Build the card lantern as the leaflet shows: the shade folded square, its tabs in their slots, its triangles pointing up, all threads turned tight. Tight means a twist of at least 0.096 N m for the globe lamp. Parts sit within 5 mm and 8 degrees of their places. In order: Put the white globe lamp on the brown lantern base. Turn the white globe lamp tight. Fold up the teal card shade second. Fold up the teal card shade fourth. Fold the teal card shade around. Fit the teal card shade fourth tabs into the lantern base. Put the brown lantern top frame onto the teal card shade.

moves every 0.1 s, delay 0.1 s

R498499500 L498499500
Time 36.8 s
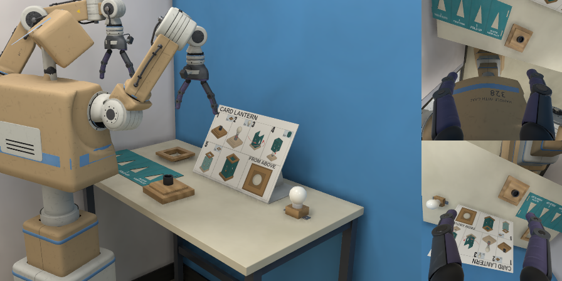C518 R486592633500600500414500551126t500426646i500574647e474523578 L415571666500600500586500449126t500575646i500426647e349521661

R499498499
R502497497501500500500
R507495494503500499500 L498499499
R513493490505500499500
R519492486507500499500e501504480
R524491482508500499500e500505474
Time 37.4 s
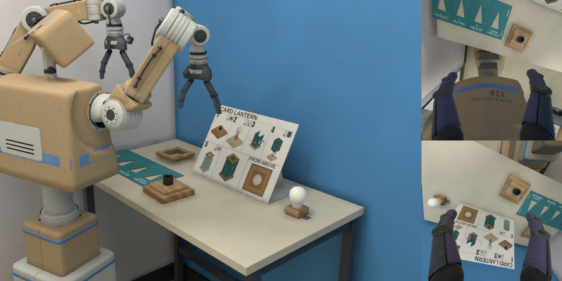C518 R491590630500600506414497551126t500426646i500574647e475525572 L415571666500600500586500449126t500575646i500426647e349521661

R528491477510499499500e502508470
R529494473511498499500e503513466
R531498469512497498500e504518463
R531503466512497498500e505523462
R530510465513495499500e507528462
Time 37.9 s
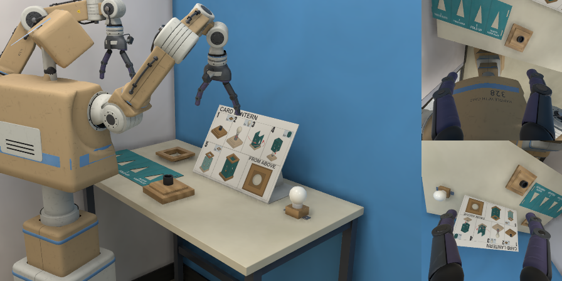C518 R508588617500597526412488546126t500426646i500574647e477533552 L415571666500600500586500449126t500575646i500426647e349521662

R529519466513493499500e508535464
R525527470513491498500e510539468
R521535476513488497500e512544473
R516542485512485497500e514547480
R511546496511483496500e516546489
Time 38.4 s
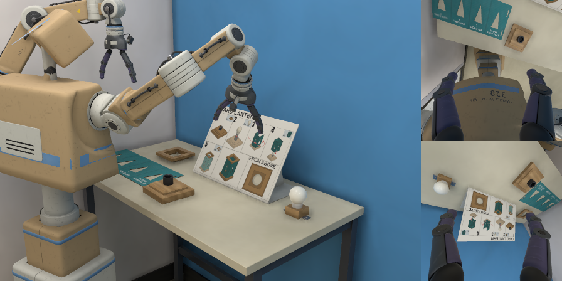C518 R522602602495587550406479525126t500426646i500574647e483555536 L415571666500600500586500449126t500575646i500426647e349521662

R506548507511480495500e519547497
R502548516510477493500e521545506
R497546524508475492500e522540514
R494541530507474490500e522535520
R492535533506473488500e521527525
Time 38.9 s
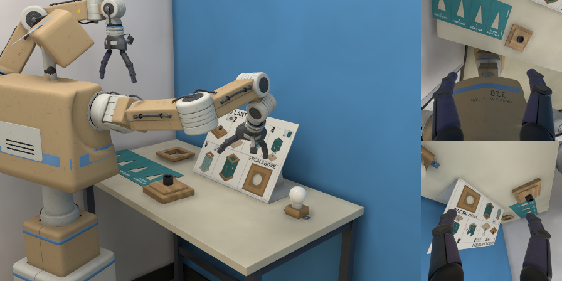C518 R524627610479577560402489481126t500426646i500574647e493578540 L415571666500600500586500449126t500575646i500426647e349521662

R492527533505473486500e519518528
R493522533504472485500
R495517531503473484500
R496512527502474483500e514500531 Le503502502
R499506522501476483500e509493526
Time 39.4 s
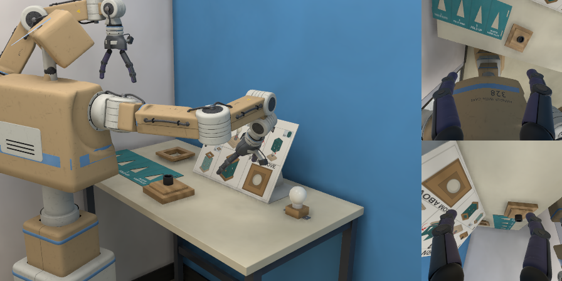C518 R521641628470579553425515436126t500426646i500574647e502583555 L415571667500600500586500449126t500575646i500426647e349521662

R503501518500478483500e509490526
R504500514499481485500e507490523
R505498511499484486500e504489519
R505496507499487488500e502489515
R505495504499490490500
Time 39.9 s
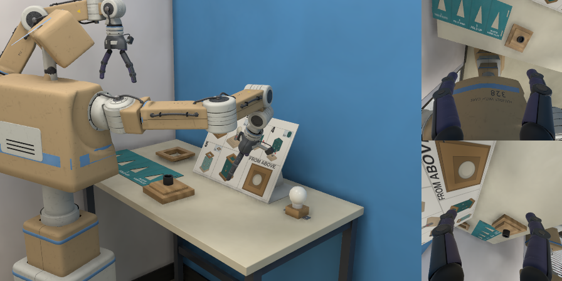C518 R524642636475587543459531414126t500426646i500574647e505578566 L415571667500600500586500449126t500575646i500426647e349521662

R504495503499492493500
R502496502499495496500
hold
hold
hold
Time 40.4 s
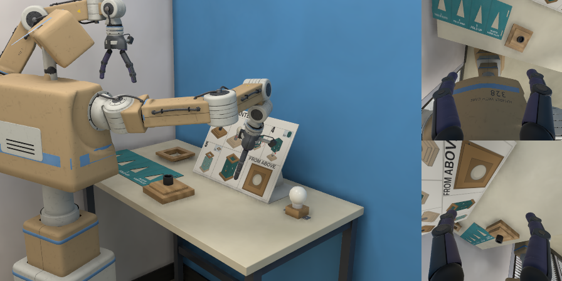C518 R526641637479590539471533410126t500426646i500574647e505576569 L415571666500600500586500449126t500575646i500426647e349521662

hold
R497498499
R496497499
hold
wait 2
R498498500499499499500
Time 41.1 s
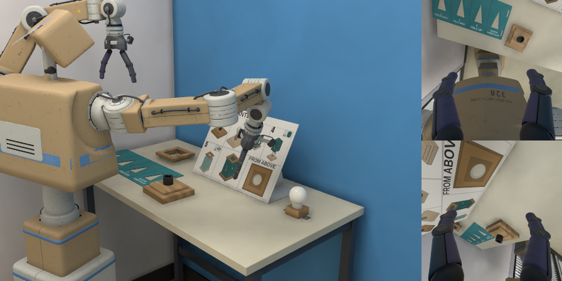C518 R525641637479590539471533410126t500426646i500574647e505576568 L415571667500600500586500449126t500575646i500426647e349521662

R496500501497496498500
R494503504493490495500e501486521
R495505504488483492500e501479535
R500500501484479488500e498472543
R505494496482479486500e494470544
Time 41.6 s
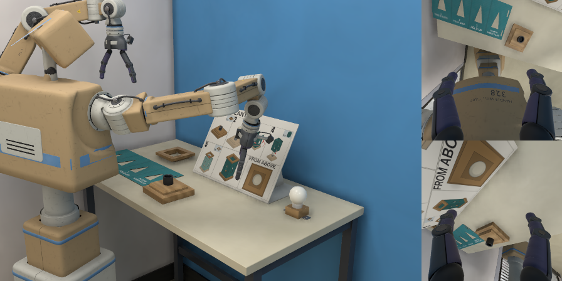C518 R524643638483597520495519402126t500426646i500574647e505568580 L415571667500600500586500449126t500575646i500426647e349521662

R510488492482482486500e490471539
R511486491486488488500e490477530
R507489494492494493500e493486518
R502494497497498497500
hold
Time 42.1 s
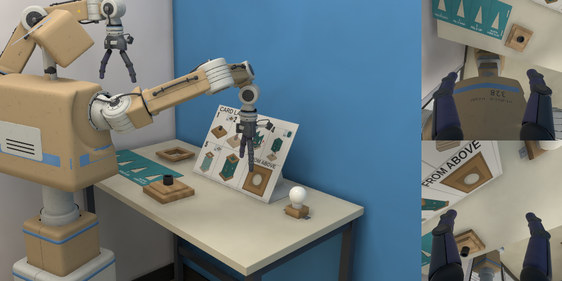C518 R530639634498600498516498401126t500426646i500574647e501558592 L415571666500600500586500449126t500575646i500426647e349521661

hold
hold
R499493499501500498500t500508500i500492500 L492503509500503500500t500496500i500503500
R500488498502500497500t500512500i500488500 L487509519500506500500t500493503i500511504
R499490499t500511500i500489500 L482513529500509499500t500497500i500504500
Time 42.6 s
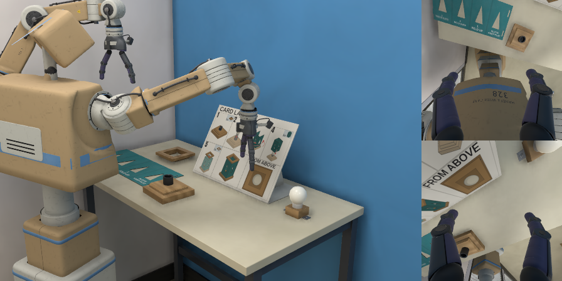C518 R530637634500600499516499401122t500430647i500569647e501558591 L414573669500600500585500447126t500572646i500428647e348521662

R499495499t500508499i500490499 L479516535500511499500t500490499i500510499
Rt500506500i500489500 L476519541500513500500
Rt500505500i500491500 L474521546500514500500t500491499i500509499
Rt500506500i500495500 L471522548501515500500t500493500i500510500
Rt500502500 L472522547502515500500t500494500i500511500
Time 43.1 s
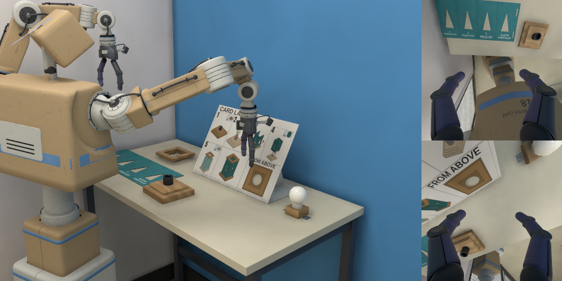C518 R530636634500600500516500401091t500444646i500552647e501557590 L401585693500600498568498427098t500558646i500443647e339517665

Rt500507501i500482500 L474520543502514500500t500494500i500511500
Rt500502500i500499500 L476518539502512500500t500493500i500511500
Rt500502500i500498500 L482514529502509500500t500493500i500511500
Ri500508499 L487509519501506500500t500493500i500512500
L492504510501504501500t500493500i500512500
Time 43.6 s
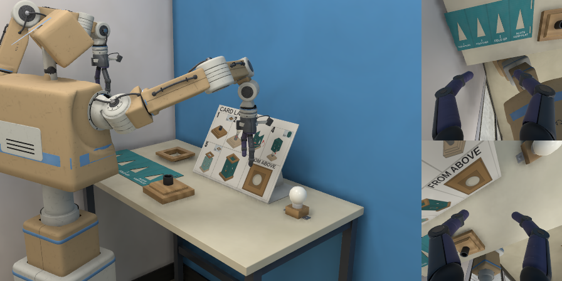C518 R530636634500600500516499401082t500448646i500547647e501557590 L391594711501600499553499415071t500548646i500460647e335518676

Ri500504500 Lt500492500i500505500
Lt500492500i500505500
Lt500489500
Lt500495499i500510498
Lt500498500i500502500
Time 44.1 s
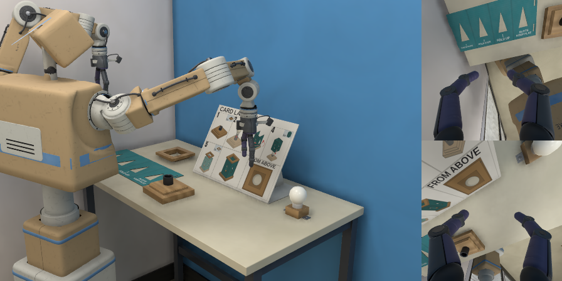C518 R530636634500600500516500401086t500448646i500551647e501557590 L390594712500600500551500414048t500534646i500470647e335518677

L498499500t500494499i500508498
L497498499t500485497i500518495
Lt500498500i500497500
Lt500503501
Li500488503
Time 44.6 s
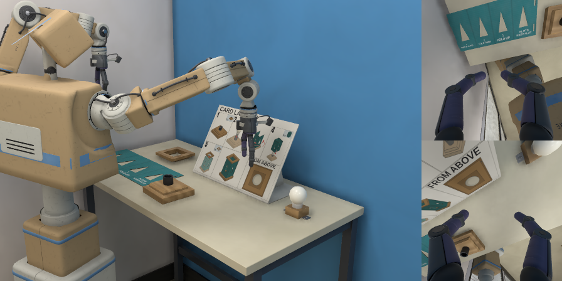C518 R530636634500600500516499401086t500448646i500551647e501557590 L390594712500600500551500414037t500529645i500475645e335518676

hold
B500498500
B499491501
B497480503
B496469504
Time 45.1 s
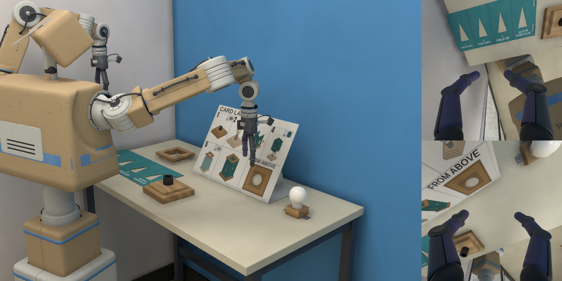C518 R533635632501600499516499401086t500448646i500551647e504557587 L392594710500600500552500414044t500531646i500470647e338518674

B495458505
B494451506
B493447507
B493444507
B493445507
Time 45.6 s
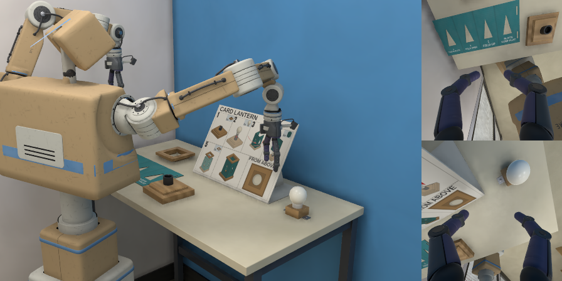C518 R554636619500600500519499402086t500448646i500551647e526557575 L411594694500600500554500416044t500531646i500470647e357518657

B494450506
B495456505
B496465504
B497476503
B498488502
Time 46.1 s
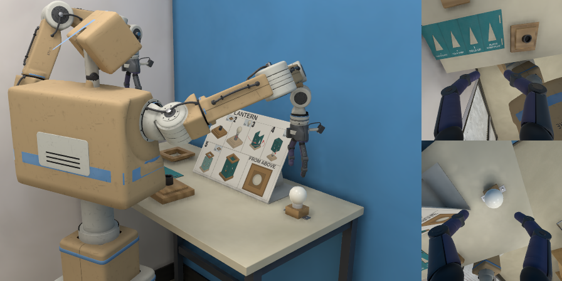C518 R571636610500600500520500402086t500448646i500551647e543557565 L427594682499600500555500417044t500531646i500470647e373518644

hold
hold
hold
hold
hold
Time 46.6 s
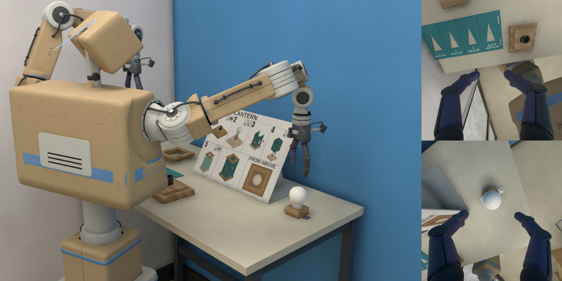C518 R571636610500600499521499402086t500448646i500551647e544557564 L427594682500600500555500417044t500531646i500470647e374518643

hold
hold
R498509499t500503500i500497500
R498521499t500505500i500495500
R498531499t500505500i500496500
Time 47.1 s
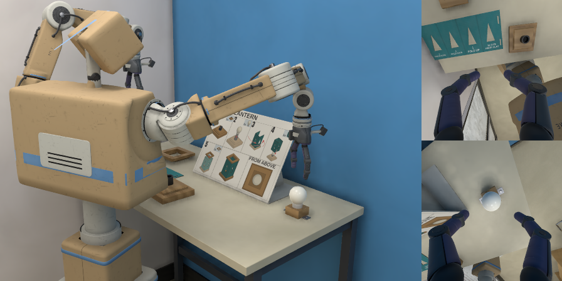C518 R571640610500600499521499402082t500451646i500549647e545559564 L427594682500600500555500417044t500531646i500470647e374518644

R499534499501501500500t500501500i500498500 L499499499
R498532499t500504500i500493500
R498528500t500501500i500498500
R498522500t500502500i500494500
R498517499t500500499i500501500e503515503
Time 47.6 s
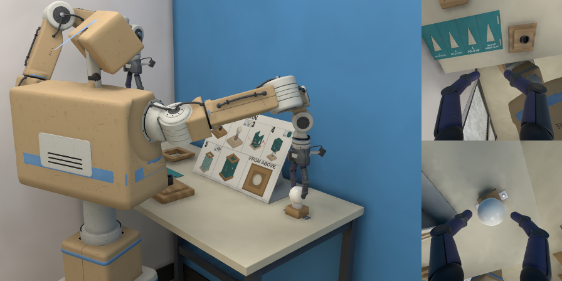C518 R571657610500600500520500402073t500455646i500544647e547568565 L427594681500600500555500417044t500531646i500470647e374518644

R498509499
hold
hold
Rt500506501i500494500
Rt500513501i500488500
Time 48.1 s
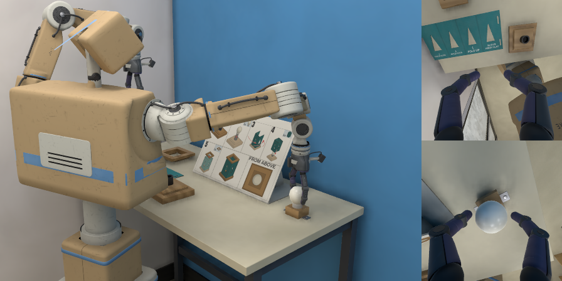C518 R571660610500600500520500402071t500456646i500543647e548570564 L427594681500600500555500417044t500531646i500470647e374518644

Rt500512500i500488500
Rt500511500i500488500
Rt500503499i500495499
Rt500506498i500489497
Rt500511497i500483496
hold
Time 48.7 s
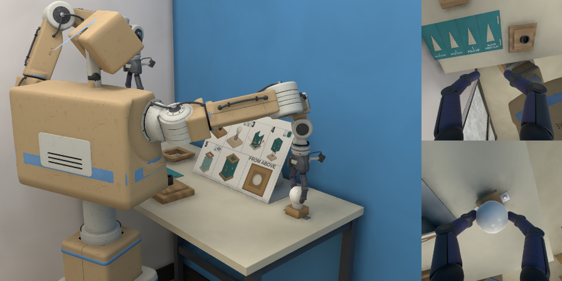C518 R571660610500600500520500402051t500466646i500533646e548570564 L427594681500600500555500417044t500531646i500470647e374518644

Rt500512498i500483497
hold
Ri500483496
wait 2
R499487499 L490507499
R498475500 L481516499e487501511
R496465501500499500500 L471524498e478503520
R491462502499496500500t500512497i500483496 L464531498e471506527
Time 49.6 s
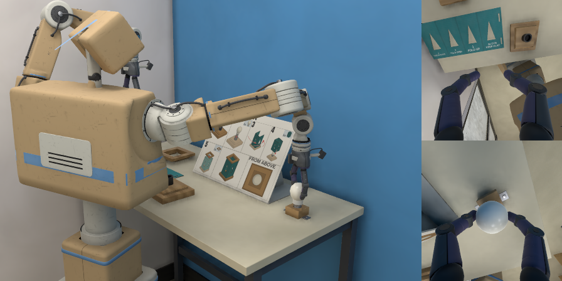C518 R571654610500600500520500402048t500468646i500532646e547566563 L422599681500600500555500417044t500531646i500470647e367518648

R479469507499490500500 L459535498e468510531
R466479513500483500500 L457537498500499500500e466516534
R456488517500477500500 L458537498e465522535
R450491519500474501500 L458537498e466527535
R447492520500473501500 L462534498e470528530
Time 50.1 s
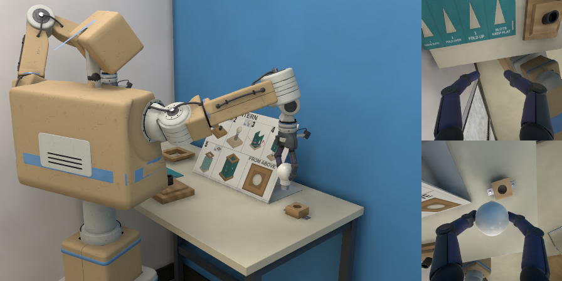C518 R555642616501600500547500412047t500468646i500532646e545560565 L401619680501600500556499417044t500531646i500470647e347528665

R445492521500472501500e488482523 L467529498e474528525
R445492521500471501500e485480527 L475521498e481524519
R445491521500471501500e484484530 L483513499e488518513
R444492521500471501500e482487532 L491507499e495511508
R446493521500472501500
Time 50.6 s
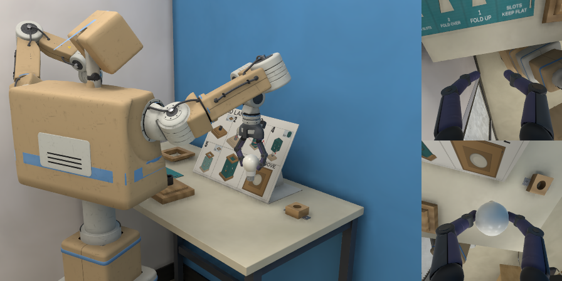C518 R527638627501600500585499447047t500468646i500532646e537551579 L387631680500600500556500417044t500531646i500470647e336539674

R445492521500471501500
R445492521500471501500
R444492521500471501500
R446492521500472501500
R447492521501472501500
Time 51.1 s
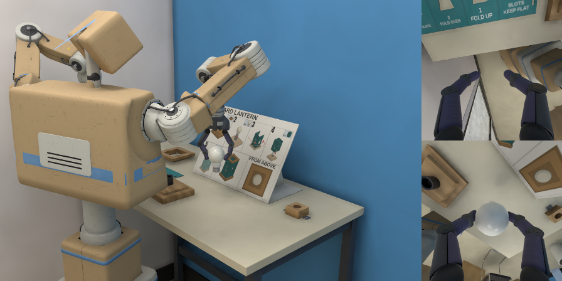C518 R497635639501600499600499498047t500468646i500532646e522545597 L387631680500600500556500417044t500531646i500470647e337539674

R447492520501472501500
R446492521500471501500
R446492521500472501500e453494524
R452493518501475500500
R459493515501478500500
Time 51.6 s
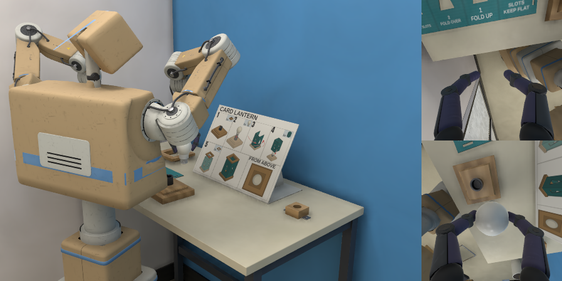C518 R469631650500600499588500548047t500468646i500532646e499542609 L387632680500600500556500417044t500531646i500470647e337539674

R471495510500484501500
R482496506501490501500
R491498502501495501500
R497498500
R499499499
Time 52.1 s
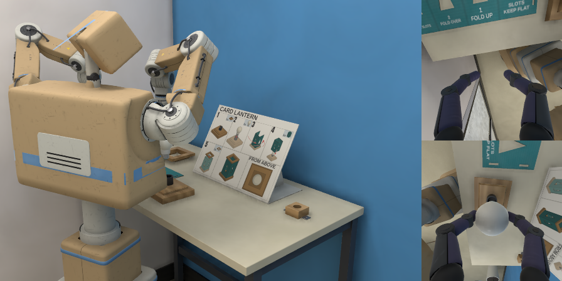C518 R457630654500600500575500566047t500468646i500532646e490542612 L387631680500600500556500417044t500531646i500470647e337539674

hold
R500499499500499500500
hold
hold
hold
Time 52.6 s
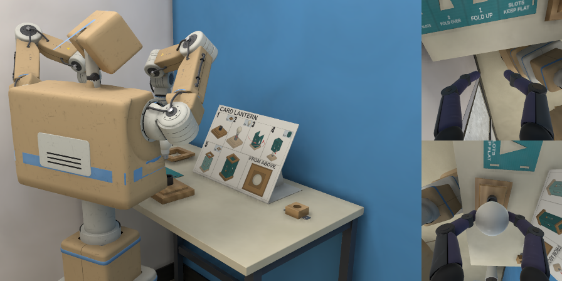C518 R457630655500600500575500567047t500468646i500532646e490542612 L387631680500600500556500417044t500531646i500470647e337539674

hold
hold
R502499497 L502498497
R503499497
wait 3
R502507496
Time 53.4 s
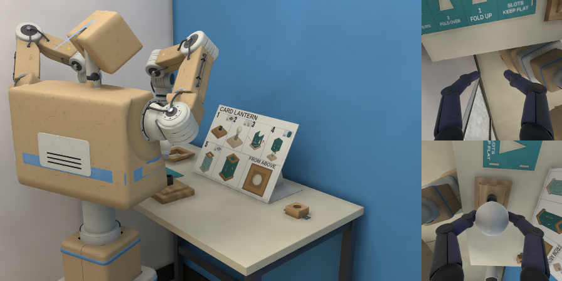C518 R457630654500600500575500566047t500468646i500532646e490542612 L387631680500600500556500417044t500531646i500470647e337539674

R504516494
R506522493
R506523494
R504522496
R501518497
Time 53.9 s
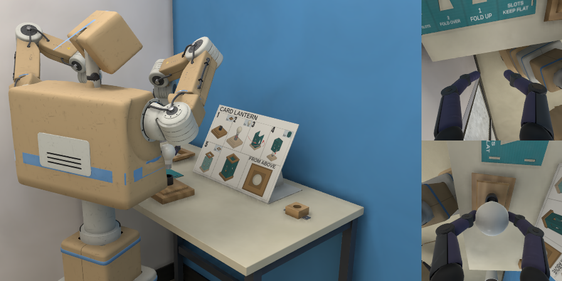C518 R460641652500600500575500566047t500468646i500532646e494548615 L387631680500600500556500417044t500531646i500470647e337539674

R500514498
R500510498
R501507498
R501506498
hold
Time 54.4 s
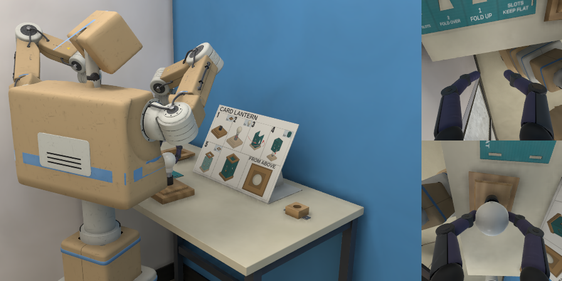C518 R460647652500600500575500566047t500468646i500532646e494551617 L387631680500600500556500417044t500531646i500470647e337539674

R500500499
hold
hold
R500500499
R499502500501503500500
R499501500501515500500
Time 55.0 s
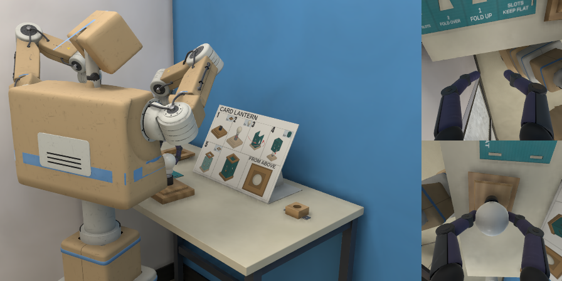C518 R459648652500600500575500566047t500468646i500532646e494552617 L387631680500600500556500417044t500531646i500470647e337539674

R500500499500530500500
R501499500500543500500
R501499500500551500500
R501499499501555500500
R501499499500555500500
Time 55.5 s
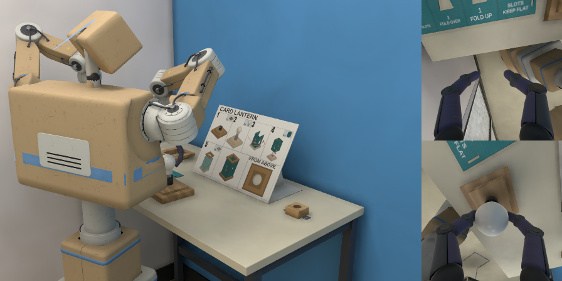C518 R459648653500600500600500503047t500468646i500532646e497557619 L387631680500600500556500417044t500531646i500470647e337539674

R501499499500555500500
R501499499500556500500e501503501
R501499498500557500500
R501499498500555500500e499499500
R501499498500556500500
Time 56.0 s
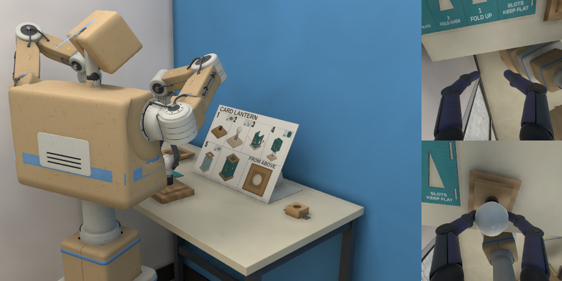C518 R459649653500600500554500416047t500468646i500532646e498560619 L387631680500600500556500417044t500531646i500470647e337539674

R501499498500555500500e499497499
R501499498500555500500
R501499498500555500500e499499500
R501499498500556500500
R501499497500554500500e499499500
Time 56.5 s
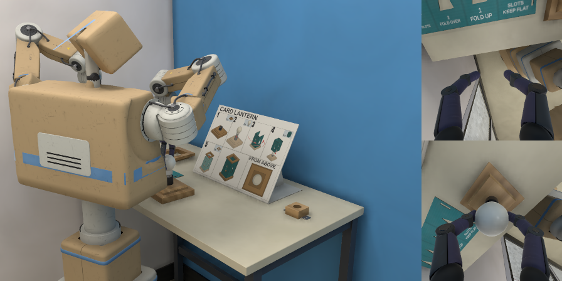C518 R459649653500600500457500410047t500468646i500532646e498560619 L387631680500600500556500417044t500531646i500470647e337539674

R501499497500555500500
R501499497500556500500e498499500
R500499498500556500500
R500499498500556500500e499499500
R500499498500555501500e499499500
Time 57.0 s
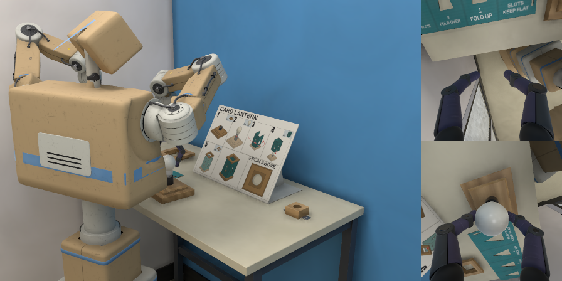C518 R459649653500600500400500491047t500468646i500531646e498560619 L387631680500600500556500417044t500531646i500470647e337539674

R500499497500555500500e498498500
R500499498500555500500
R499499498500554500500e499499500
R499499498500555501500
R499499498500555501500t500509499i500487498
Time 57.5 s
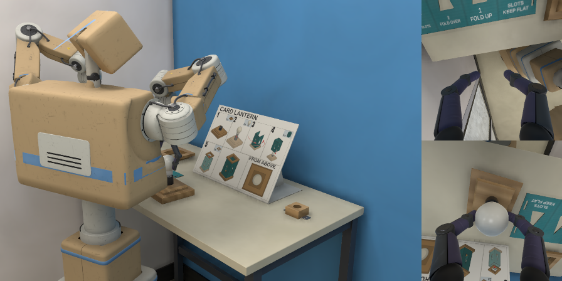C518 R459649653500600500440500580047t500468646i500532646e498560619 L387631680500600500556500417044t500531646i500470647e337539674

R499499498500548500500t500503500i500496500e500503501
R499499498500538500500t500499500i500501500e497497500
R499499498500522500500t500497500i500503500
Rt500495500i500504500
R501499499t500493500i500506500
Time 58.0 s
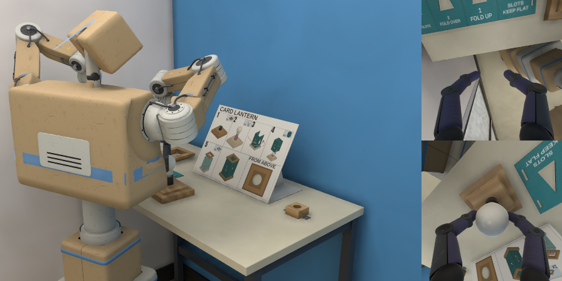C518 R459649652500600500502500600053t500466646i500535647e497560620 L387631680500600500556500417044t500531646i500470647e337539674

Rt500495500
Ri500503500
R500499498500497500500
R500498498500485500500
R501498499500470500500
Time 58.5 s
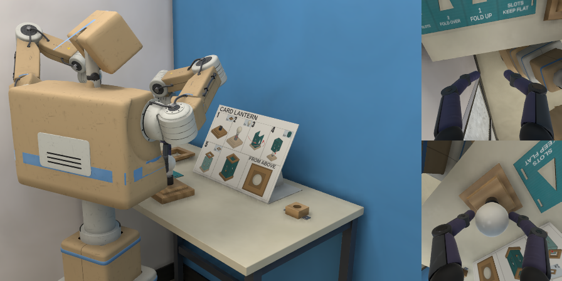C518 R459649652500600500497500600063t500460646i500539647e497560619 L387631680500600500556500417044t500531646i500470647e337539674

R501497499501457500500e496490497
R501497499501449500500
R500497498500446500500
R500497498500445500500e493488497
R501497499500443500500
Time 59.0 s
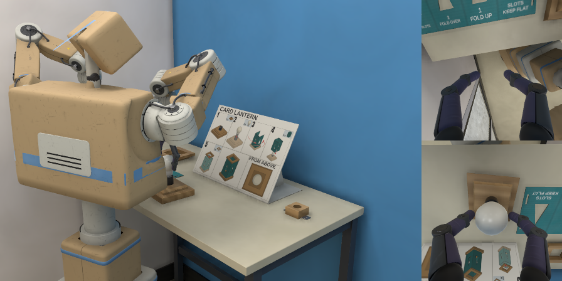C518 R459648653500600500422500563063t500460646i500539647e495554618 L387631680500600500556500417044t500531646i500470647e337539674

R501497499500444500500
R500497498500443500500
R500498498500444500500e491489496
R500498499500444500500
R501499498500444500500
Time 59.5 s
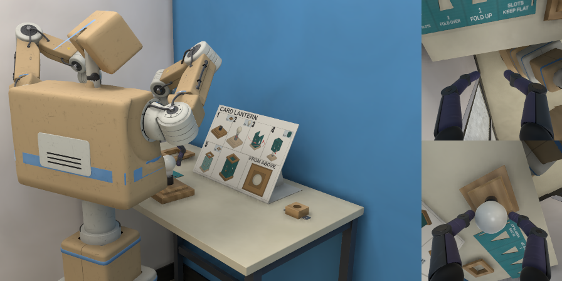C518 R459648653500600500406500465063t500460646i500539647e491548615 L387631680500600500556500417044t500531646i500470647e337539674

R501499498500444500500
R500499499500444500500
R500498499501444500500e499499500
R501498499501444500500
R501499498500445500500e502502501
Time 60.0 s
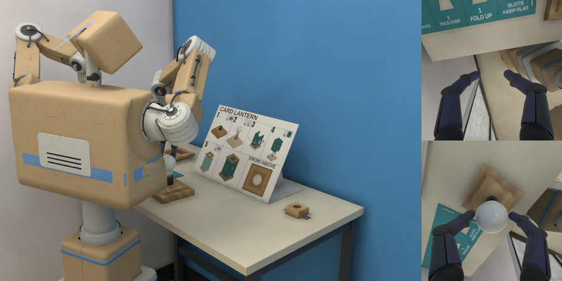C518 R459648653500600500484500401063t500460646i500539647e489545614 L387631680500600500556500417044t500531646i500470647e337539674

R500499498500445500500
R500499499500444500500e501502501
R501499499500443500500e502503502
R501499498500445500500
R501499498501446500500t500506500i500494500e500501500
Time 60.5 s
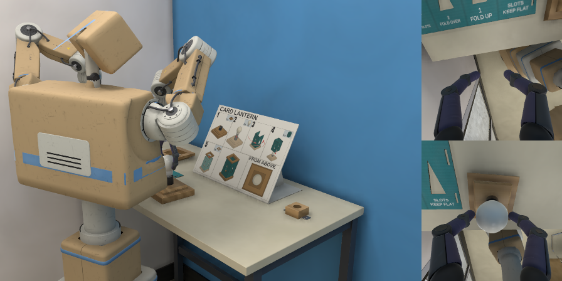C518 R459648653500600500576500435063t500460646i500539647e488545615 L387631680500600500556500417044t500531646i500470647e337539674

R500498498501451500500t500502500i500498500
R500499499500461500500t500505499i500492499e501502501
R500499499500477500500t500505500i500495500
Ri500499500
Rt500500501i500498500
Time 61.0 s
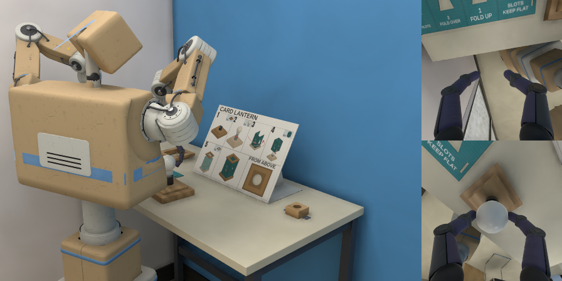C518 R459648653500600500600500496053t500466646i500535646e489546615 L387631680500600500556500417044t500531646i500470647e337539674

Rt500504499i500491499
R501499498500502500500t500509498i500483497
R501499498500514500500t500515496i500476494
R500499499500529500500t500516496i500475493
R500499499500542500500t500518496i500474493
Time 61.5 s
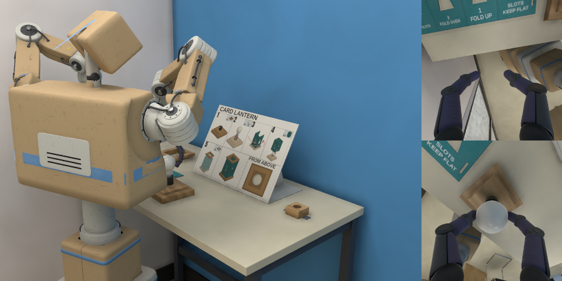C518 R459648653500600500598500482050t500467646i500533646e490547615 L387631680500600500556500417044t500531646i500470647e337539674

R500500499500551500500
R500500499500555500500
R501499498500555500500
R501499498500555500500
R500500498500555500500
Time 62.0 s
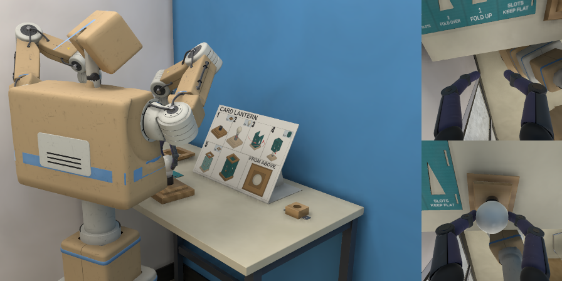C518 R459648653500600500543500410049t500467646i500533646e495553617 L387631680500600500556500417044t500531646i500470647e337539674

R500500498500554500500e504509503
R500499498500554500500
R500499498500555500500
R500500498500554500500
R500500498500555500500e503509503
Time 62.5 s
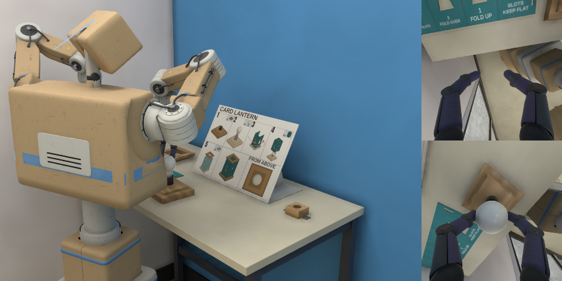C518 R459648653500600501447501415049t500467646i500533646e497558619 L387631680500600500556500417044t500531646i500470647e337539674

R500499498500555500500e500503501
R500500498500555501500e499502501
R500500498500554501500e499500500
R500499498500556501500
R500499498499555500500e499502501
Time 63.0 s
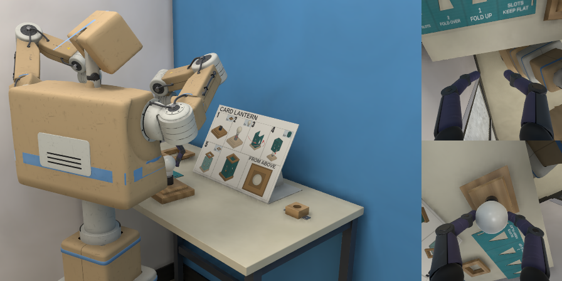C518 R459648653500600501400500501049t500467646i500533646e498559619 L387631680500600500556500417044t500531646i500470647e337539674

R500500498499554500500
R499500498500554500500e499499500
R500499498501554501500
R500499498501554501500t500514497i500481496e500499500
R499499498500547501500t500505499i500493499
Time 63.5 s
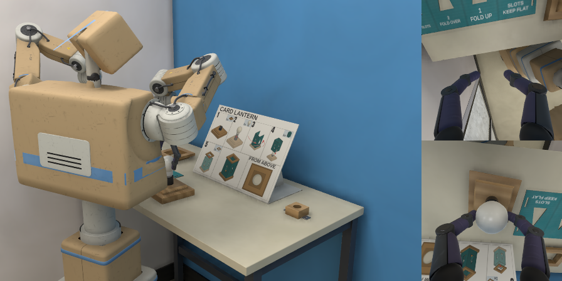C518 R459649653500600500446500584049t500467646i500533646e498559619 L387631680500600500556500417044t500531646i500470647e337539674

R499499498500538500500t500499500i500501500e499502501
R500499499500522500500t500497500i500503500
R500499499t500495500i500504500
Rt500494500i500505500
hold
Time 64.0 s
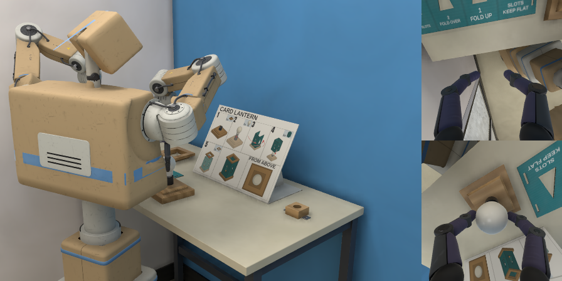C518 R459649653500600500489500599058t500463646i500537647e498560619 L387631680500600500556500417044t500531646i500470647e337539674

Rt500498500
R500499498500498500500i500501500
R500499498500485500500
R500499498500470500500
R501498499500457500500
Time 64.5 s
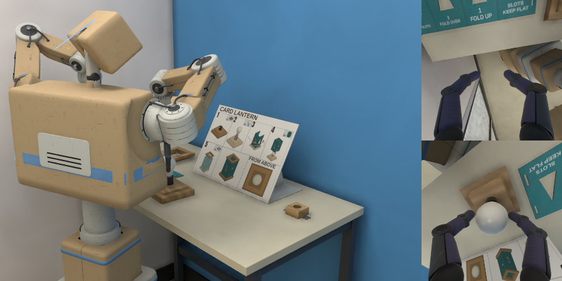C518 R459649652500600500474500597064t500460646i500540647e497559619 L387631680500600500556500417044t500531646i500470647e337539674

R501498499500448500500e495489497
R500498499501444501500
R500498498500443500500
R501498498500444500500e492489497
R501498499500444500500
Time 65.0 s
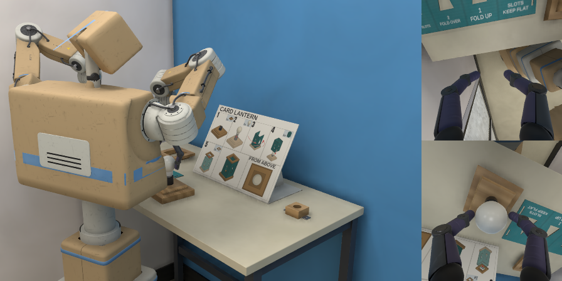C518 R459648652500600500405500532064t500460646i500540647e494553617 L387631680500600500556500417044t500531646i500470647e337539674

R500499499500443500500
R500499498500443500500
R501499498501443500500e491489496
R501498498500443500500
R500498498500443500500
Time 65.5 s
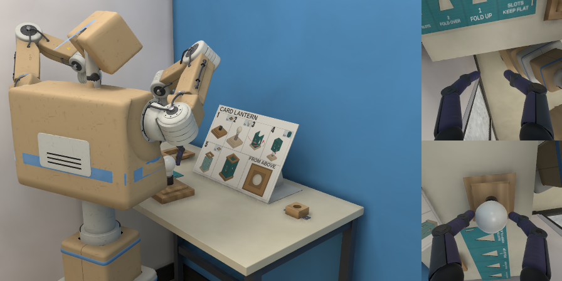C518 R459648653500600500425500433064t500460646i500540647e490547615 L387631680500600500556500417044t500531646i500470647e337539674

R500499499500444500500e497498500
R501499499500444501500e501501501
R501499499500442501500e502501501
R500499499501443500500e501502501
R500498498501442500500e500502501
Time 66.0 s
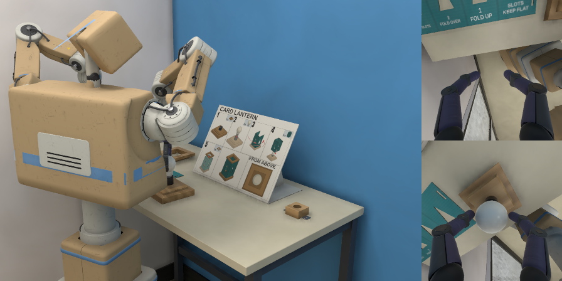C518 R459648653500600500521500402064t500460646i500540647e489546615 L387631680500600500556500417044t500531646i500470647e337539674

R500499498500443500500
R500499498500443500500e498501501
R501499499501443500500e502503501
R501498499501445500500t500506500i500494500e502502501
R501498498500451500500t500502500i500498500
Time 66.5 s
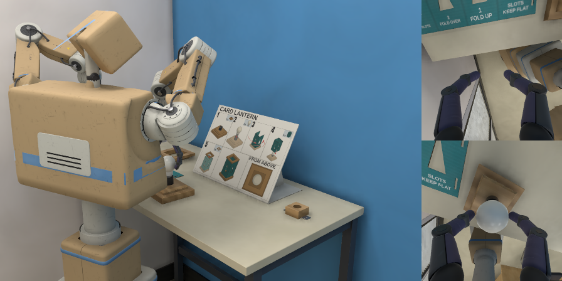C518 R459648653500600500595500469063t500460646i500540647e489546615 L387631680500600500556500417044t500531646i500470647e337539674

R500499498500460500500t500507499i500489499e500502501
R500499499500477500500t500505500i500495500
Rt500505500i500499500
R500499499500499500500i500494499
Rt500509498i500484497
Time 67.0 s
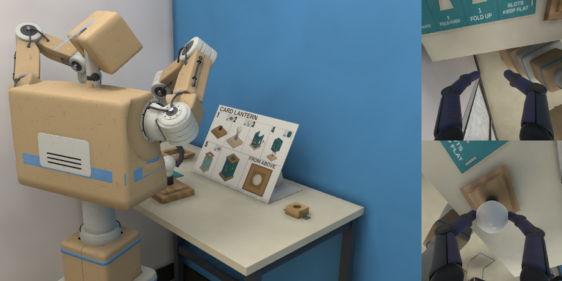C518 R459648652500600500599500516053t500466646i500535647e489546615 L387631680500600500556500417044t500531646i500470647e337539674

R501499499501502500500t500515496i500474493
R500499499501515500500t500516496i500474493
R500499499500530500500t500518496i500473493
R500499499500543501500
R500500499500552500500t500517496
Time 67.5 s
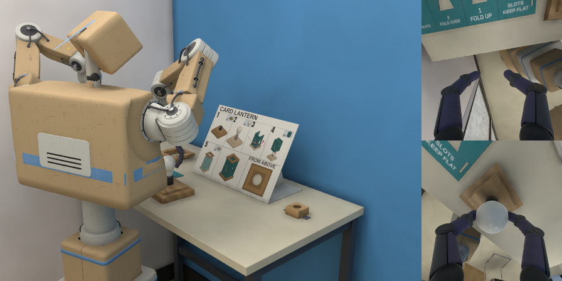C518 R459649653500600500597500476049t500467646i500533646e491549616 L387631680500600500556500417044t500531646i500470647e337539674

R501500498500555500500
R501500498500555500500
R501500498500555500500
R501500498500557500500
R501500498500556500500
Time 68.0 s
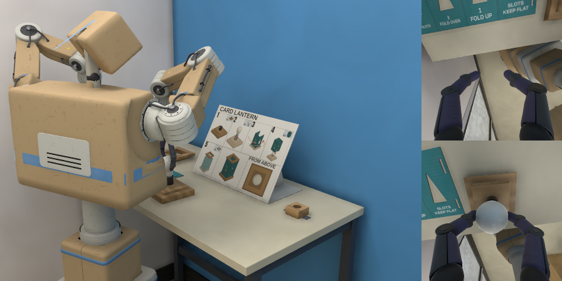C518 R459649653500600500539500408049t500467646i500533646e495554617 L387631680500600500556500417044t500531646i500470647e337539674

R500500498500556500500
R500499498500555500500e502509503
R500499498500555500500
R501500498500557500500e500504502
R501500498500557500500
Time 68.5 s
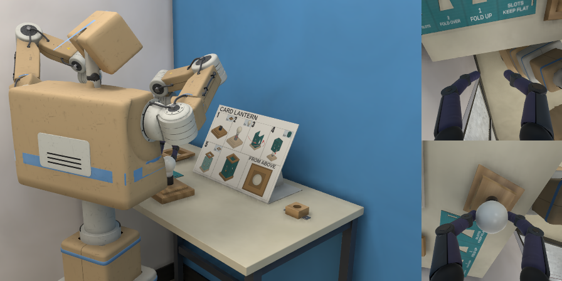C518 R459649653500600501433500426049t500467646i500533646e498559619 L387631680500600500556500417044t500531646i500470647e337539674

R500500498500557500500e499499500
R500500498500557501500 L501499498
R500499498500556501500e499500500
R500500498500557501500
R500500498500556500500e498498500
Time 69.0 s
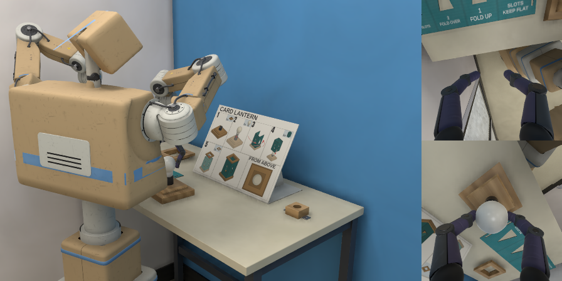C518 R459649653500600501402500520049t500467646i500532646e498560619 L388631680500600500556500417044t500531646i500470647e337539674

R500499498500556500500
R500499498500556500500e499499500
R500500498500554501500t500513497i500480495
R500500498500548501500t500505499i500493499e502505501
R500499498500538501500t500499500i500501500
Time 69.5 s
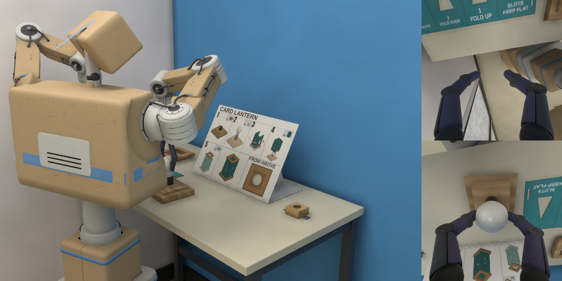C518 R460649653500600500463500593050t500467646i500533647e498561619 L388631680500600500556500417044t500531646i500470647e337539674

R500499498500522500500t500497500i500503500e499499500
R500500498500508500500t500495500i500504500
R500499499t500493500i500506500
Rt500496500i500504500
hold
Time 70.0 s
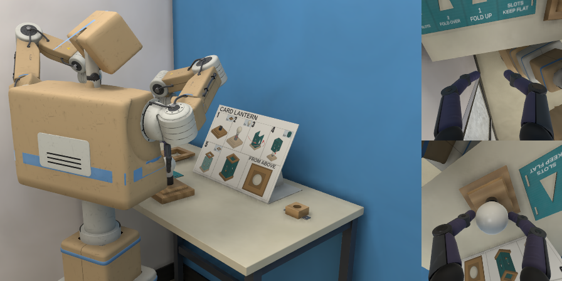C518 R459649653500600500483500598063t500460646i500539647e498560619 L388631680500600500556500417044t500531646i500470647e337539674

R501499498500497500500
R500499498500484500500
R500498498500469500500
R500498498501455500500
R501498499501447500500
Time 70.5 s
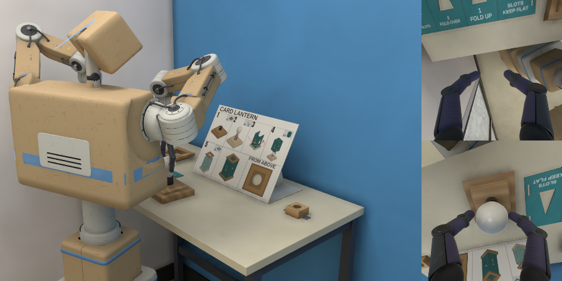C518 R459649652500600500444500583064t500460646i500540647e497558619 L388631680500600500556500417044t500531646i500470647e337539674

R501498499500443500500e493488497
R500498499500442500500
R500498498500442500500
R500498498500441500500
R500499499500442500500e491488497
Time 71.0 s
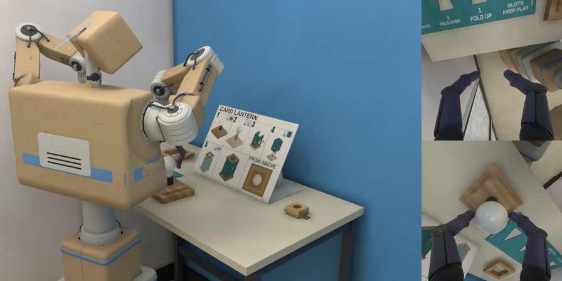C518 R459649653500600500400500491064t500460646i500540647e494553617 L388631680500600500556500417044t500531646i500470647e337539674

R500499499500443500500
R500499498500442500500
R501499498501441500500
R501498498501442500500
R500498498500442500500e495496498
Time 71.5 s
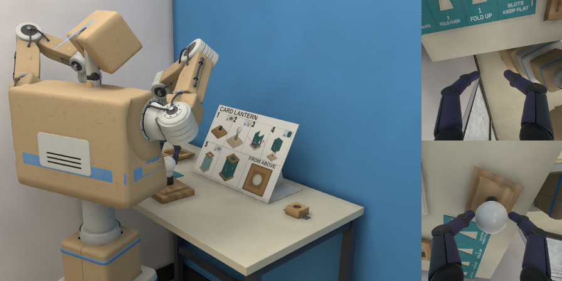C518 R459649652500600500460500408064t500460646i500540647e490547615 L388631680500600500556500417044t500531646i500470647e337539674

R500499499500442500500e499501500
R501499499500442500500e502503501
R501498499500442500500
R500499498500442500500e500501501
R500499498500441500500
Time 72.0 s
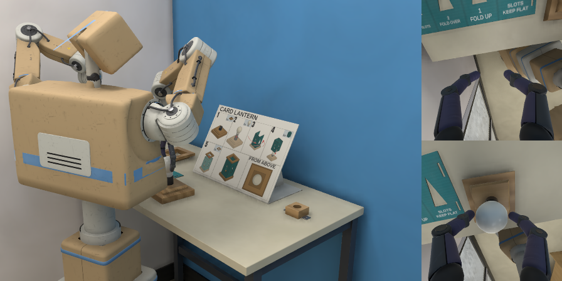C518 R459649652500600500562500421064t500460646i500540647e489547615 L388631680500600500556500417044t500531646i500470647e337539674

R501499499501442500500e501501501
R501499499501442500500e503503501
R500499498500443500500
R500499498500442500500e500501501
R500498499500442500500t500506500i500494500e501502501
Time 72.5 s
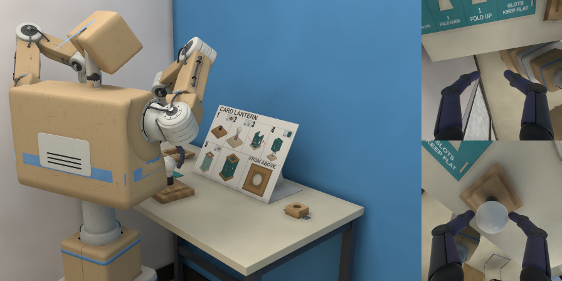C518 R459649652500600500599500517064t500460646i500540647e489546615 L388631680500600500556500417044t500531646i500470647e337539674

R501499499500449500500t500502500i500498500
R501499498500460500500t500507499i500489498
R500498498500477500500t500505500i500495500
R500499498500492500500i500500501
R500499499i500494500
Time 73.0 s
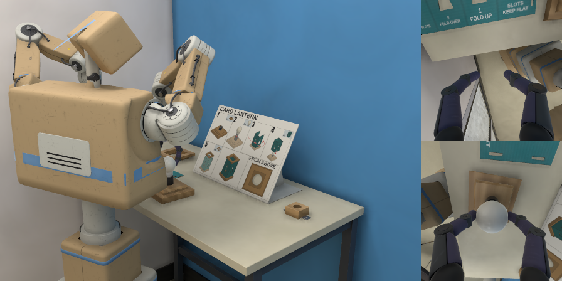C518 R459649652500600500572500569053t500466646i500535647e487545615 L388631680500600500556500417044t500531646i500470647e337539674

Rt500508498i500483496
R501499499500503500500t500515496i500474493
R500500498500516500500t500519495i500470491
R500500498500531500500t500519495
R500501498500546500500t500521494i500469490
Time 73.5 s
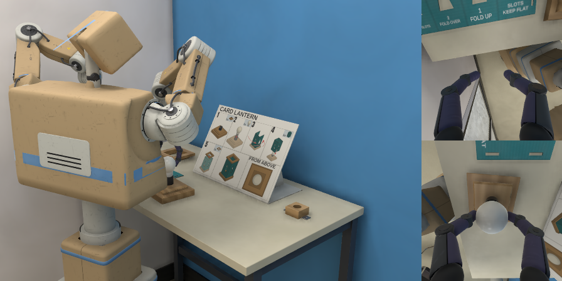C518 R459649653500600500586500551049t500467645i500533646e489547615 L388631680500600500556500417044t500531646i500470647e337539674

R500501498500555500500
R500501498500558500500t500520495
R500501498500559500500
R500501498500559500500
R500501498500560500500
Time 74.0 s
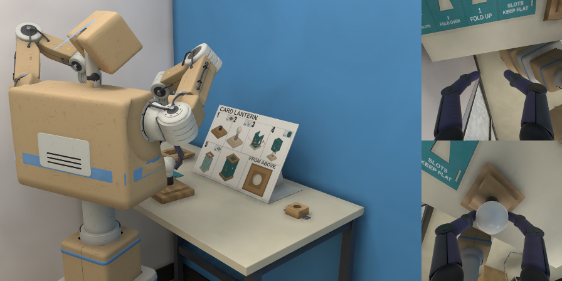C518 R459650653500600500587500450048t500468645i500532646e494553617 L388631680500600500556500417044t500531646i500470647e337539674

R500501498500560500500
R500501498500560500500
R500501498500560500500e504512504
R500501498500558500500
R500501498500559500500
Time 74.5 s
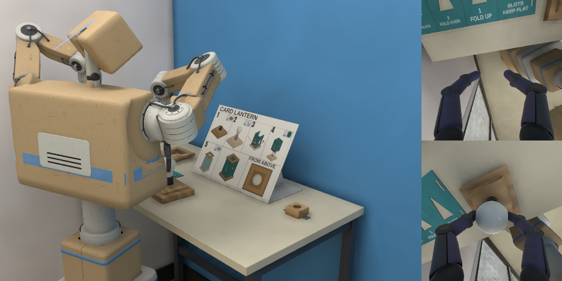C518 R459650653500600501495501400048t500467645i500532646e497559619 L388631680500600500556500417044t500531646i500470647e337539674

R500501498499559500500e500505502
R500501498499560500500
R500501498500560500500e499500500
R500501498500560500500
R500501498500558500500e498501501
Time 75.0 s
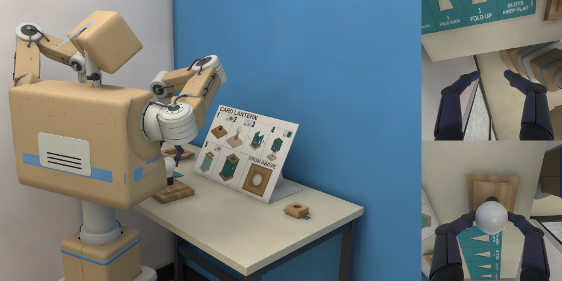C518 R459650653500600500409501458048t500467646i500532646e498561620 L388631679500600500556500417044t500531646i500470647e337539674

R500501498500552501500
R500501498500541501500e500500500
R500501498500537501500e499499500
R500501498500532500500
R500501498500531500500
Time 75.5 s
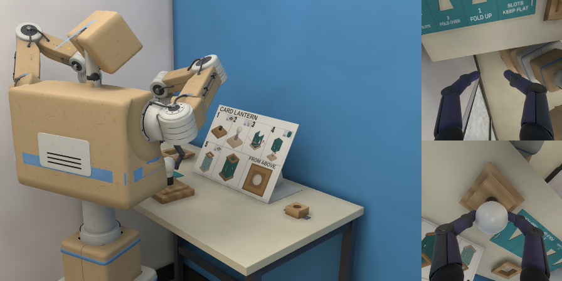C518 R459650653500600500406500534048t500467646i500532646e498560620 L388631680500600500556500417044t500531646i500470647e337539674

R500501498500532501500e499500500
R500501498500532501500
R500501498500530500500t500516496i500477494
R501499498500520500500t500505499i500492499
R501499499t500499500i500501500
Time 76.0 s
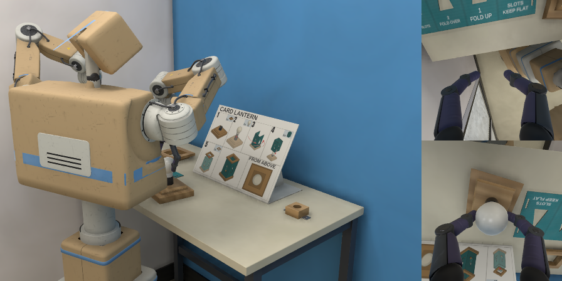C518 R459650652500600500434500575049t500467646i500532646e498562620 L387631680500600500556500417044t500531646i500470647e337539674

Rt500497500i500503500
Rt500495500i500505500
Rt500494500i500506500
hold
Rt500498500
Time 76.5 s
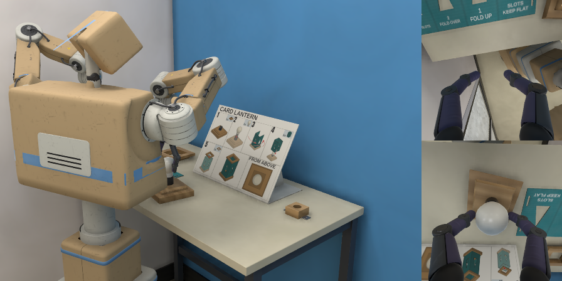C518 R459650653500600500435500576062t500460646i500539646e498562620 L388631680500600500556500417044t500531646i500470647e337539674

Ri500501500
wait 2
R500487498e497486496
R501475498e496475492
R505469501500495500500e498475490
R511471504500490500500t500499500i500501500e501480490
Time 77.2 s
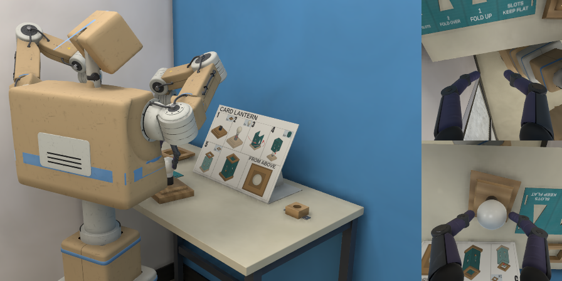C518 R460644653500600500435500576063t500460646i500540646e497554617 L388631680500600500556500417044t500531646i500470647e337539674

R519480508500482500500
R527489512500474500500t500498500i500502500
R536494517500465500500
R542496520500459500500t500498500
R540504519500457500500
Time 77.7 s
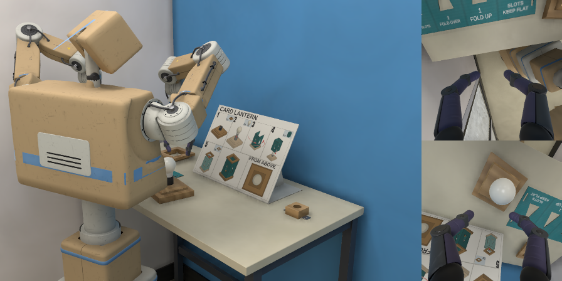C518 R473636660500600500408500539067t500458646i500541646e500549613 L388631680500600500556500417044t500531646i500470647e337539674

R536513517501459500500
R526516511501468499500
R516514506501479499500
R507508502501489499500
hold
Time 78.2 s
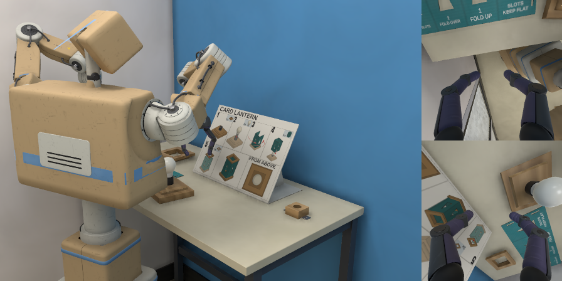C518 R488643667500600500402500482068t500457646i500541646e500552615 L388631680500600500556500417044t500531646i500470647e337539674

R500499498
hold
B500500501
B500503508
B501508520
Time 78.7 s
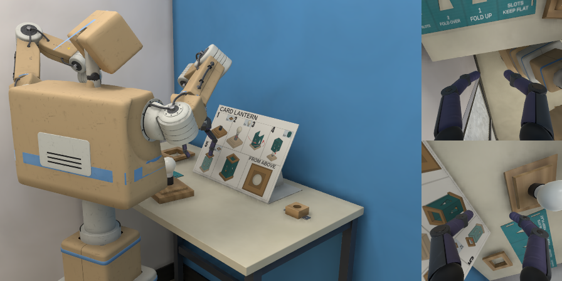C518 R487643668500600500402500480068t500457646i500541646e500552616 L387631679500600500557500418044t500531646i500470647e336539674

B503513534
B503518548
B503522559
B503525567
B504527572
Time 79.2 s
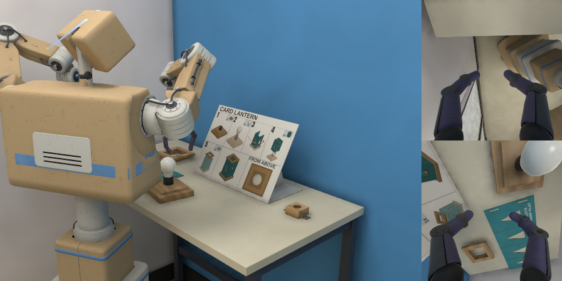C518 R461643686500600500407500462068t500457646i500541646e483552637 L360631679500600500571500430044t500531646i500470647e312539664

B504528574
B504527572
B503525566
B503522559
B503518547
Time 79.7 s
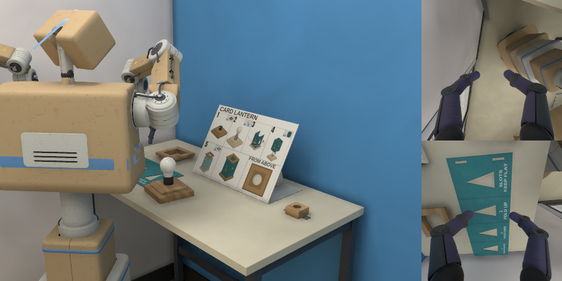C518 R421643702500600500420500440068t500457646i500541646e455552661 L325631670501600500586500450044t500531646i500470647e282539643

B502513533
B501507518
hold
hold
hold
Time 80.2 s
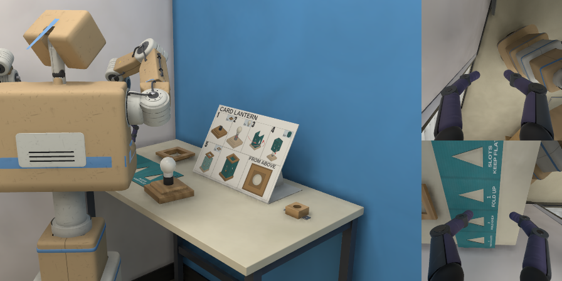C518 R411643705500600500424500435068t500457646i500541646e447552665 L317631666500600500589500455044t500531646i500470647e276538637

hold
hold
hold
hold
R501509499
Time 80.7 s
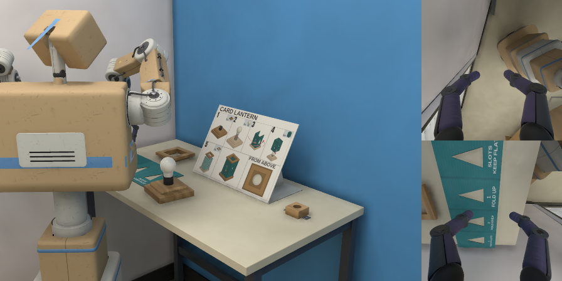C518 R410643705500600500424500435068t500457646i500541646e447552665 L317631666500600500589500455044t500531646i500470647e276539637

R501521499
R500532499
R500537500e498531511
R501538500500499500500e499535511
R501538499e498534509
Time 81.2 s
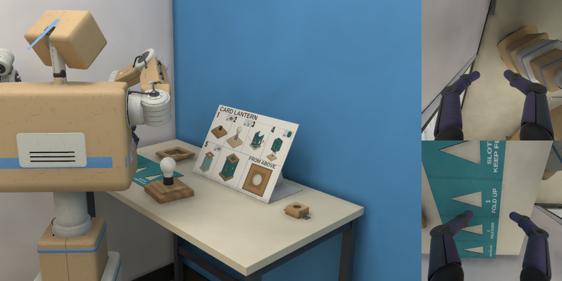C518 R410660705500600500424500435068t500457646i500541646e446565670 L317631666500600500589500455044t500531646i500470647e276539637

R501534499e496529506
R501526499
R501519499
R501513498
R501506498
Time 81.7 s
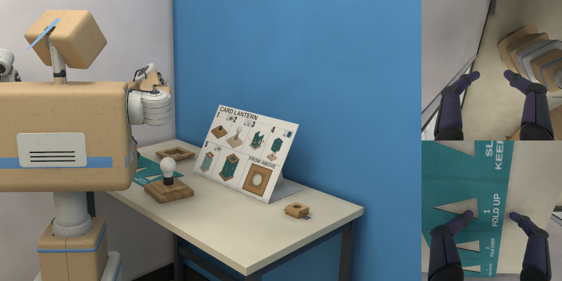C518 R410674705500600500424500435068t500457646i500541646e445575672 L317631666500600500589500455044t500531646i500470647e276539637

hold
R501500499t500512501i500488501
hold
Rt500512500i500488501
Rt500513500i500488500
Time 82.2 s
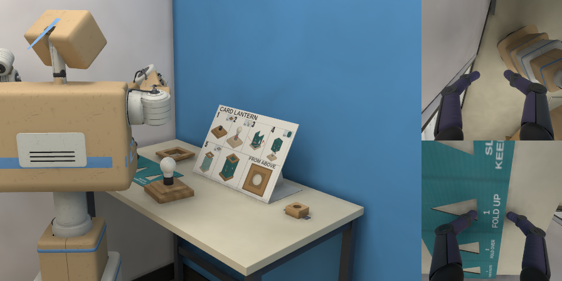C518 R410674705500600500424500435050t500467647i500533647e445575672 L317631666500600500589500455044t500531646i500470647e276539637

Rt500512500i500488500
Rt500505498i500491498
Rt500508497i500487497
Rt500508497i500485496
Rt500507498i500485497
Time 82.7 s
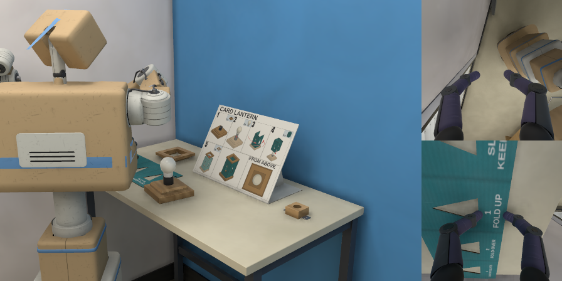C518 R410674705500600500424500435037t500476645i500529646e445575672 L317631666500600500589500455044t500531646i500470647e276539637

Rt500508499i500484497
Rt500509498i500483496
R502495499i500482496 L504494499500500499500
R502484499t500510497i500480495 L509486500499500498500e500502501
R501471498 L516475500497500496500t500499500e502499501
R502463497501499500500t500513496i500479493 L522466499496500495500
R504461494503495499500t500514496i500478493 L527459500495500494500t500498500i500504499
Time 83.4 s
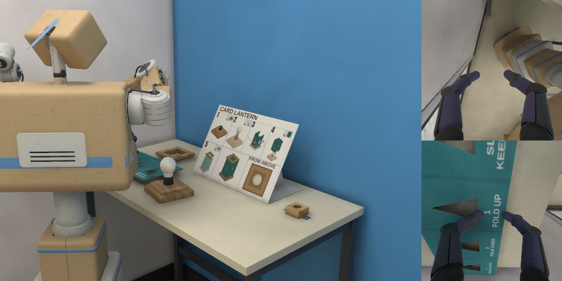C518 R410664705500600501425500434036t500475646i500528647e447568671 L323622667505600496589494455044t500530646i500470647e277537636

R506465489506490498500t500515495i500476492 L530455501495501493500t500499500i500501500
R507471485508486497500 L531454501494501492500t500498500i500504500
R508477484508485496500t500516494i500474491 L531454501494500492500t500499500i500500501
R508482485508485496500 L530454501494500493500t500498499i500504499
R506484486509484497500 L531452501494501492500t500500501i500499500
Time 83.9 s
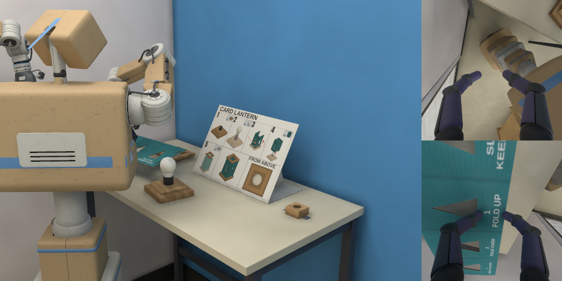C518 R414650699503599515443514419036t500475646i500527647e454554667 L339598668518597487587477456038t500528646i500473647e286529635

R505485487509484497500 L532453501494501492500t500500501i500500499
R504486489509484497500 L531455501495500492500i500499500
R502487492509484498500 L529458501495500493500
R499489494509485499500 L525463500495500494500t500499500
R498490496510485500500 L520470500496500495500
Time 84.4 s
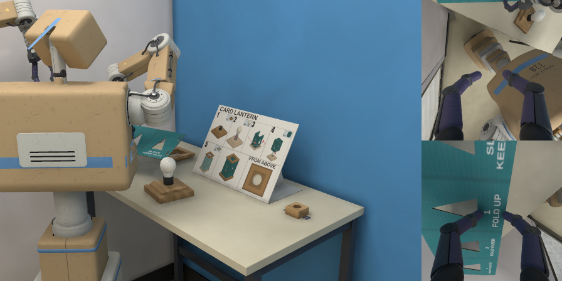C518 R415643695500594533469531410036t500475646i500527647e459546663 L355575668531592477583462458038t500528647i500473646e304521632

R497490498510485500500 L514479500498500496500
R495490499510485501500 L508487500
R494491501510484501500 L503494500499500499500
R494492502510485501500
R494492502510485501500
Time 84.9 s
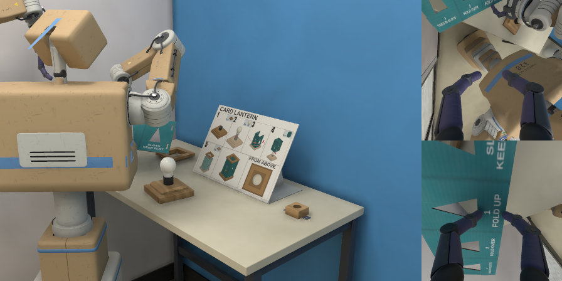C518 R412639696487587548495548412036t500475646i500527647e463544661 L359569669534590475581458459038t500527647i500473646e310519631

R493492502510484502500
R493492502510484502500
R494493502510485501500
R494493502510485501500
R494492503510484502500
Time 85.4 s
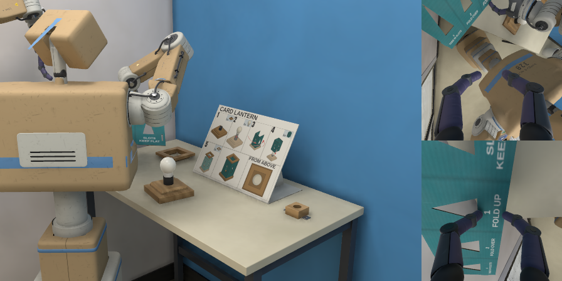C518 R408635698470577557517563424036t500475646i500527647e472547662 L359569669534590475581458459038t500527647i500473646e310519631

R494492502510484503500
R494491501510484503500
R495489501510484503500e534520495
R496488501510485504500e537521492
R497487500509484505500
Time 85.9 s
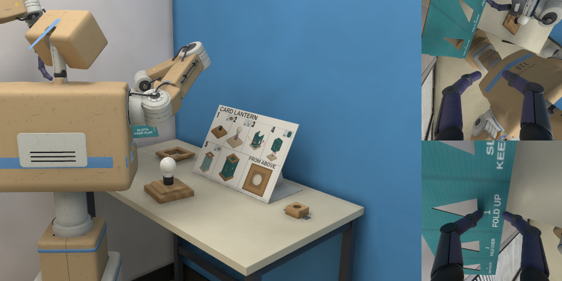C518 R404630699450565558533576444036t500475646i500527647e488556660 L359569669534590475581458459038t500527647i500473646e310520631

R498486499509484505500
R499485499509484505500
R498484498508484506500
R498483498508484506500
R499483498509484506500
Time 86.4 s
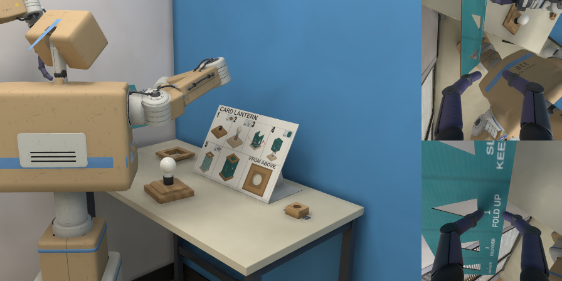C518 R403622699429551549539586467036t500475646i500527647e505567653 L359569669534590475581458459038t500527647i500473646e310520631

R499484498508485506500
R499488499506489505500
R499493499
hold
hold
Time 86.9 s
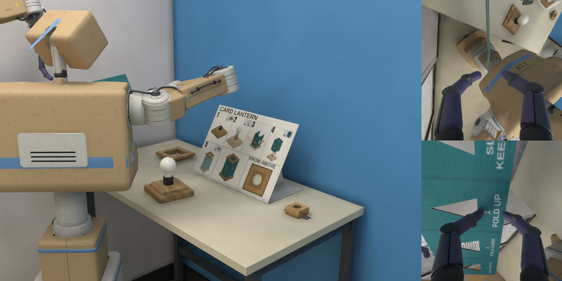C518 R403617699419542541537591481036t500475646i500527647e510572649 L359569669534590475581458459038t500527647i500473646e310520631

hold
hold
R498498499 L498500498
R496498499 L496500498
hold
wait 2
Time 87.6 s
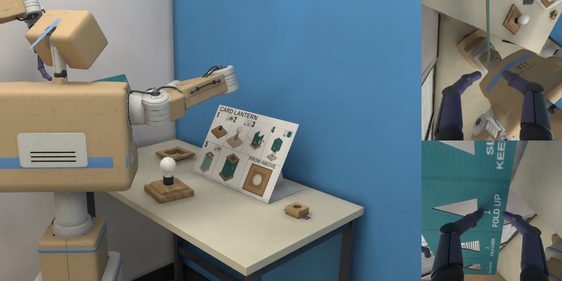C518 R402617699419542541537591481036t500475646i500527647e509572650 L358569669534590475581458459038t500527647i500473646e310520631

hold
B499499496
B497496487
R500499498 B495493477
B493491468
B492488460
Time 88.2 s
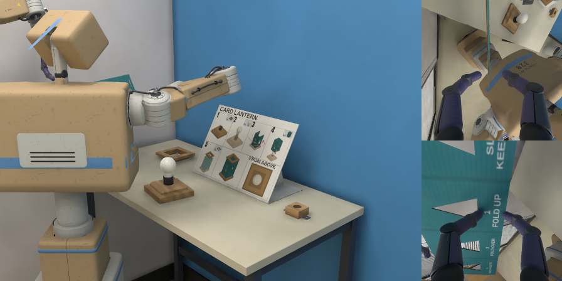C518 R409618696421542545537591479036t500475646i500527647e515572640 L364569669533590473579458455038t500527647i500473646e315520633

B490485452
B487483443
B486482437
R499498498 B485480430
B483478424
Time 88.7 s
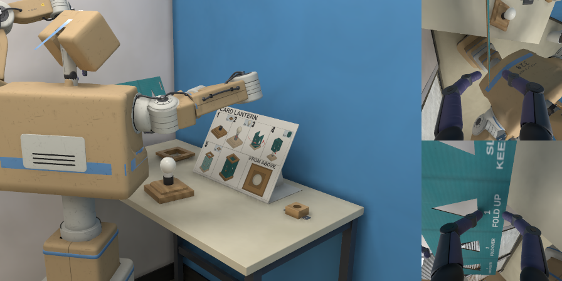C518 R438618683432542560531591472036t500475646i500527647e532572604 L388569665527590467568458440038t500527647i500473646e334519641

B482478423
B481476419
B481476417
B481476416
B482476418
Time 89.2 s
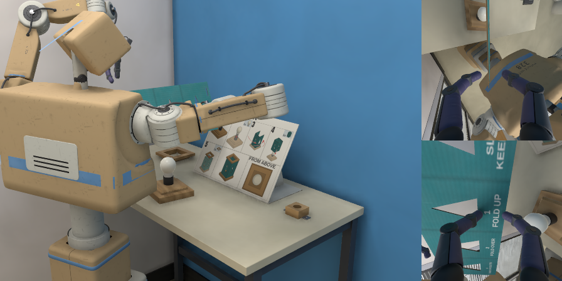C518 R475618653452542577522591464036t500475646i500527647e540572550 L422569651516590460548458423038t500527647i500473646e363519644

B482477420
B483478424
B484479427
B485481433
B486482438
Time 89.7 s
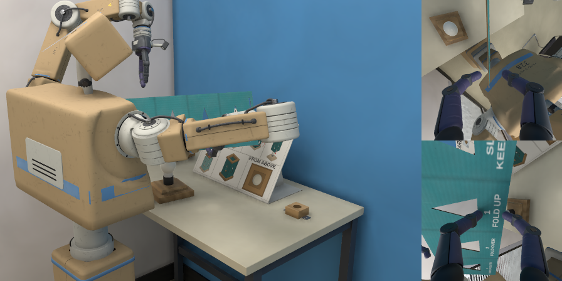C518 R500618616476542588511591459036t500475646i500527647e534572500 L448569629504590458524458413038t500527647i500473646e389520639

B488484447
B490486453
B492488461
B494491470
B496494480
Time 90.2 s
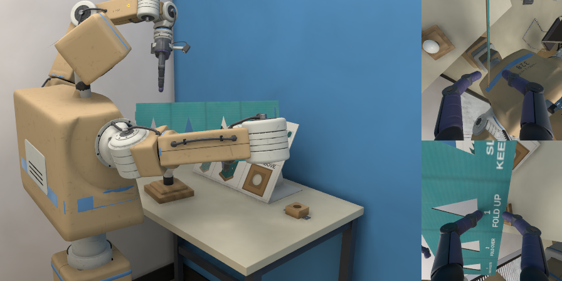C518 R510618590492542590503591458036t500475646i500527647e524572472 L461569612496590458508458410038t500527647i500473646e404520633

B497497490
hold
hold
hold
hold
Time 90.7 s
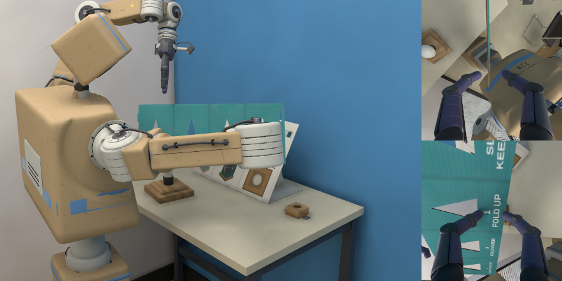C518 R511618586495542591502591458036t500475646i500527647e522572469 L463569609495590458506458409038t500527647i500473646e405520632

hold
hold
hold
R498509500 L498509500
R498520500 L498521500
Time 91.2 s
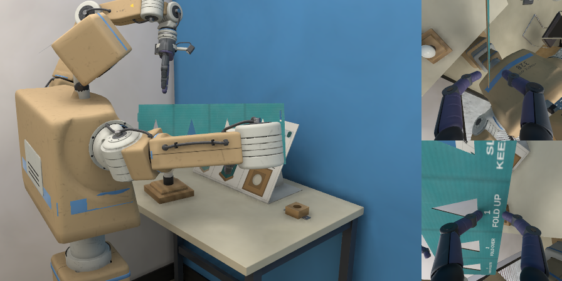C518 R511619586495542591502591458036t500475646i500527647e523573469 L463571609495590458506458409038t500527647i500473646e406520634

R499531501 L498532502
R499539501 L498540502e505525540
R499547500 L498547501
R498549500 L497549500
R498544500e502526511 L498544500
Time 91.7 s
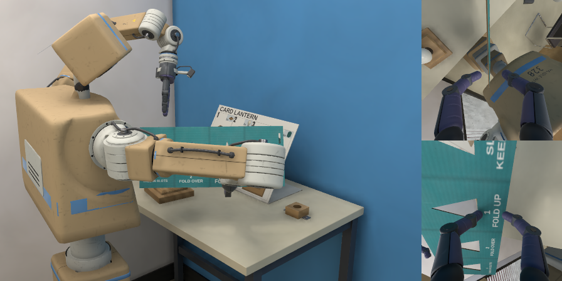C518 R511641586494542590502591458036t500475646i500527647e524587473 L463593609495590458506458409038t500527647i500473646e409534653

R498538499e501521511 L498538500
R499527499e499519507 L498527500
R498518499e499514505 L498517500
R498508499e500506504 L498508500
Re500502502
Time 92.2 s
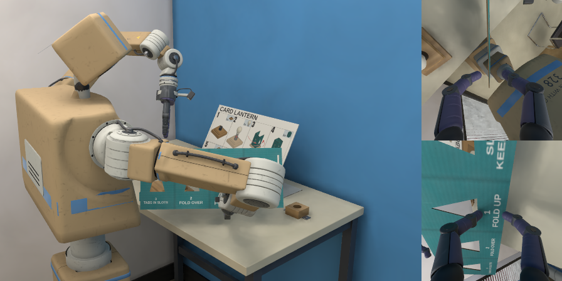C518 R510655586494542591502591458036t500475646i500527647e524595476 L463607609495590458506458410038t500527647i500473646e411541659

hold
hold
R499499500
hold
L499499499
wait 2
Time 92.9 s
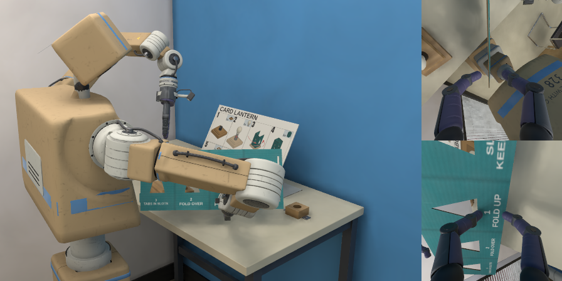C518 R511655586495542591502591458036t500475646i500527647e524595476 L463607609495590458506458410038t500527647i500473646e411541659

hold
L500507499500502499500t500497499i500502500
L500516498500503498500t500492498i500509498
L500521496501503499500t500497499i500502500
L500520493t500492498i500511497
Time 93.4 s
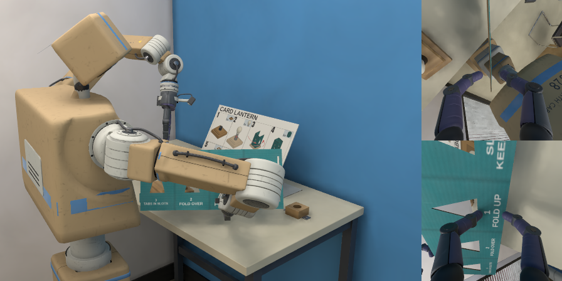C518 R511655586495542591502591458036t500475646i500527647e524595476 L463611609495591458503458409028t500522645i500477645e412543660

L499520491500501499500t500501501i500500501
L498519491t500497499i500505499
L499516492t500503501i500496502
L499512494i500498501
L499506496t500502501
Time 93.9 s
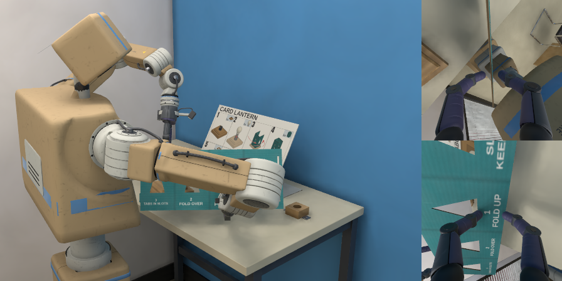C518 R511655586495542591502591458036t500475646i500527647e524595476 L464622604495591458501458409025t500521645i500479646e417549661

hold
hold
L498499500t500496500i500504500
hold
Lt500496500
Lt500496500i500504500
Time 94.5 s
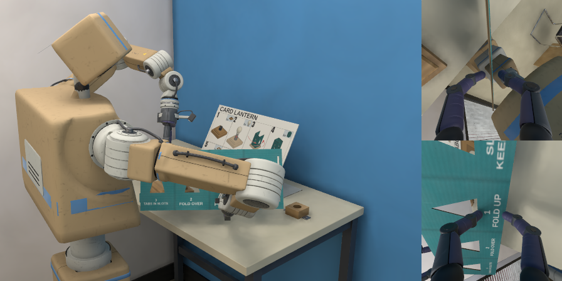C518 R511655586495542591502591458036t500475646i500527647e524595476 L464623604495591458501458409019t500518646i500482646e417549661

Lt500496500i500504500
Lt500496500i500504500
Lt500496500i500504500
Lt500496500i500504500
Lt500496500i500504500
Lt500496500i500504500
Lt500496500i500504500
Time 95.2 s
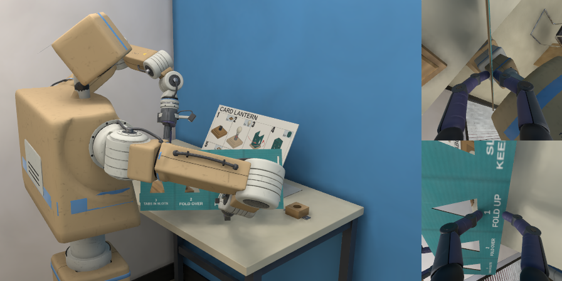C518 R511655586495542591502591458036t500475646i500527647e524595476 L464623604495591458501458409001t500508646i500491647e417549661

Lt500496500i500504500
Lt500496498i500507497
Lt500485492i500523487
Lt500476484i500536475
Lt500473482i500539471
hold
Li500538472
hold
R499499500500499499500
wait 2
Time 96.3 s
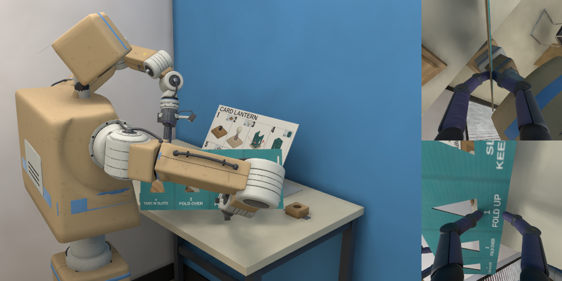C518 R511655586494542591503591458036t500474646i500527647e524595476 L464623604495591458501458409000t500506645i500493645e417549661

Ri500475491
Rt500511496i500482494
Rt500500499i500495498
Rt500493500i500505500
R499498500500500500500t500492500i500507500
Rt500493501i500508501
Rt500497500i500504500
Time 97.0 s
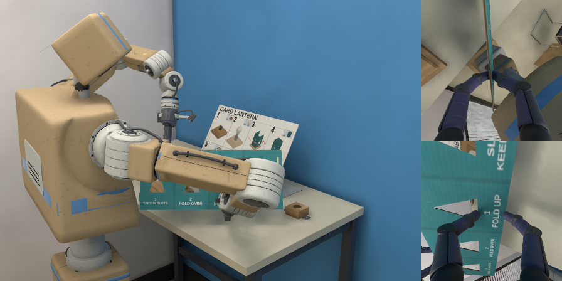C518 R511655586494542590502591458047t500468646i500531646e524595476 L464623604495591458501458409000t500506644i500493645e417549661

Ri500501500
hold
hold
R498498498
R498494490
R499489480499500500500i500499500
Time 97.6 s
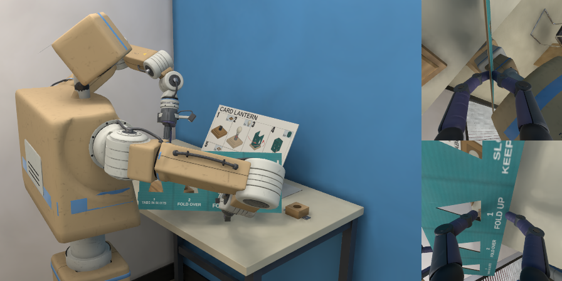C518 R510654585494542590503591458051t500466646i500533647e524594474 L464623604495591458501458409000t500506644i500493645e417549661

R501483471496502500500t500504500i500494499 L498498497503503499500
R502478468491503500500t500508499i500488498 L497498495507506499500
R504473470484505501500t500502500i500496500 L497498494509507499500
R506470473479507502500t500506499i500491499 L497498494509507499500
R507469475476508502500t500498501i500504501 L497498495508507498500
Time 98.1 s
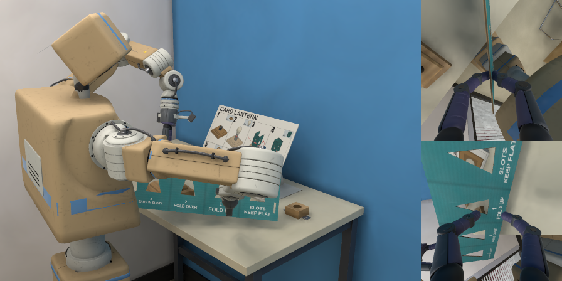C518 R513643569500560580498580440038t500471645i500525646e521578462 L463623602493595469492469405000t500506644i500493645e421545654

R508469475474509502500t500500501i500503501e494439517 L497498495508507498500
R509469474473510501500 L496498495508507498500
R508470475475510501500 L496498494508507498500
R506476480480508501500 L497498494508507498500
R504482486485506501500 L497498494508507499500
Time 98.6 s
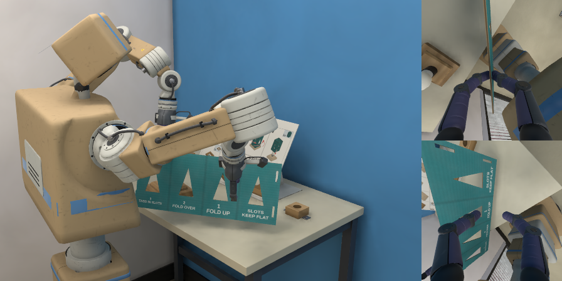C518 R517629555508587549484550415040t500471646i500528647e516552468 L462623599492599485479484404000t500506644i500493645e425539645

R502490493491503500500 L497498494508506499500
L497499494508507498500
L497499494508507498500
L497498495508506498500
L497498497505504499500
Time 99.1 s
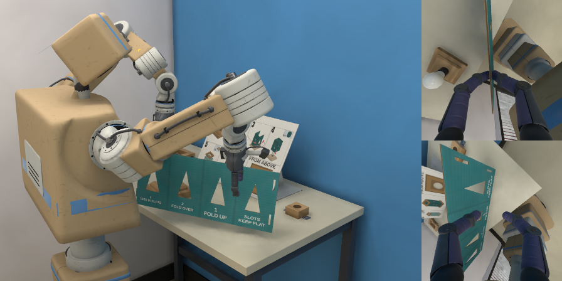C518 R518627553509590542482543412040t500471646i500528647e514548471 L461622596494600501467499406000t500505644i500493645e427535634

hold
hold
hold
R501490505496501501500t500501500i500498500
R504481509491502502500t500505499i500493499
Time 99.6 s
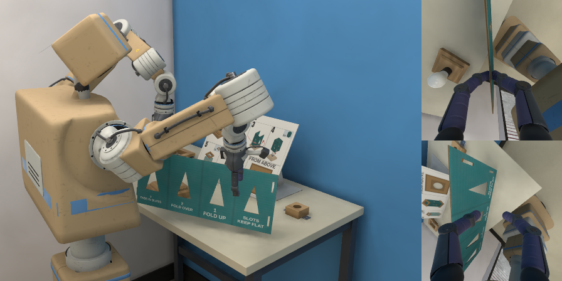C518 R519626554509591540481541411040t500471646i500528647e514547473 L461622596494600502465500406000t500505644i500493645e428534632

R507473515486504503500t500503500i500497500
R508470520484505503500t500506499i500492498
R509476526483505504500t500499500i500500501
R509485530483505504500t500504499i500494499
R510493531484505503500t500500501i500501501
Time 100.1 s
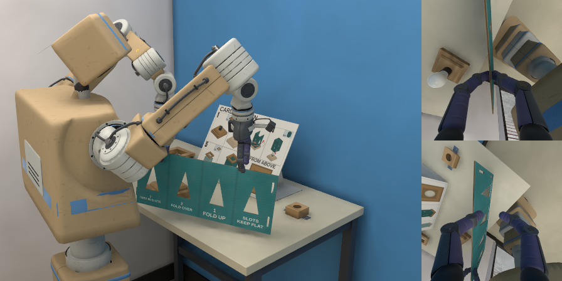C518 R524615565504599512472512405029t500476645i500522646e506536503 L461622596494600502465500406000t500505644i500493645e428534632

R509499530487504502500t500499500
R505507524491502501500t500500501
R502516515495501500500i500499500
R500520506498501499500t500504499i500494498
R499522501t500501500i500499500
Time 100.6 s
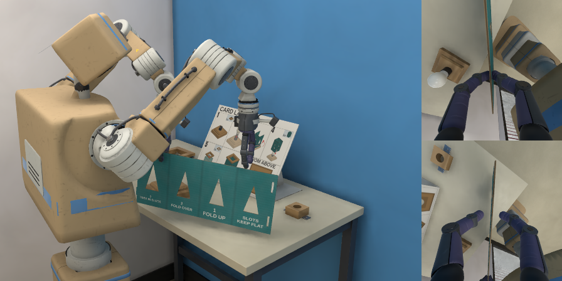C518 R526620575502600496468497405026t500478646i500520646e499542527 L461622596494600502465500406000t500505644i500493645e428534632

R498519498i500501500
R498515498i500503501
R498508499
hold
R499499500500500500500
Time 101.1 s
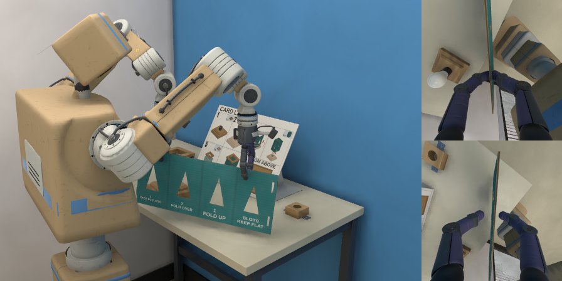C518 R526627575502600496468497405027t500478646i500521647e503545526 L461622596494600502465500406000t500505644i500493645e427534632

Rt500505500i500495500
hold
R498499499t500505500i500495500
Rt500505500i500495500
Rt500505500i500495500
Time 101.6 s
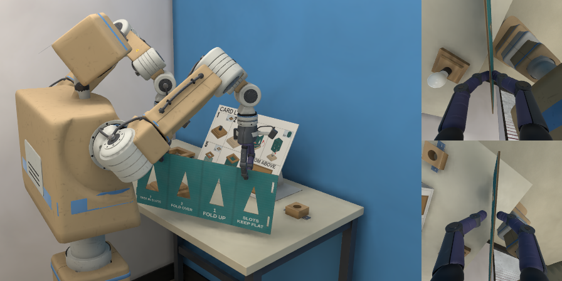C518 R526627575502600496468497405015t500484646i500516647e502545527 L461622596494600502465500406000t500505644i500493645e428534632

Rt500505500i500495500
Rt500505500i500495500 Lt500475484i500539471
Rt500505500i500495500
Rt500505500i500495500
Rt500505500i500495500
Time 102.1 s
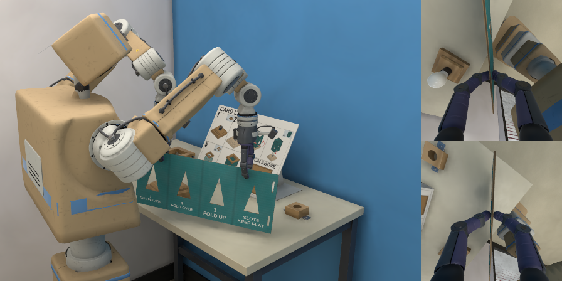C518 R526627575502600496468497405001t500492646i500509647e502545527 L461622596494600502465500406000t500506645i500493645e428534632

Rt500506497i500491496
Rt500516490i500475485
Rt500525483i500462472
Rt500528482i500461470
Ri500461471
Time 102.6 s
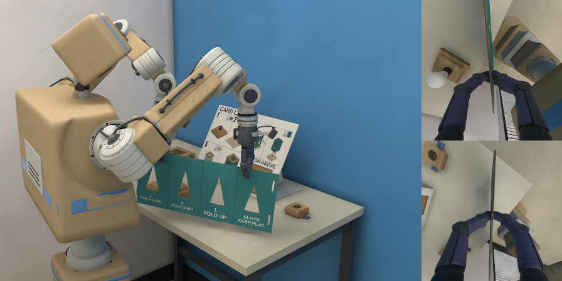C518 R526627575502600496468497405000t500494645i500507646e502545527 L461622596494600502465500406000t500506645i500493645e428534632

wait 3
R499499499
R499499498
hold
R499498498
hold
hold
R499497499499508499500 L499499500500493500500
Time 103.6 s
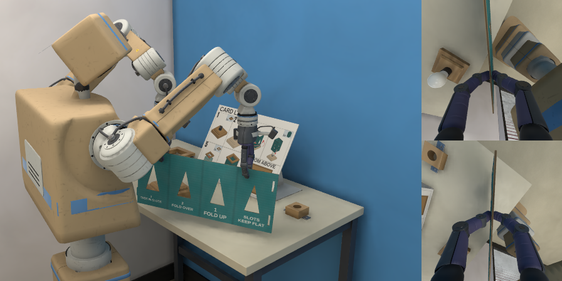C518 R526627574502600496468497405000t500494645i500507646e503545526 L461622596494600502465500406000t500506645i500493645e428534632

R498494498499516498500 L499499501500486500500
R496493498499518497500 L498499502500484500500
R496493498499519497500 L498499502500484499500
R496494498499519497500 L498499501500484499500
R496494498500519497500e496498503 L499499501500483500500
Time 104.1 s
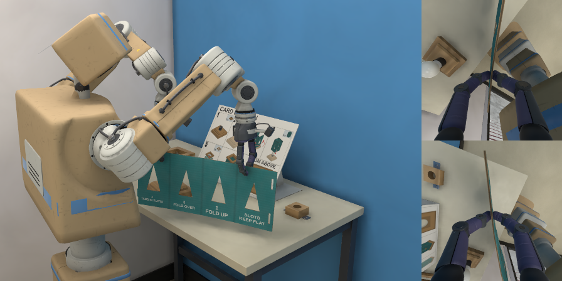C518 R525625574505600493439498420000t500494645i500507646e501544527 L461622597494600501492500400000t500506645i500493645e428536635

R496494497500519498500e494495502 L499499501500483500500
R496494497500519498500e494496503 L499499501500483500500
R496495499500519498500 L499499501500483500500e499501504
R496497499500519499500 L499499501500483500500
R496499499500519500500e497501506 L499499501500483500500
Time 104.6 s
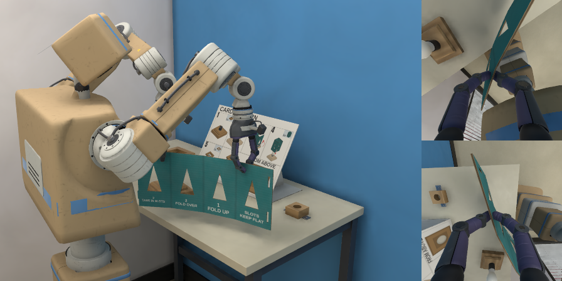C518 R524622573506599491416500446000t500494645i500507646e500543528 L461623598494600499523500403000t500506645i500493645e428537637

R497499499500519501500 L500499501500483500500
R497499499500519500500 L500498501500482500500
R496499499500519500500e498502504 L499499501500482500500
R495499499500519500500e497501504 L499499501500483500500
R494498499500519500500 L500499502500484500500
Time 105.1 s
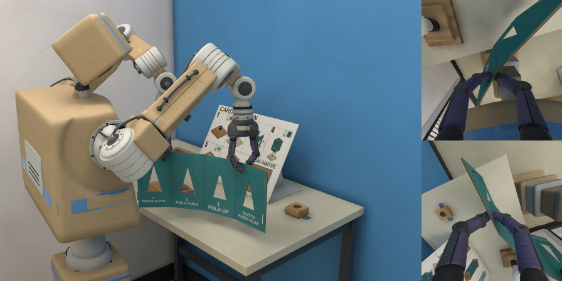C518 R523623573502599490403500477000t500494645i500507646e498542529 L461623599494600496552500414000t500506645i500493645e428538640

R493499499500519500500 L500498502500484500500
R493499499500519500500e499501503 L501498502500484500500
R493499500500519500500e499500502 L501499501500484500500
R493499500500519500500e499500502 L501499501500484500500
R492499500500519500500e499501501 L501499501500484500500
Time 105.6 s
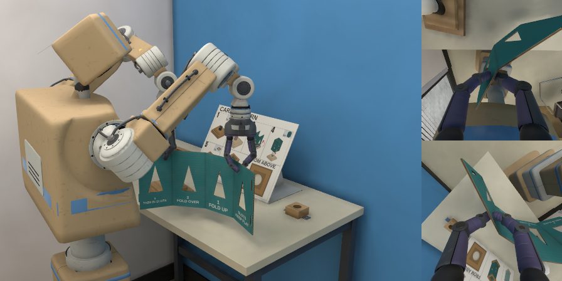C518 R519623573498599490401500511000t500494645i500507646e499542529 L462622600495600495574500432000t500506645i500493645e428540642

R492499500500519500500e500502501 L501499501500484500500
R491498500500519500500e501501501 L502499501500484499500
R491499500500519500500e501500501 L502499501500484499500
R491499501500519500500e501501500 L502499500500485500500
R491499501500519500500e501502500 L503498500500485500500
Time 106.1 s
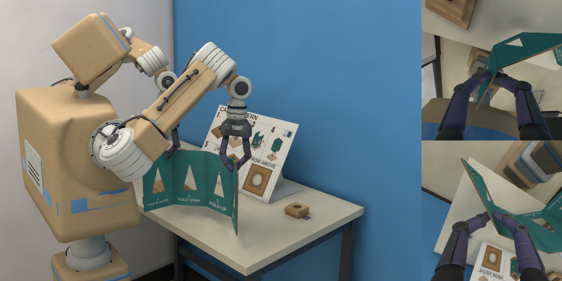C518 R515623574495599490410500543000t500494645i500507646e499542528 L464623601497600494589500455000t500506645i500493645e428541643

R492499500500519500500e501501499 L504498499500484500500e499499498
R492499500500519500500 L504499499500483500500e498496497
R492498500500519500500 L505499498500483500500e500497497
R492499500500519500500 L506498498500483500500
R492499500500519500500e502500497 L506498498500483499500
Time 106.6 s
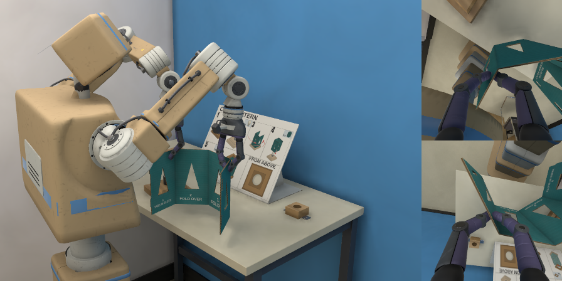C518 R511622575492599493429500571000t500494645i500507646e500543527 L467622601499600493599500483000t500506645i500493645e428540642

R492499500500519500500e501499497 L506499498500484499500
R491498500500519500500e501499497 L505499498499483500500
R491499500500519500500e502500497 L506499498499483500500
R492499501500519500500e503501498 L506499498500483500500
R492499501500519500500 L506498497500483500500
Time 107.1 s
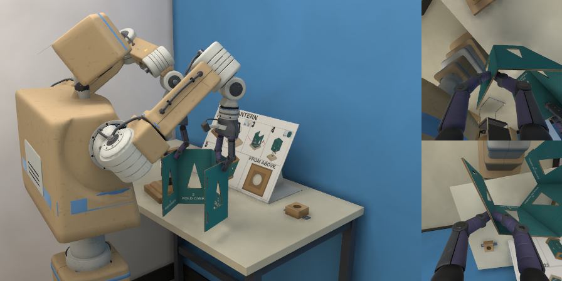C518 R507622576490599495457500590000t500494645i500507646e501542524 L471623600501600493599500513000t500506645i500493645e430542641

R492499501500519500500 L506498497500483499500
R492499501500519500500e502502498 L506499497500484499500e502499494
R492499501500519500500e500499498 L506499497500484500500e501496492
R491498502500518500500 L505498497500484500500e502498493
R491499502500518500500 L505498497500484499500
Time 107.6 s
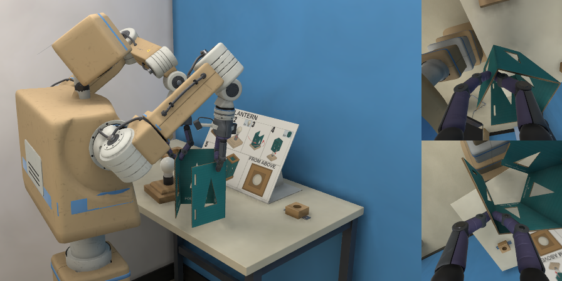C518 R503622577489599499489500599000t500494645i500507646e503542523 L474622599503600493591500542000t500506645i500493645e431541638

R492499502500518500500 L505499497500485499500
R495499501500512500500 L503499498500490500500
hold
hold
Rt500526483i500460470
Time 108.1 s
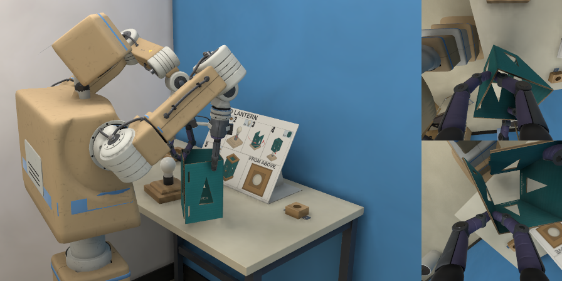C518 R502622577489599501506500600000t500494645i500507646e504543522 L476623598504600494584500554000t500506645i500493645e432542637

L499499500500498499500
R497499500500503500500 L501499499500492500500
R495499501500505500500 L502498498500487500500
R495499501500508499500 L502498497500488500500
R496499500500510499500e499498500 L501499498500492500500
R497499500500511500500e498496499 L500499499500496500500
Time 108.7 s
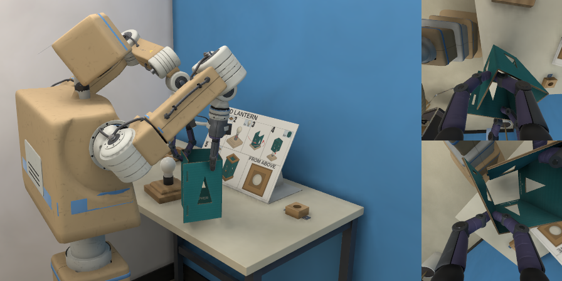C518 R500623578490599502514500599000t500494645i500507646e504543522 L477623597505600495575500566000t500506645i500493645e433542636

R498499500500511500500 L500498499500498499500
R498499500500512500500
R498499499500512500500
R498499499500508500500 L499499499500503500500
R499499500500505500500 L499499499500507500500
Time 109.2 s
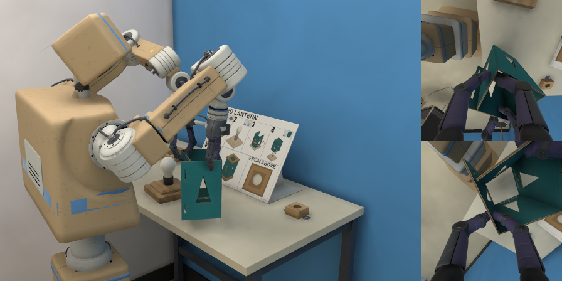C518 R500623578490599504533500594000t500494645i500507646e505543521 L478623597505600495574500567000t500506645i500493645e433542636

R499499500 L499499499500510500500
L499498499500511500500
L498498499500511500500
L498499499500511499500
L499499499500511499500
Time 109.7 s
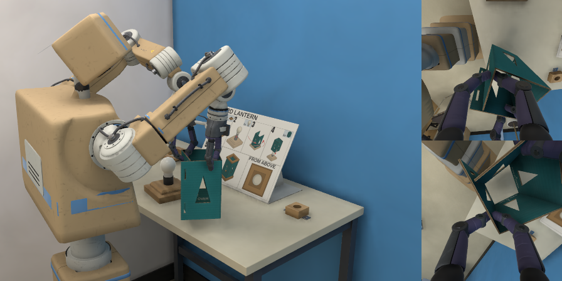C518 R500623578490599504535500594000t500494645i500507646e505543521 L478622597504600494586500552000t500506645i500493645e433542636

L499499499500511500500
L499499499500511500500
R500499500 L498499498500512500500
L498498498500512500500
L498498499500511500500
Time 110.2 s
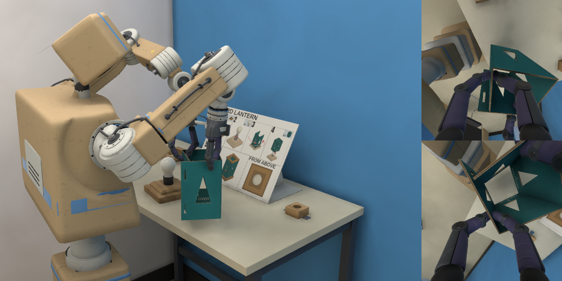C518 R500623578490599504535500594000t500493645i500507646e505543521 L478623597503600493595500532000t500506645i500493645e433541635

R499499500500499500500 L498499499500510500500
R499499500500497500500 L499499499500509500500
R499498500500491500500 L499498499500506500500
R499498500500485500500
R499499500500482499500
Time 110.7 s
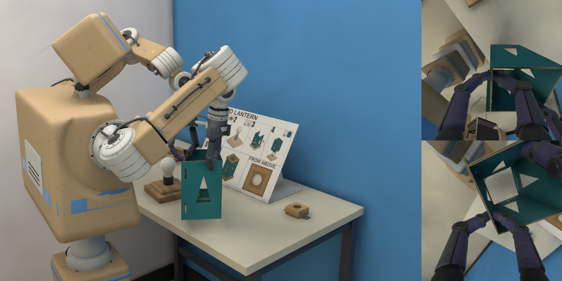C518 R500622578489599503525500597000t500494645i500507646e504543522 L478622597501600493599500517000t500506645i500493645e433541634

R499499500500482500500
R499499500500482500500
R499499500500482500500
R499499499500482499500
R499499499500483500500
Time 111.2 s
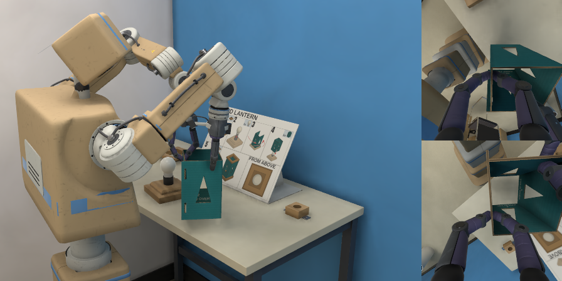C518 R500623579489599499491500600000t500494645i500507646e501541524 L478622597501600493598500517000t500506645i500493645e433541634

R499499499500489500500
hold
hold
Rt500520489i500468479
Rt500507497i500488495
Rt500499500i500501500
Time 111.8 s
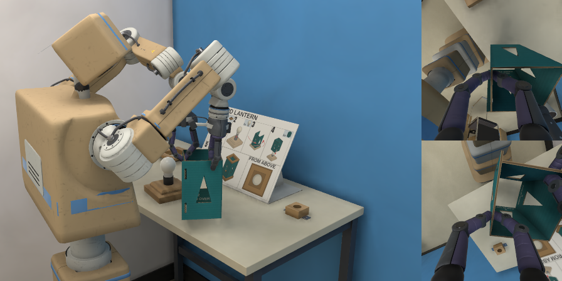C518 R500623579489599498478500598000t500494645i500507646e500541525 L478622597501600493598500517000t500506645i500493645e433541634

Rt500497500i500503500
Rt500495499i500504499
Rt500490500i500509500
Ri500509500
Ri500506501
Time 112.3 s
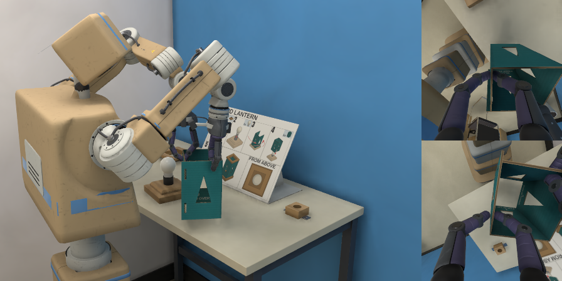C518 R500623578490599498478500598013t500485645i500514646e500541525 L478622597501600493598500517000t500506645i500493645e433541634

R498497499
R498487499
R499476498
R501467491 L498499499
R502468481500500499500
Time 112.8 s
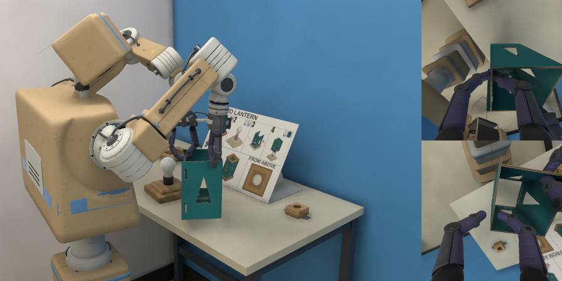C518 R501616578490599498478500598020t500482646i500518647e498536522 L478622597501600493598500517000t500506645i500493645e433541634

R505489466500500498500 L499499499
R508512453500500497500
R510523447500500497500e526507452
R509524447501500497500e520508453 L499497500
R508524446500500497500e518511452 L497489502500499500500
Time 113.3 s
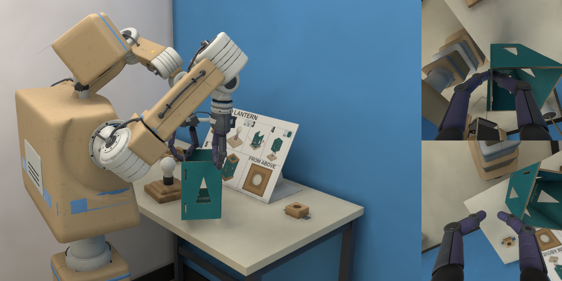C518 R505617556494600499478500598020t500482646i500518647e507536499 L478623597501600493598500517000t500506645i500493645e433541634

R508524448500500497500e514513456 L495478505500498500500
R507522453 L493467509500496500500
R506519459500500498500 L491458512500494499500e478477498
R504513470 L489453515500493500500e472471493
R502508480499500498500 L487452519500493500500e470473492
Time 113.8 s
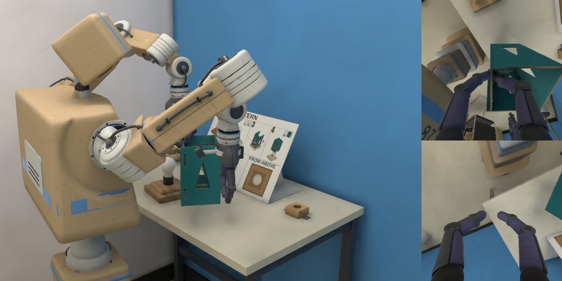C518 R510629533498600501478499598020t500482646i500518647e512542481 L476610600503600493597499523000t500506645i500493645e426534634

R500503490 L482457528500492500500e469478500
R499500498 L477469536500491500500e467483506
L474481542500492500500e467489514
L472491545501492501500
R499498500 L471496547501493501500
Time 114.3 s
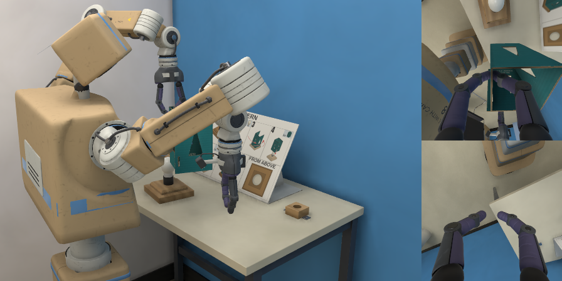C518 R511631528500600500478500598020t500482646i500518647e513544476 L465590618504600493592498538000t500506645i500493645e404523639

L470499547501493500500
L470500547500493500500
L471500545501493501500
L474500541501493501500
L479500534501495500500
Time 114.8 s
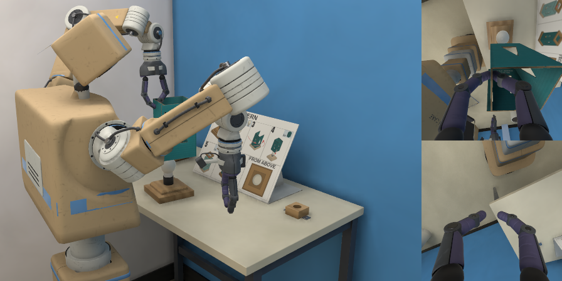C518 R511631528500600500478500598020t500482646i500518647e513544476 L449590643505600494586499550000t500506645i500493645e389525650

L484500525501496500500e488500504
L490500515
L494499508
L497499503501499500500
R499499499
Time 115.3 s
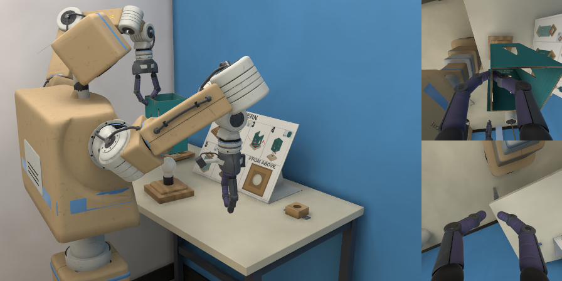C518 R511631528500600500478500598020t500482646i500518647e513543476 L444590653506600494584499554000t500506645i500493645e384525652

hold
L499498500
hold
hold
hold
L500509497500501500500
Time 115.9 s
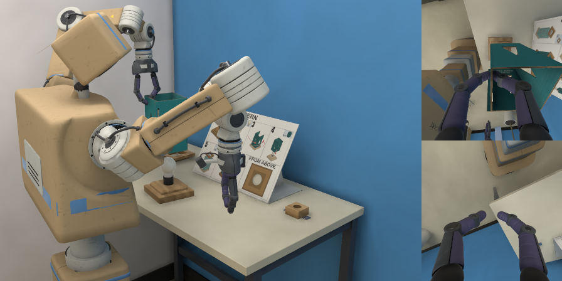C518 R511631528500600500478500598020t500482646i500518647e513543476 L444590653506600495583498555000t500506645i500493645e384525652

L501520496499502500500
L500530498
L499535499
L499539499
L499539499
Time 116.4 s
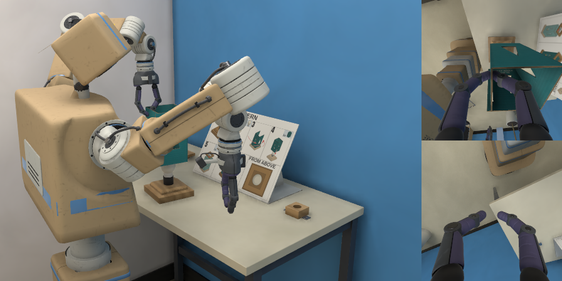C518 R511631528500600500478500598020t500482646i500518647e513544476 L444605652505600494584499554000t500506645i500493645e385533661

L499537499
L499532499
L498525499
L498517500
L499513500e504511507
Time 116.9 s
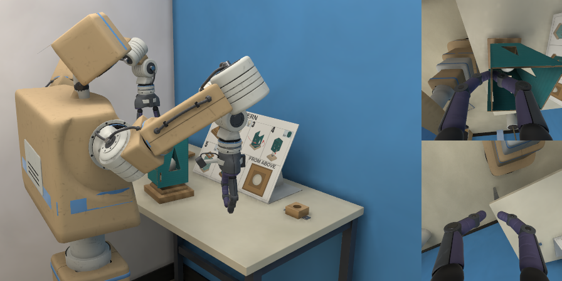C518 R511631528500600500478500598020t500482646i500518647e513543476 L444622652505600494584499554000t500506645i500493645e387541667

L499511499
L499510499
L499509499
L499505499
hold
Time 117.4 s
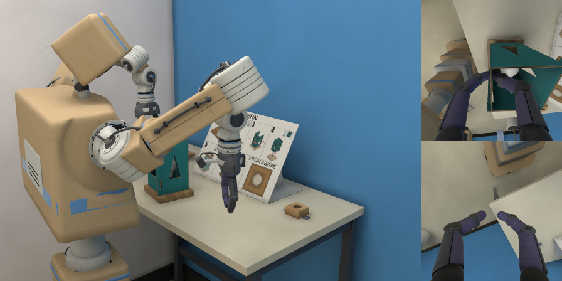C518 R511631528500600500478500598020t500482646i500518647e513544476 L444628652505600494584499554000t500506645i500493645e389544669

hold
Lt500480489i500531480
Lt500493497i500512495
Lt500501500i500499500
Lt500503500i500497500
L499501500t500505500i500496500
Lt500510500i500491500
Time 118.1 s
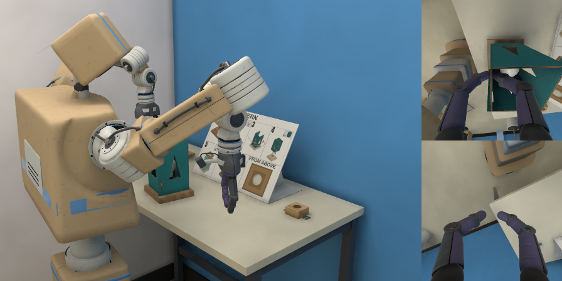C518 R511631528500600500478500598020t500482646i500518647e513544476 L444629652505600494584499554003t500509645i500490646e389545670

Lt500509501i500491501
Li500494501
L499497499
L499488499
L499477500t500502500i500499500
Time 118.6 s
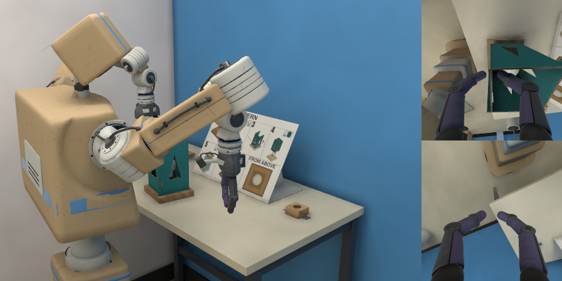C518 R511631528500600500478500598020t500482646i500518647e513544476 L444627652505600494584499554020t500518646i500482647e388544669

L499467503
L499463509500498500500t500506500i500494500
L499474526501496501500t500507500i500492500
L499492543501494502500t500505500i500494500
L498504552502493502500t500510500i500489500e507503501
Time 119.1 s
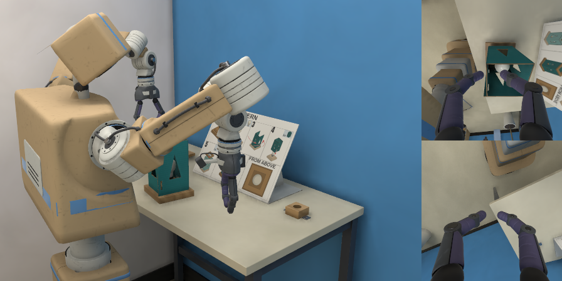C518 R511631528500600500478500598020t500482646i500518647e513544476 L444614660505600494582499557032t500525646i500476647e385539666

L498508554502493501500t500505500i500494500e509504502
L498508554503493501500t500513500i500487500
L497510552503493502500t500505500i500495500
L498516551503493502500t500513500i500487500
L498523547503492501500t500505500i500495500
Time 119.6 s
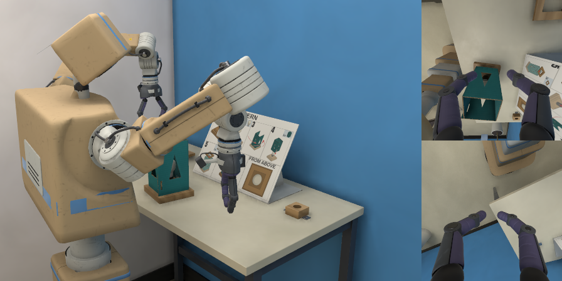C518 R511631528500600500478500598020t500482646i500518647e513544476 L443620691503600496573501568059t500539646i500463647e393544668

L498533540503492501500t500509500i500490500
L498540533503492502500i500494500
L499540524503494502500i500495500
L499537517502495501500t500502500e511531510
L499528510502496500500e507529510
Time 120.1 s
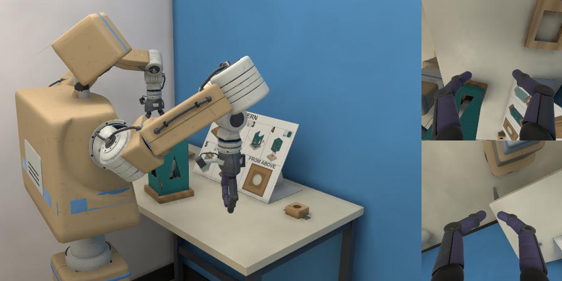C518 R511631528500600500478500598020t500482646i500518647e513544476 L443639707500600499564501577077t500547646i500454647e401557673

L498519506502497500500e505519506
L498509503e503508502
L499502500
hold
hold
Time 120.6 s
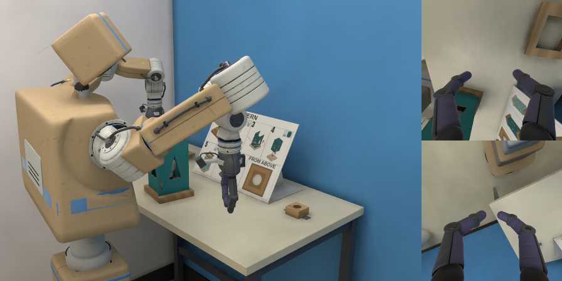C518 R511631528500600500478500598020t500482646i500518647e513543476 L442645709500600500562500578078t500548646i500453647e401561675

hold
hold
L500498497
hold
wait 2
B501503498
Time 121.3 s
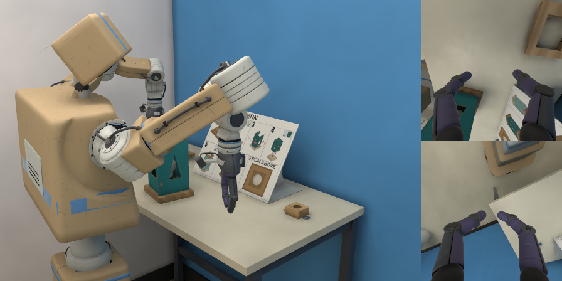C518 R511631528500600500478500598020t500482646i500518647e513544476 L443645709500600500562500578078t500548646i500453647e401561675

B503512494
B505525488
B508538482
B511548477
B513557472
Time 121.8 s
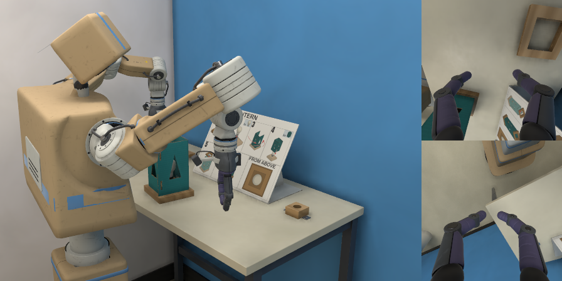C518 R506631535500600500482500598020t500482646i500518647e504543486 L445644719500600501566500576078t500548646i500453647e403561690

B514560470
B514560471
B513559472
B511551475
B510543479
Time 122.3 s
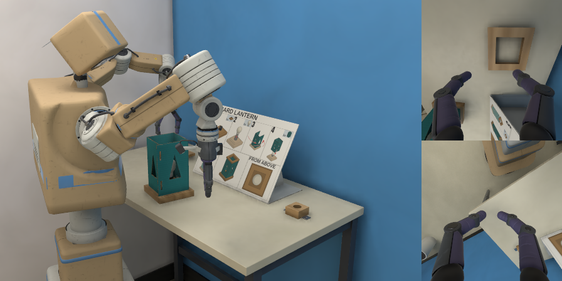C518 R495631557500600500493500600020t500482646i500518647e488544507 L454645746500600500573500568078t500548646i500453647e409561720

B507530486
L500497496500500500500 B504518492
hold
hold
hold
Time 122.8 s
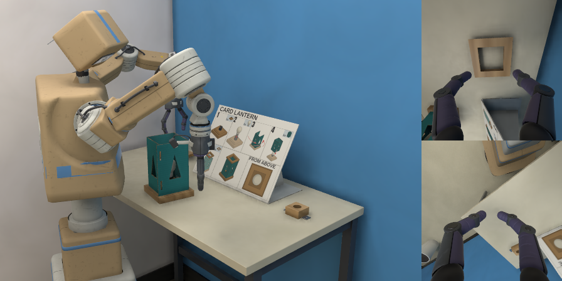C518 R492631564500600500496500600020t500482646i500518647e484544512 L458645754500600500576500566078t500548646i500453647e411561728

hold
hold
hold
hold
hold
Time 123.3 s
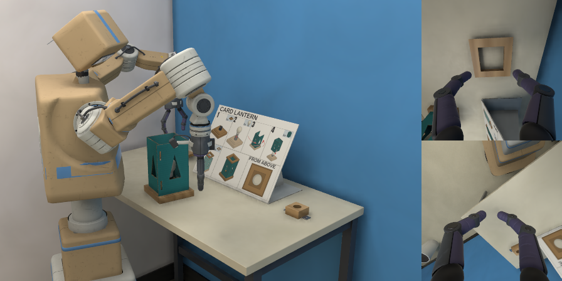C518 R492631564500600500496500600020t500482646i500518647e484543513 L458645755500600500576500566078t500548646i500453647e411561728

Lt500503500i500496500
Lt500517499i500482499
Lt500536493i500463493
Lt500543485i500454484
Lt500535482i500462482
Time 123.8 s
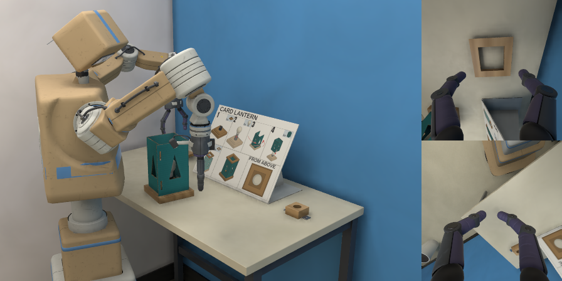C518 R492631564500600500496500600020t500482646i500518647e484544513 L458645754500600500576500566126t500575643i500427644e411561728

hold
Lt500508493
Lt500504495
hold
L499504498t500495504i500506504
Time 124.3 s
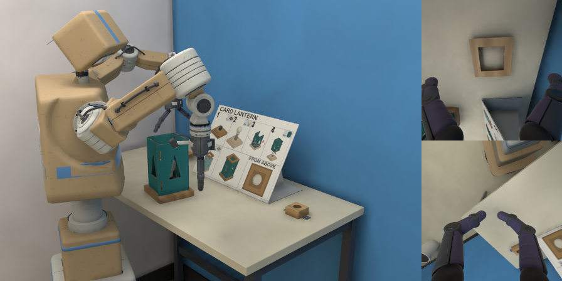C518 R492631564500600500496500600020t500482646i500518647e484544513 L458645754500600500576500566126t500601627i500398629e411561728

L499513498
L498523497t500488510i500513509
L499531497t500488510i500512508
L499533497t500488509i500511507e502523505
L499531497t500494504i500509505e502526505
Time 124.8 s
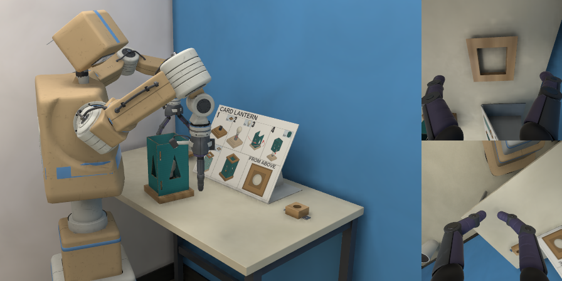C518 R492631564500600500496500600020t500482646i500518647e484544513 L458656754499600500576500566126t500588638i500411638e412569730

L499527498t500495503i500507504e503523503
L498524499t500498501e504522501
L499520499t500498502
L499517499t500499501i500503502
L499511499i500500501
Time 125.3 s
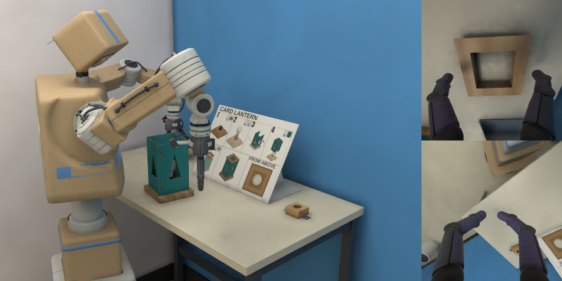C518 R492631564500600500496500600020t500482646i500518647e484544513 L458670753500600500576500566126t500582642i500420643e413579731

L499504499i500499500
hold
hold
Lt500488504i500514504
Lt500487504
Li500510503
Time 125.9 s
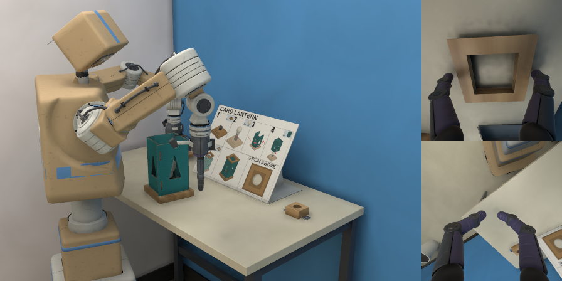C518 R492631564500600500496500600020t500482646i500518647e484544513 L458673753500600500575500566126t500579643i500422644e413580731

Lt500505499i500508501
Lt500505499i500507502
Lt500500501i500511503
Lt500491503i500511503
hold
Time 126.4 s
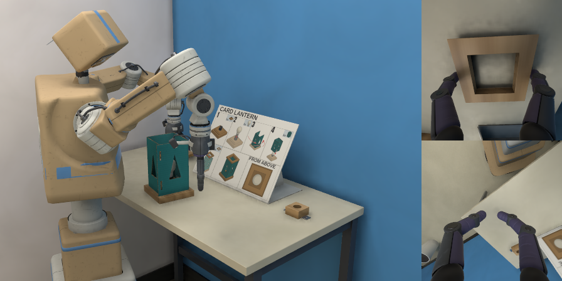C518 R492631564500600500496500600020t500482646i500518647e484544513 L458672753500600500575500566125t500575645i500434647e413580731

Lt500487505i500514502
hold
Lt500489504
Lt500490504
hold
L498493498
L498482498
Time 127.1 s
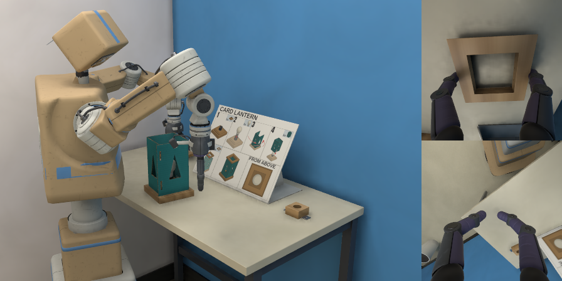C518 R492631564500600500496500600020t500482646i500518647e484544513 L458672753500600500575500566125t500575646i500433647e412579731

L499469498
L499460495
L499453489500501500500
L499449483500502500500
L498447476500502501500e495466493
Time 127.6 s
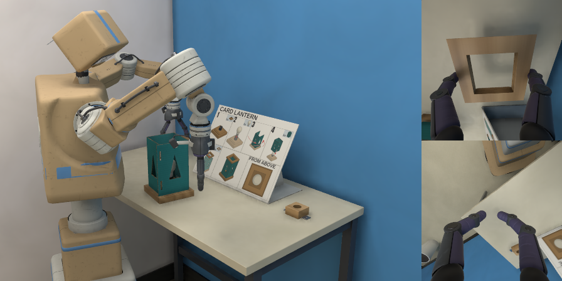C518 R492631564500600500496500600020t500482646i500518647e484544513 L458651750501600501576499564125t500574646i500433647e408568732

L497448469499502501500e496460489
L497454462499503501500e495462487
L497462455500503501500e495468487
L497467449500503501500e497470485
L496473447499502501500e499474485
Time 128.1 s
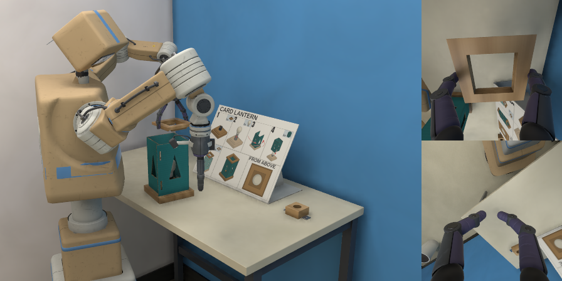C518 R492631564500600500496500600020t500482646i500518647e484543513 L457629729501600501580499561125t500574646i500433647e403549726

L496476446499502501500e501475483
L496476446499503500500e503476481
L497475445499503500500e505479481
L497476445499502501500e507483481
L497475444498503501500e507480476
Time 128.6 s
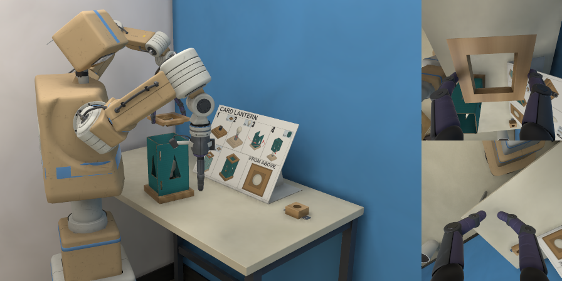C518 R492631564500600500496500600020t500482646i500518647e484543513 L456617701501600501582499557125t500574646i500433647e404537717

L496476445498503501500e506478472
L496475445499503500500e507479472
L496476445e509483472
L497477448499502500500t500491503i500516503e509486472
L497480453499503501500
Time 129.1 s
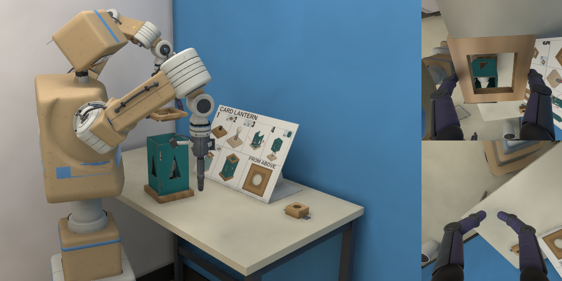C518 R492631564500600500496500600020t500482646i500518647e484543513 L455604673501600501584499554125t500574646i500433647e407527702

L497484463
L498489475
L498493486498501500500
L498496494
hold
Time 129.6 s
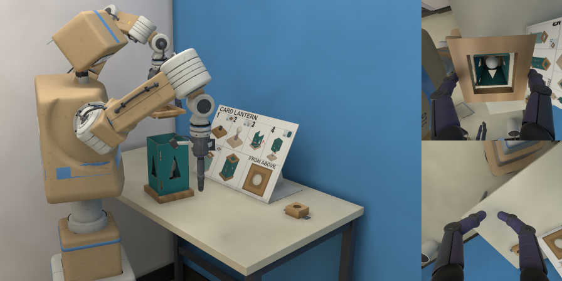C518 R492631564500600500496500600020t500482646i500518647e484544513 L454599661500600500586500551125t500574646i500433647e409524695

L499498499
hold
hold
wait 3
L498499501
L497499502
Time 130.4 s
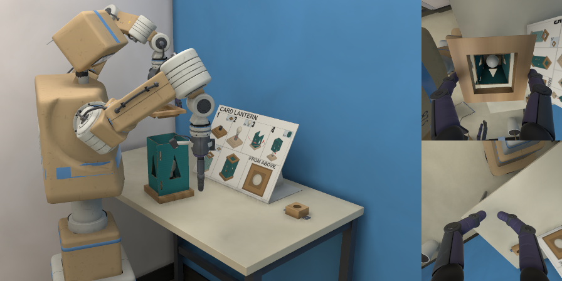C518 R492631564500600500496500600020t500482646i500518647e484544513 L454599661500600500586500551125t500574646i500433647e409524695

L497499502
L498499501
hold
hold
L502506495501500500500
L505514489
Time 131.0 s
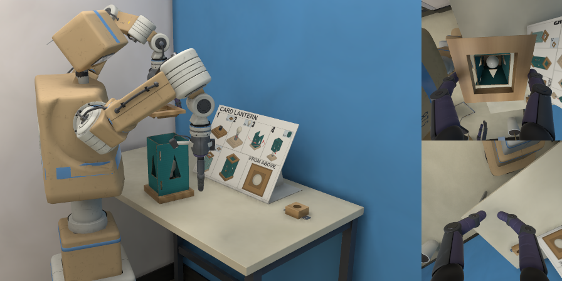C518 R492631564500600500496500600020t500482646i500518647e484544513 L454600661500600500586500551125t500574646i500433647e410525695

L508519483501500499500
L509523481501500499500
L506524485501500499500
L503523491
L500520497
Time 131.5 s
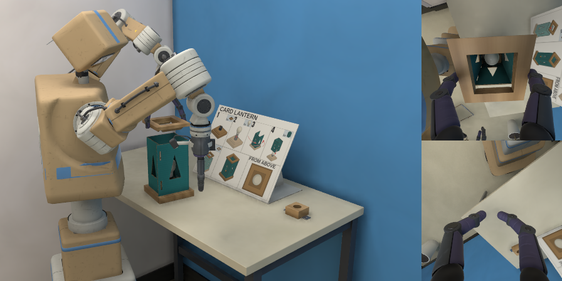C518 R492631564500600500496500600020t500482646i500518647e484544513 L459612653500600502586498551125t500574646i500433647e420530691

L499517500
L498513501e505505500
L498510500
L498508501
L498507501
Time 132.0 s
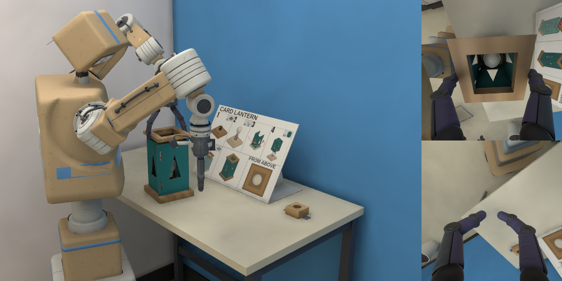C518 R492631564500600500496500600020t500482646i500518647e484544513 L459620652501600502586498551125t500574646i500433647e423533692

L499504501
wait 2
Lt500494502i500513502
Lt500498501i500504501
Lt500501500i500499500
Lt500503498i500497500
Lt500504497i500495500
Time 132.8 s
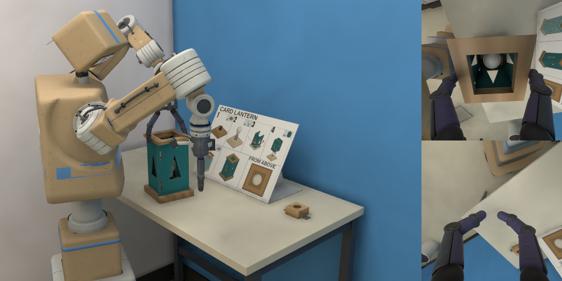C518 R492631564500600500496500600020t500482646i500518647e484544513 L459622653501600502586498551126t500577645i500431646e424533692

Lt500511493i500485495
Lt500507496i500488495
Lt500502499
Li500498499
hold
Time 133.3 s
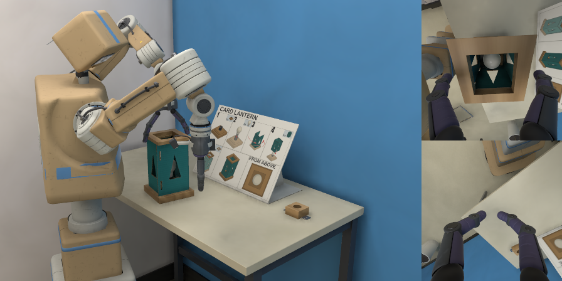C518 R492631564500600500496500600020t500482646i500518647e484544513 L459622653501600502586498551126t500584641i500418642e424533692

hold
hold
L498498500
L498490500
L499481501
L499472501
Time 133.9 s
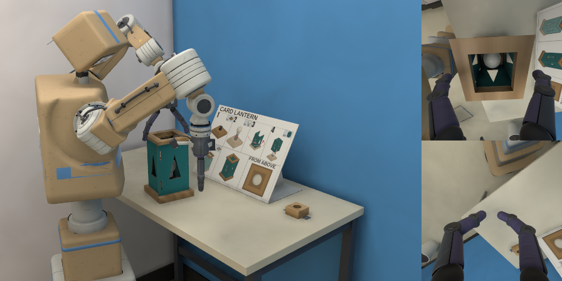C518 R492631564500600500496500600020t500482646i500518647e484544513 L459618653501600502586498551126t500583641i500418642e422532692

L499466500
L499465500
L498467500
L498475500
L499483500
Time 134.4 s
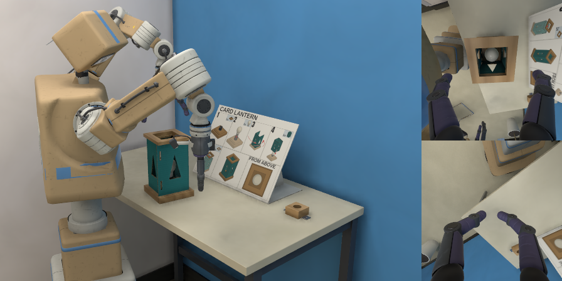C518 R492631564500600500496500600020t500482646i500518647e484544513 L459602652501600502586498551126t500583641i500418642e415525688

L499491500
hold
L498499501
L498499501
hold
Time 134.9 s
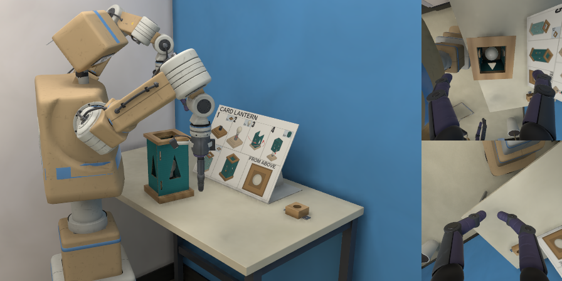C518 R492631564500600500496500600020t500482646i500518647e484544513 L459600652501600502586498551126t500583641i500418642e414524687

hold
hold
hold
hold
hold
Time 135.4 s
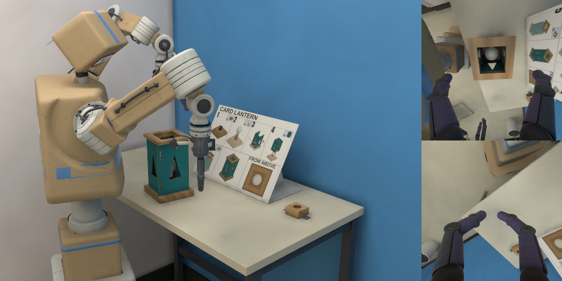C518 R492631564500600500496500600020t500482646i500518647e484544513 L459600652501600502586498551126t500583641i500418642e414524687

done
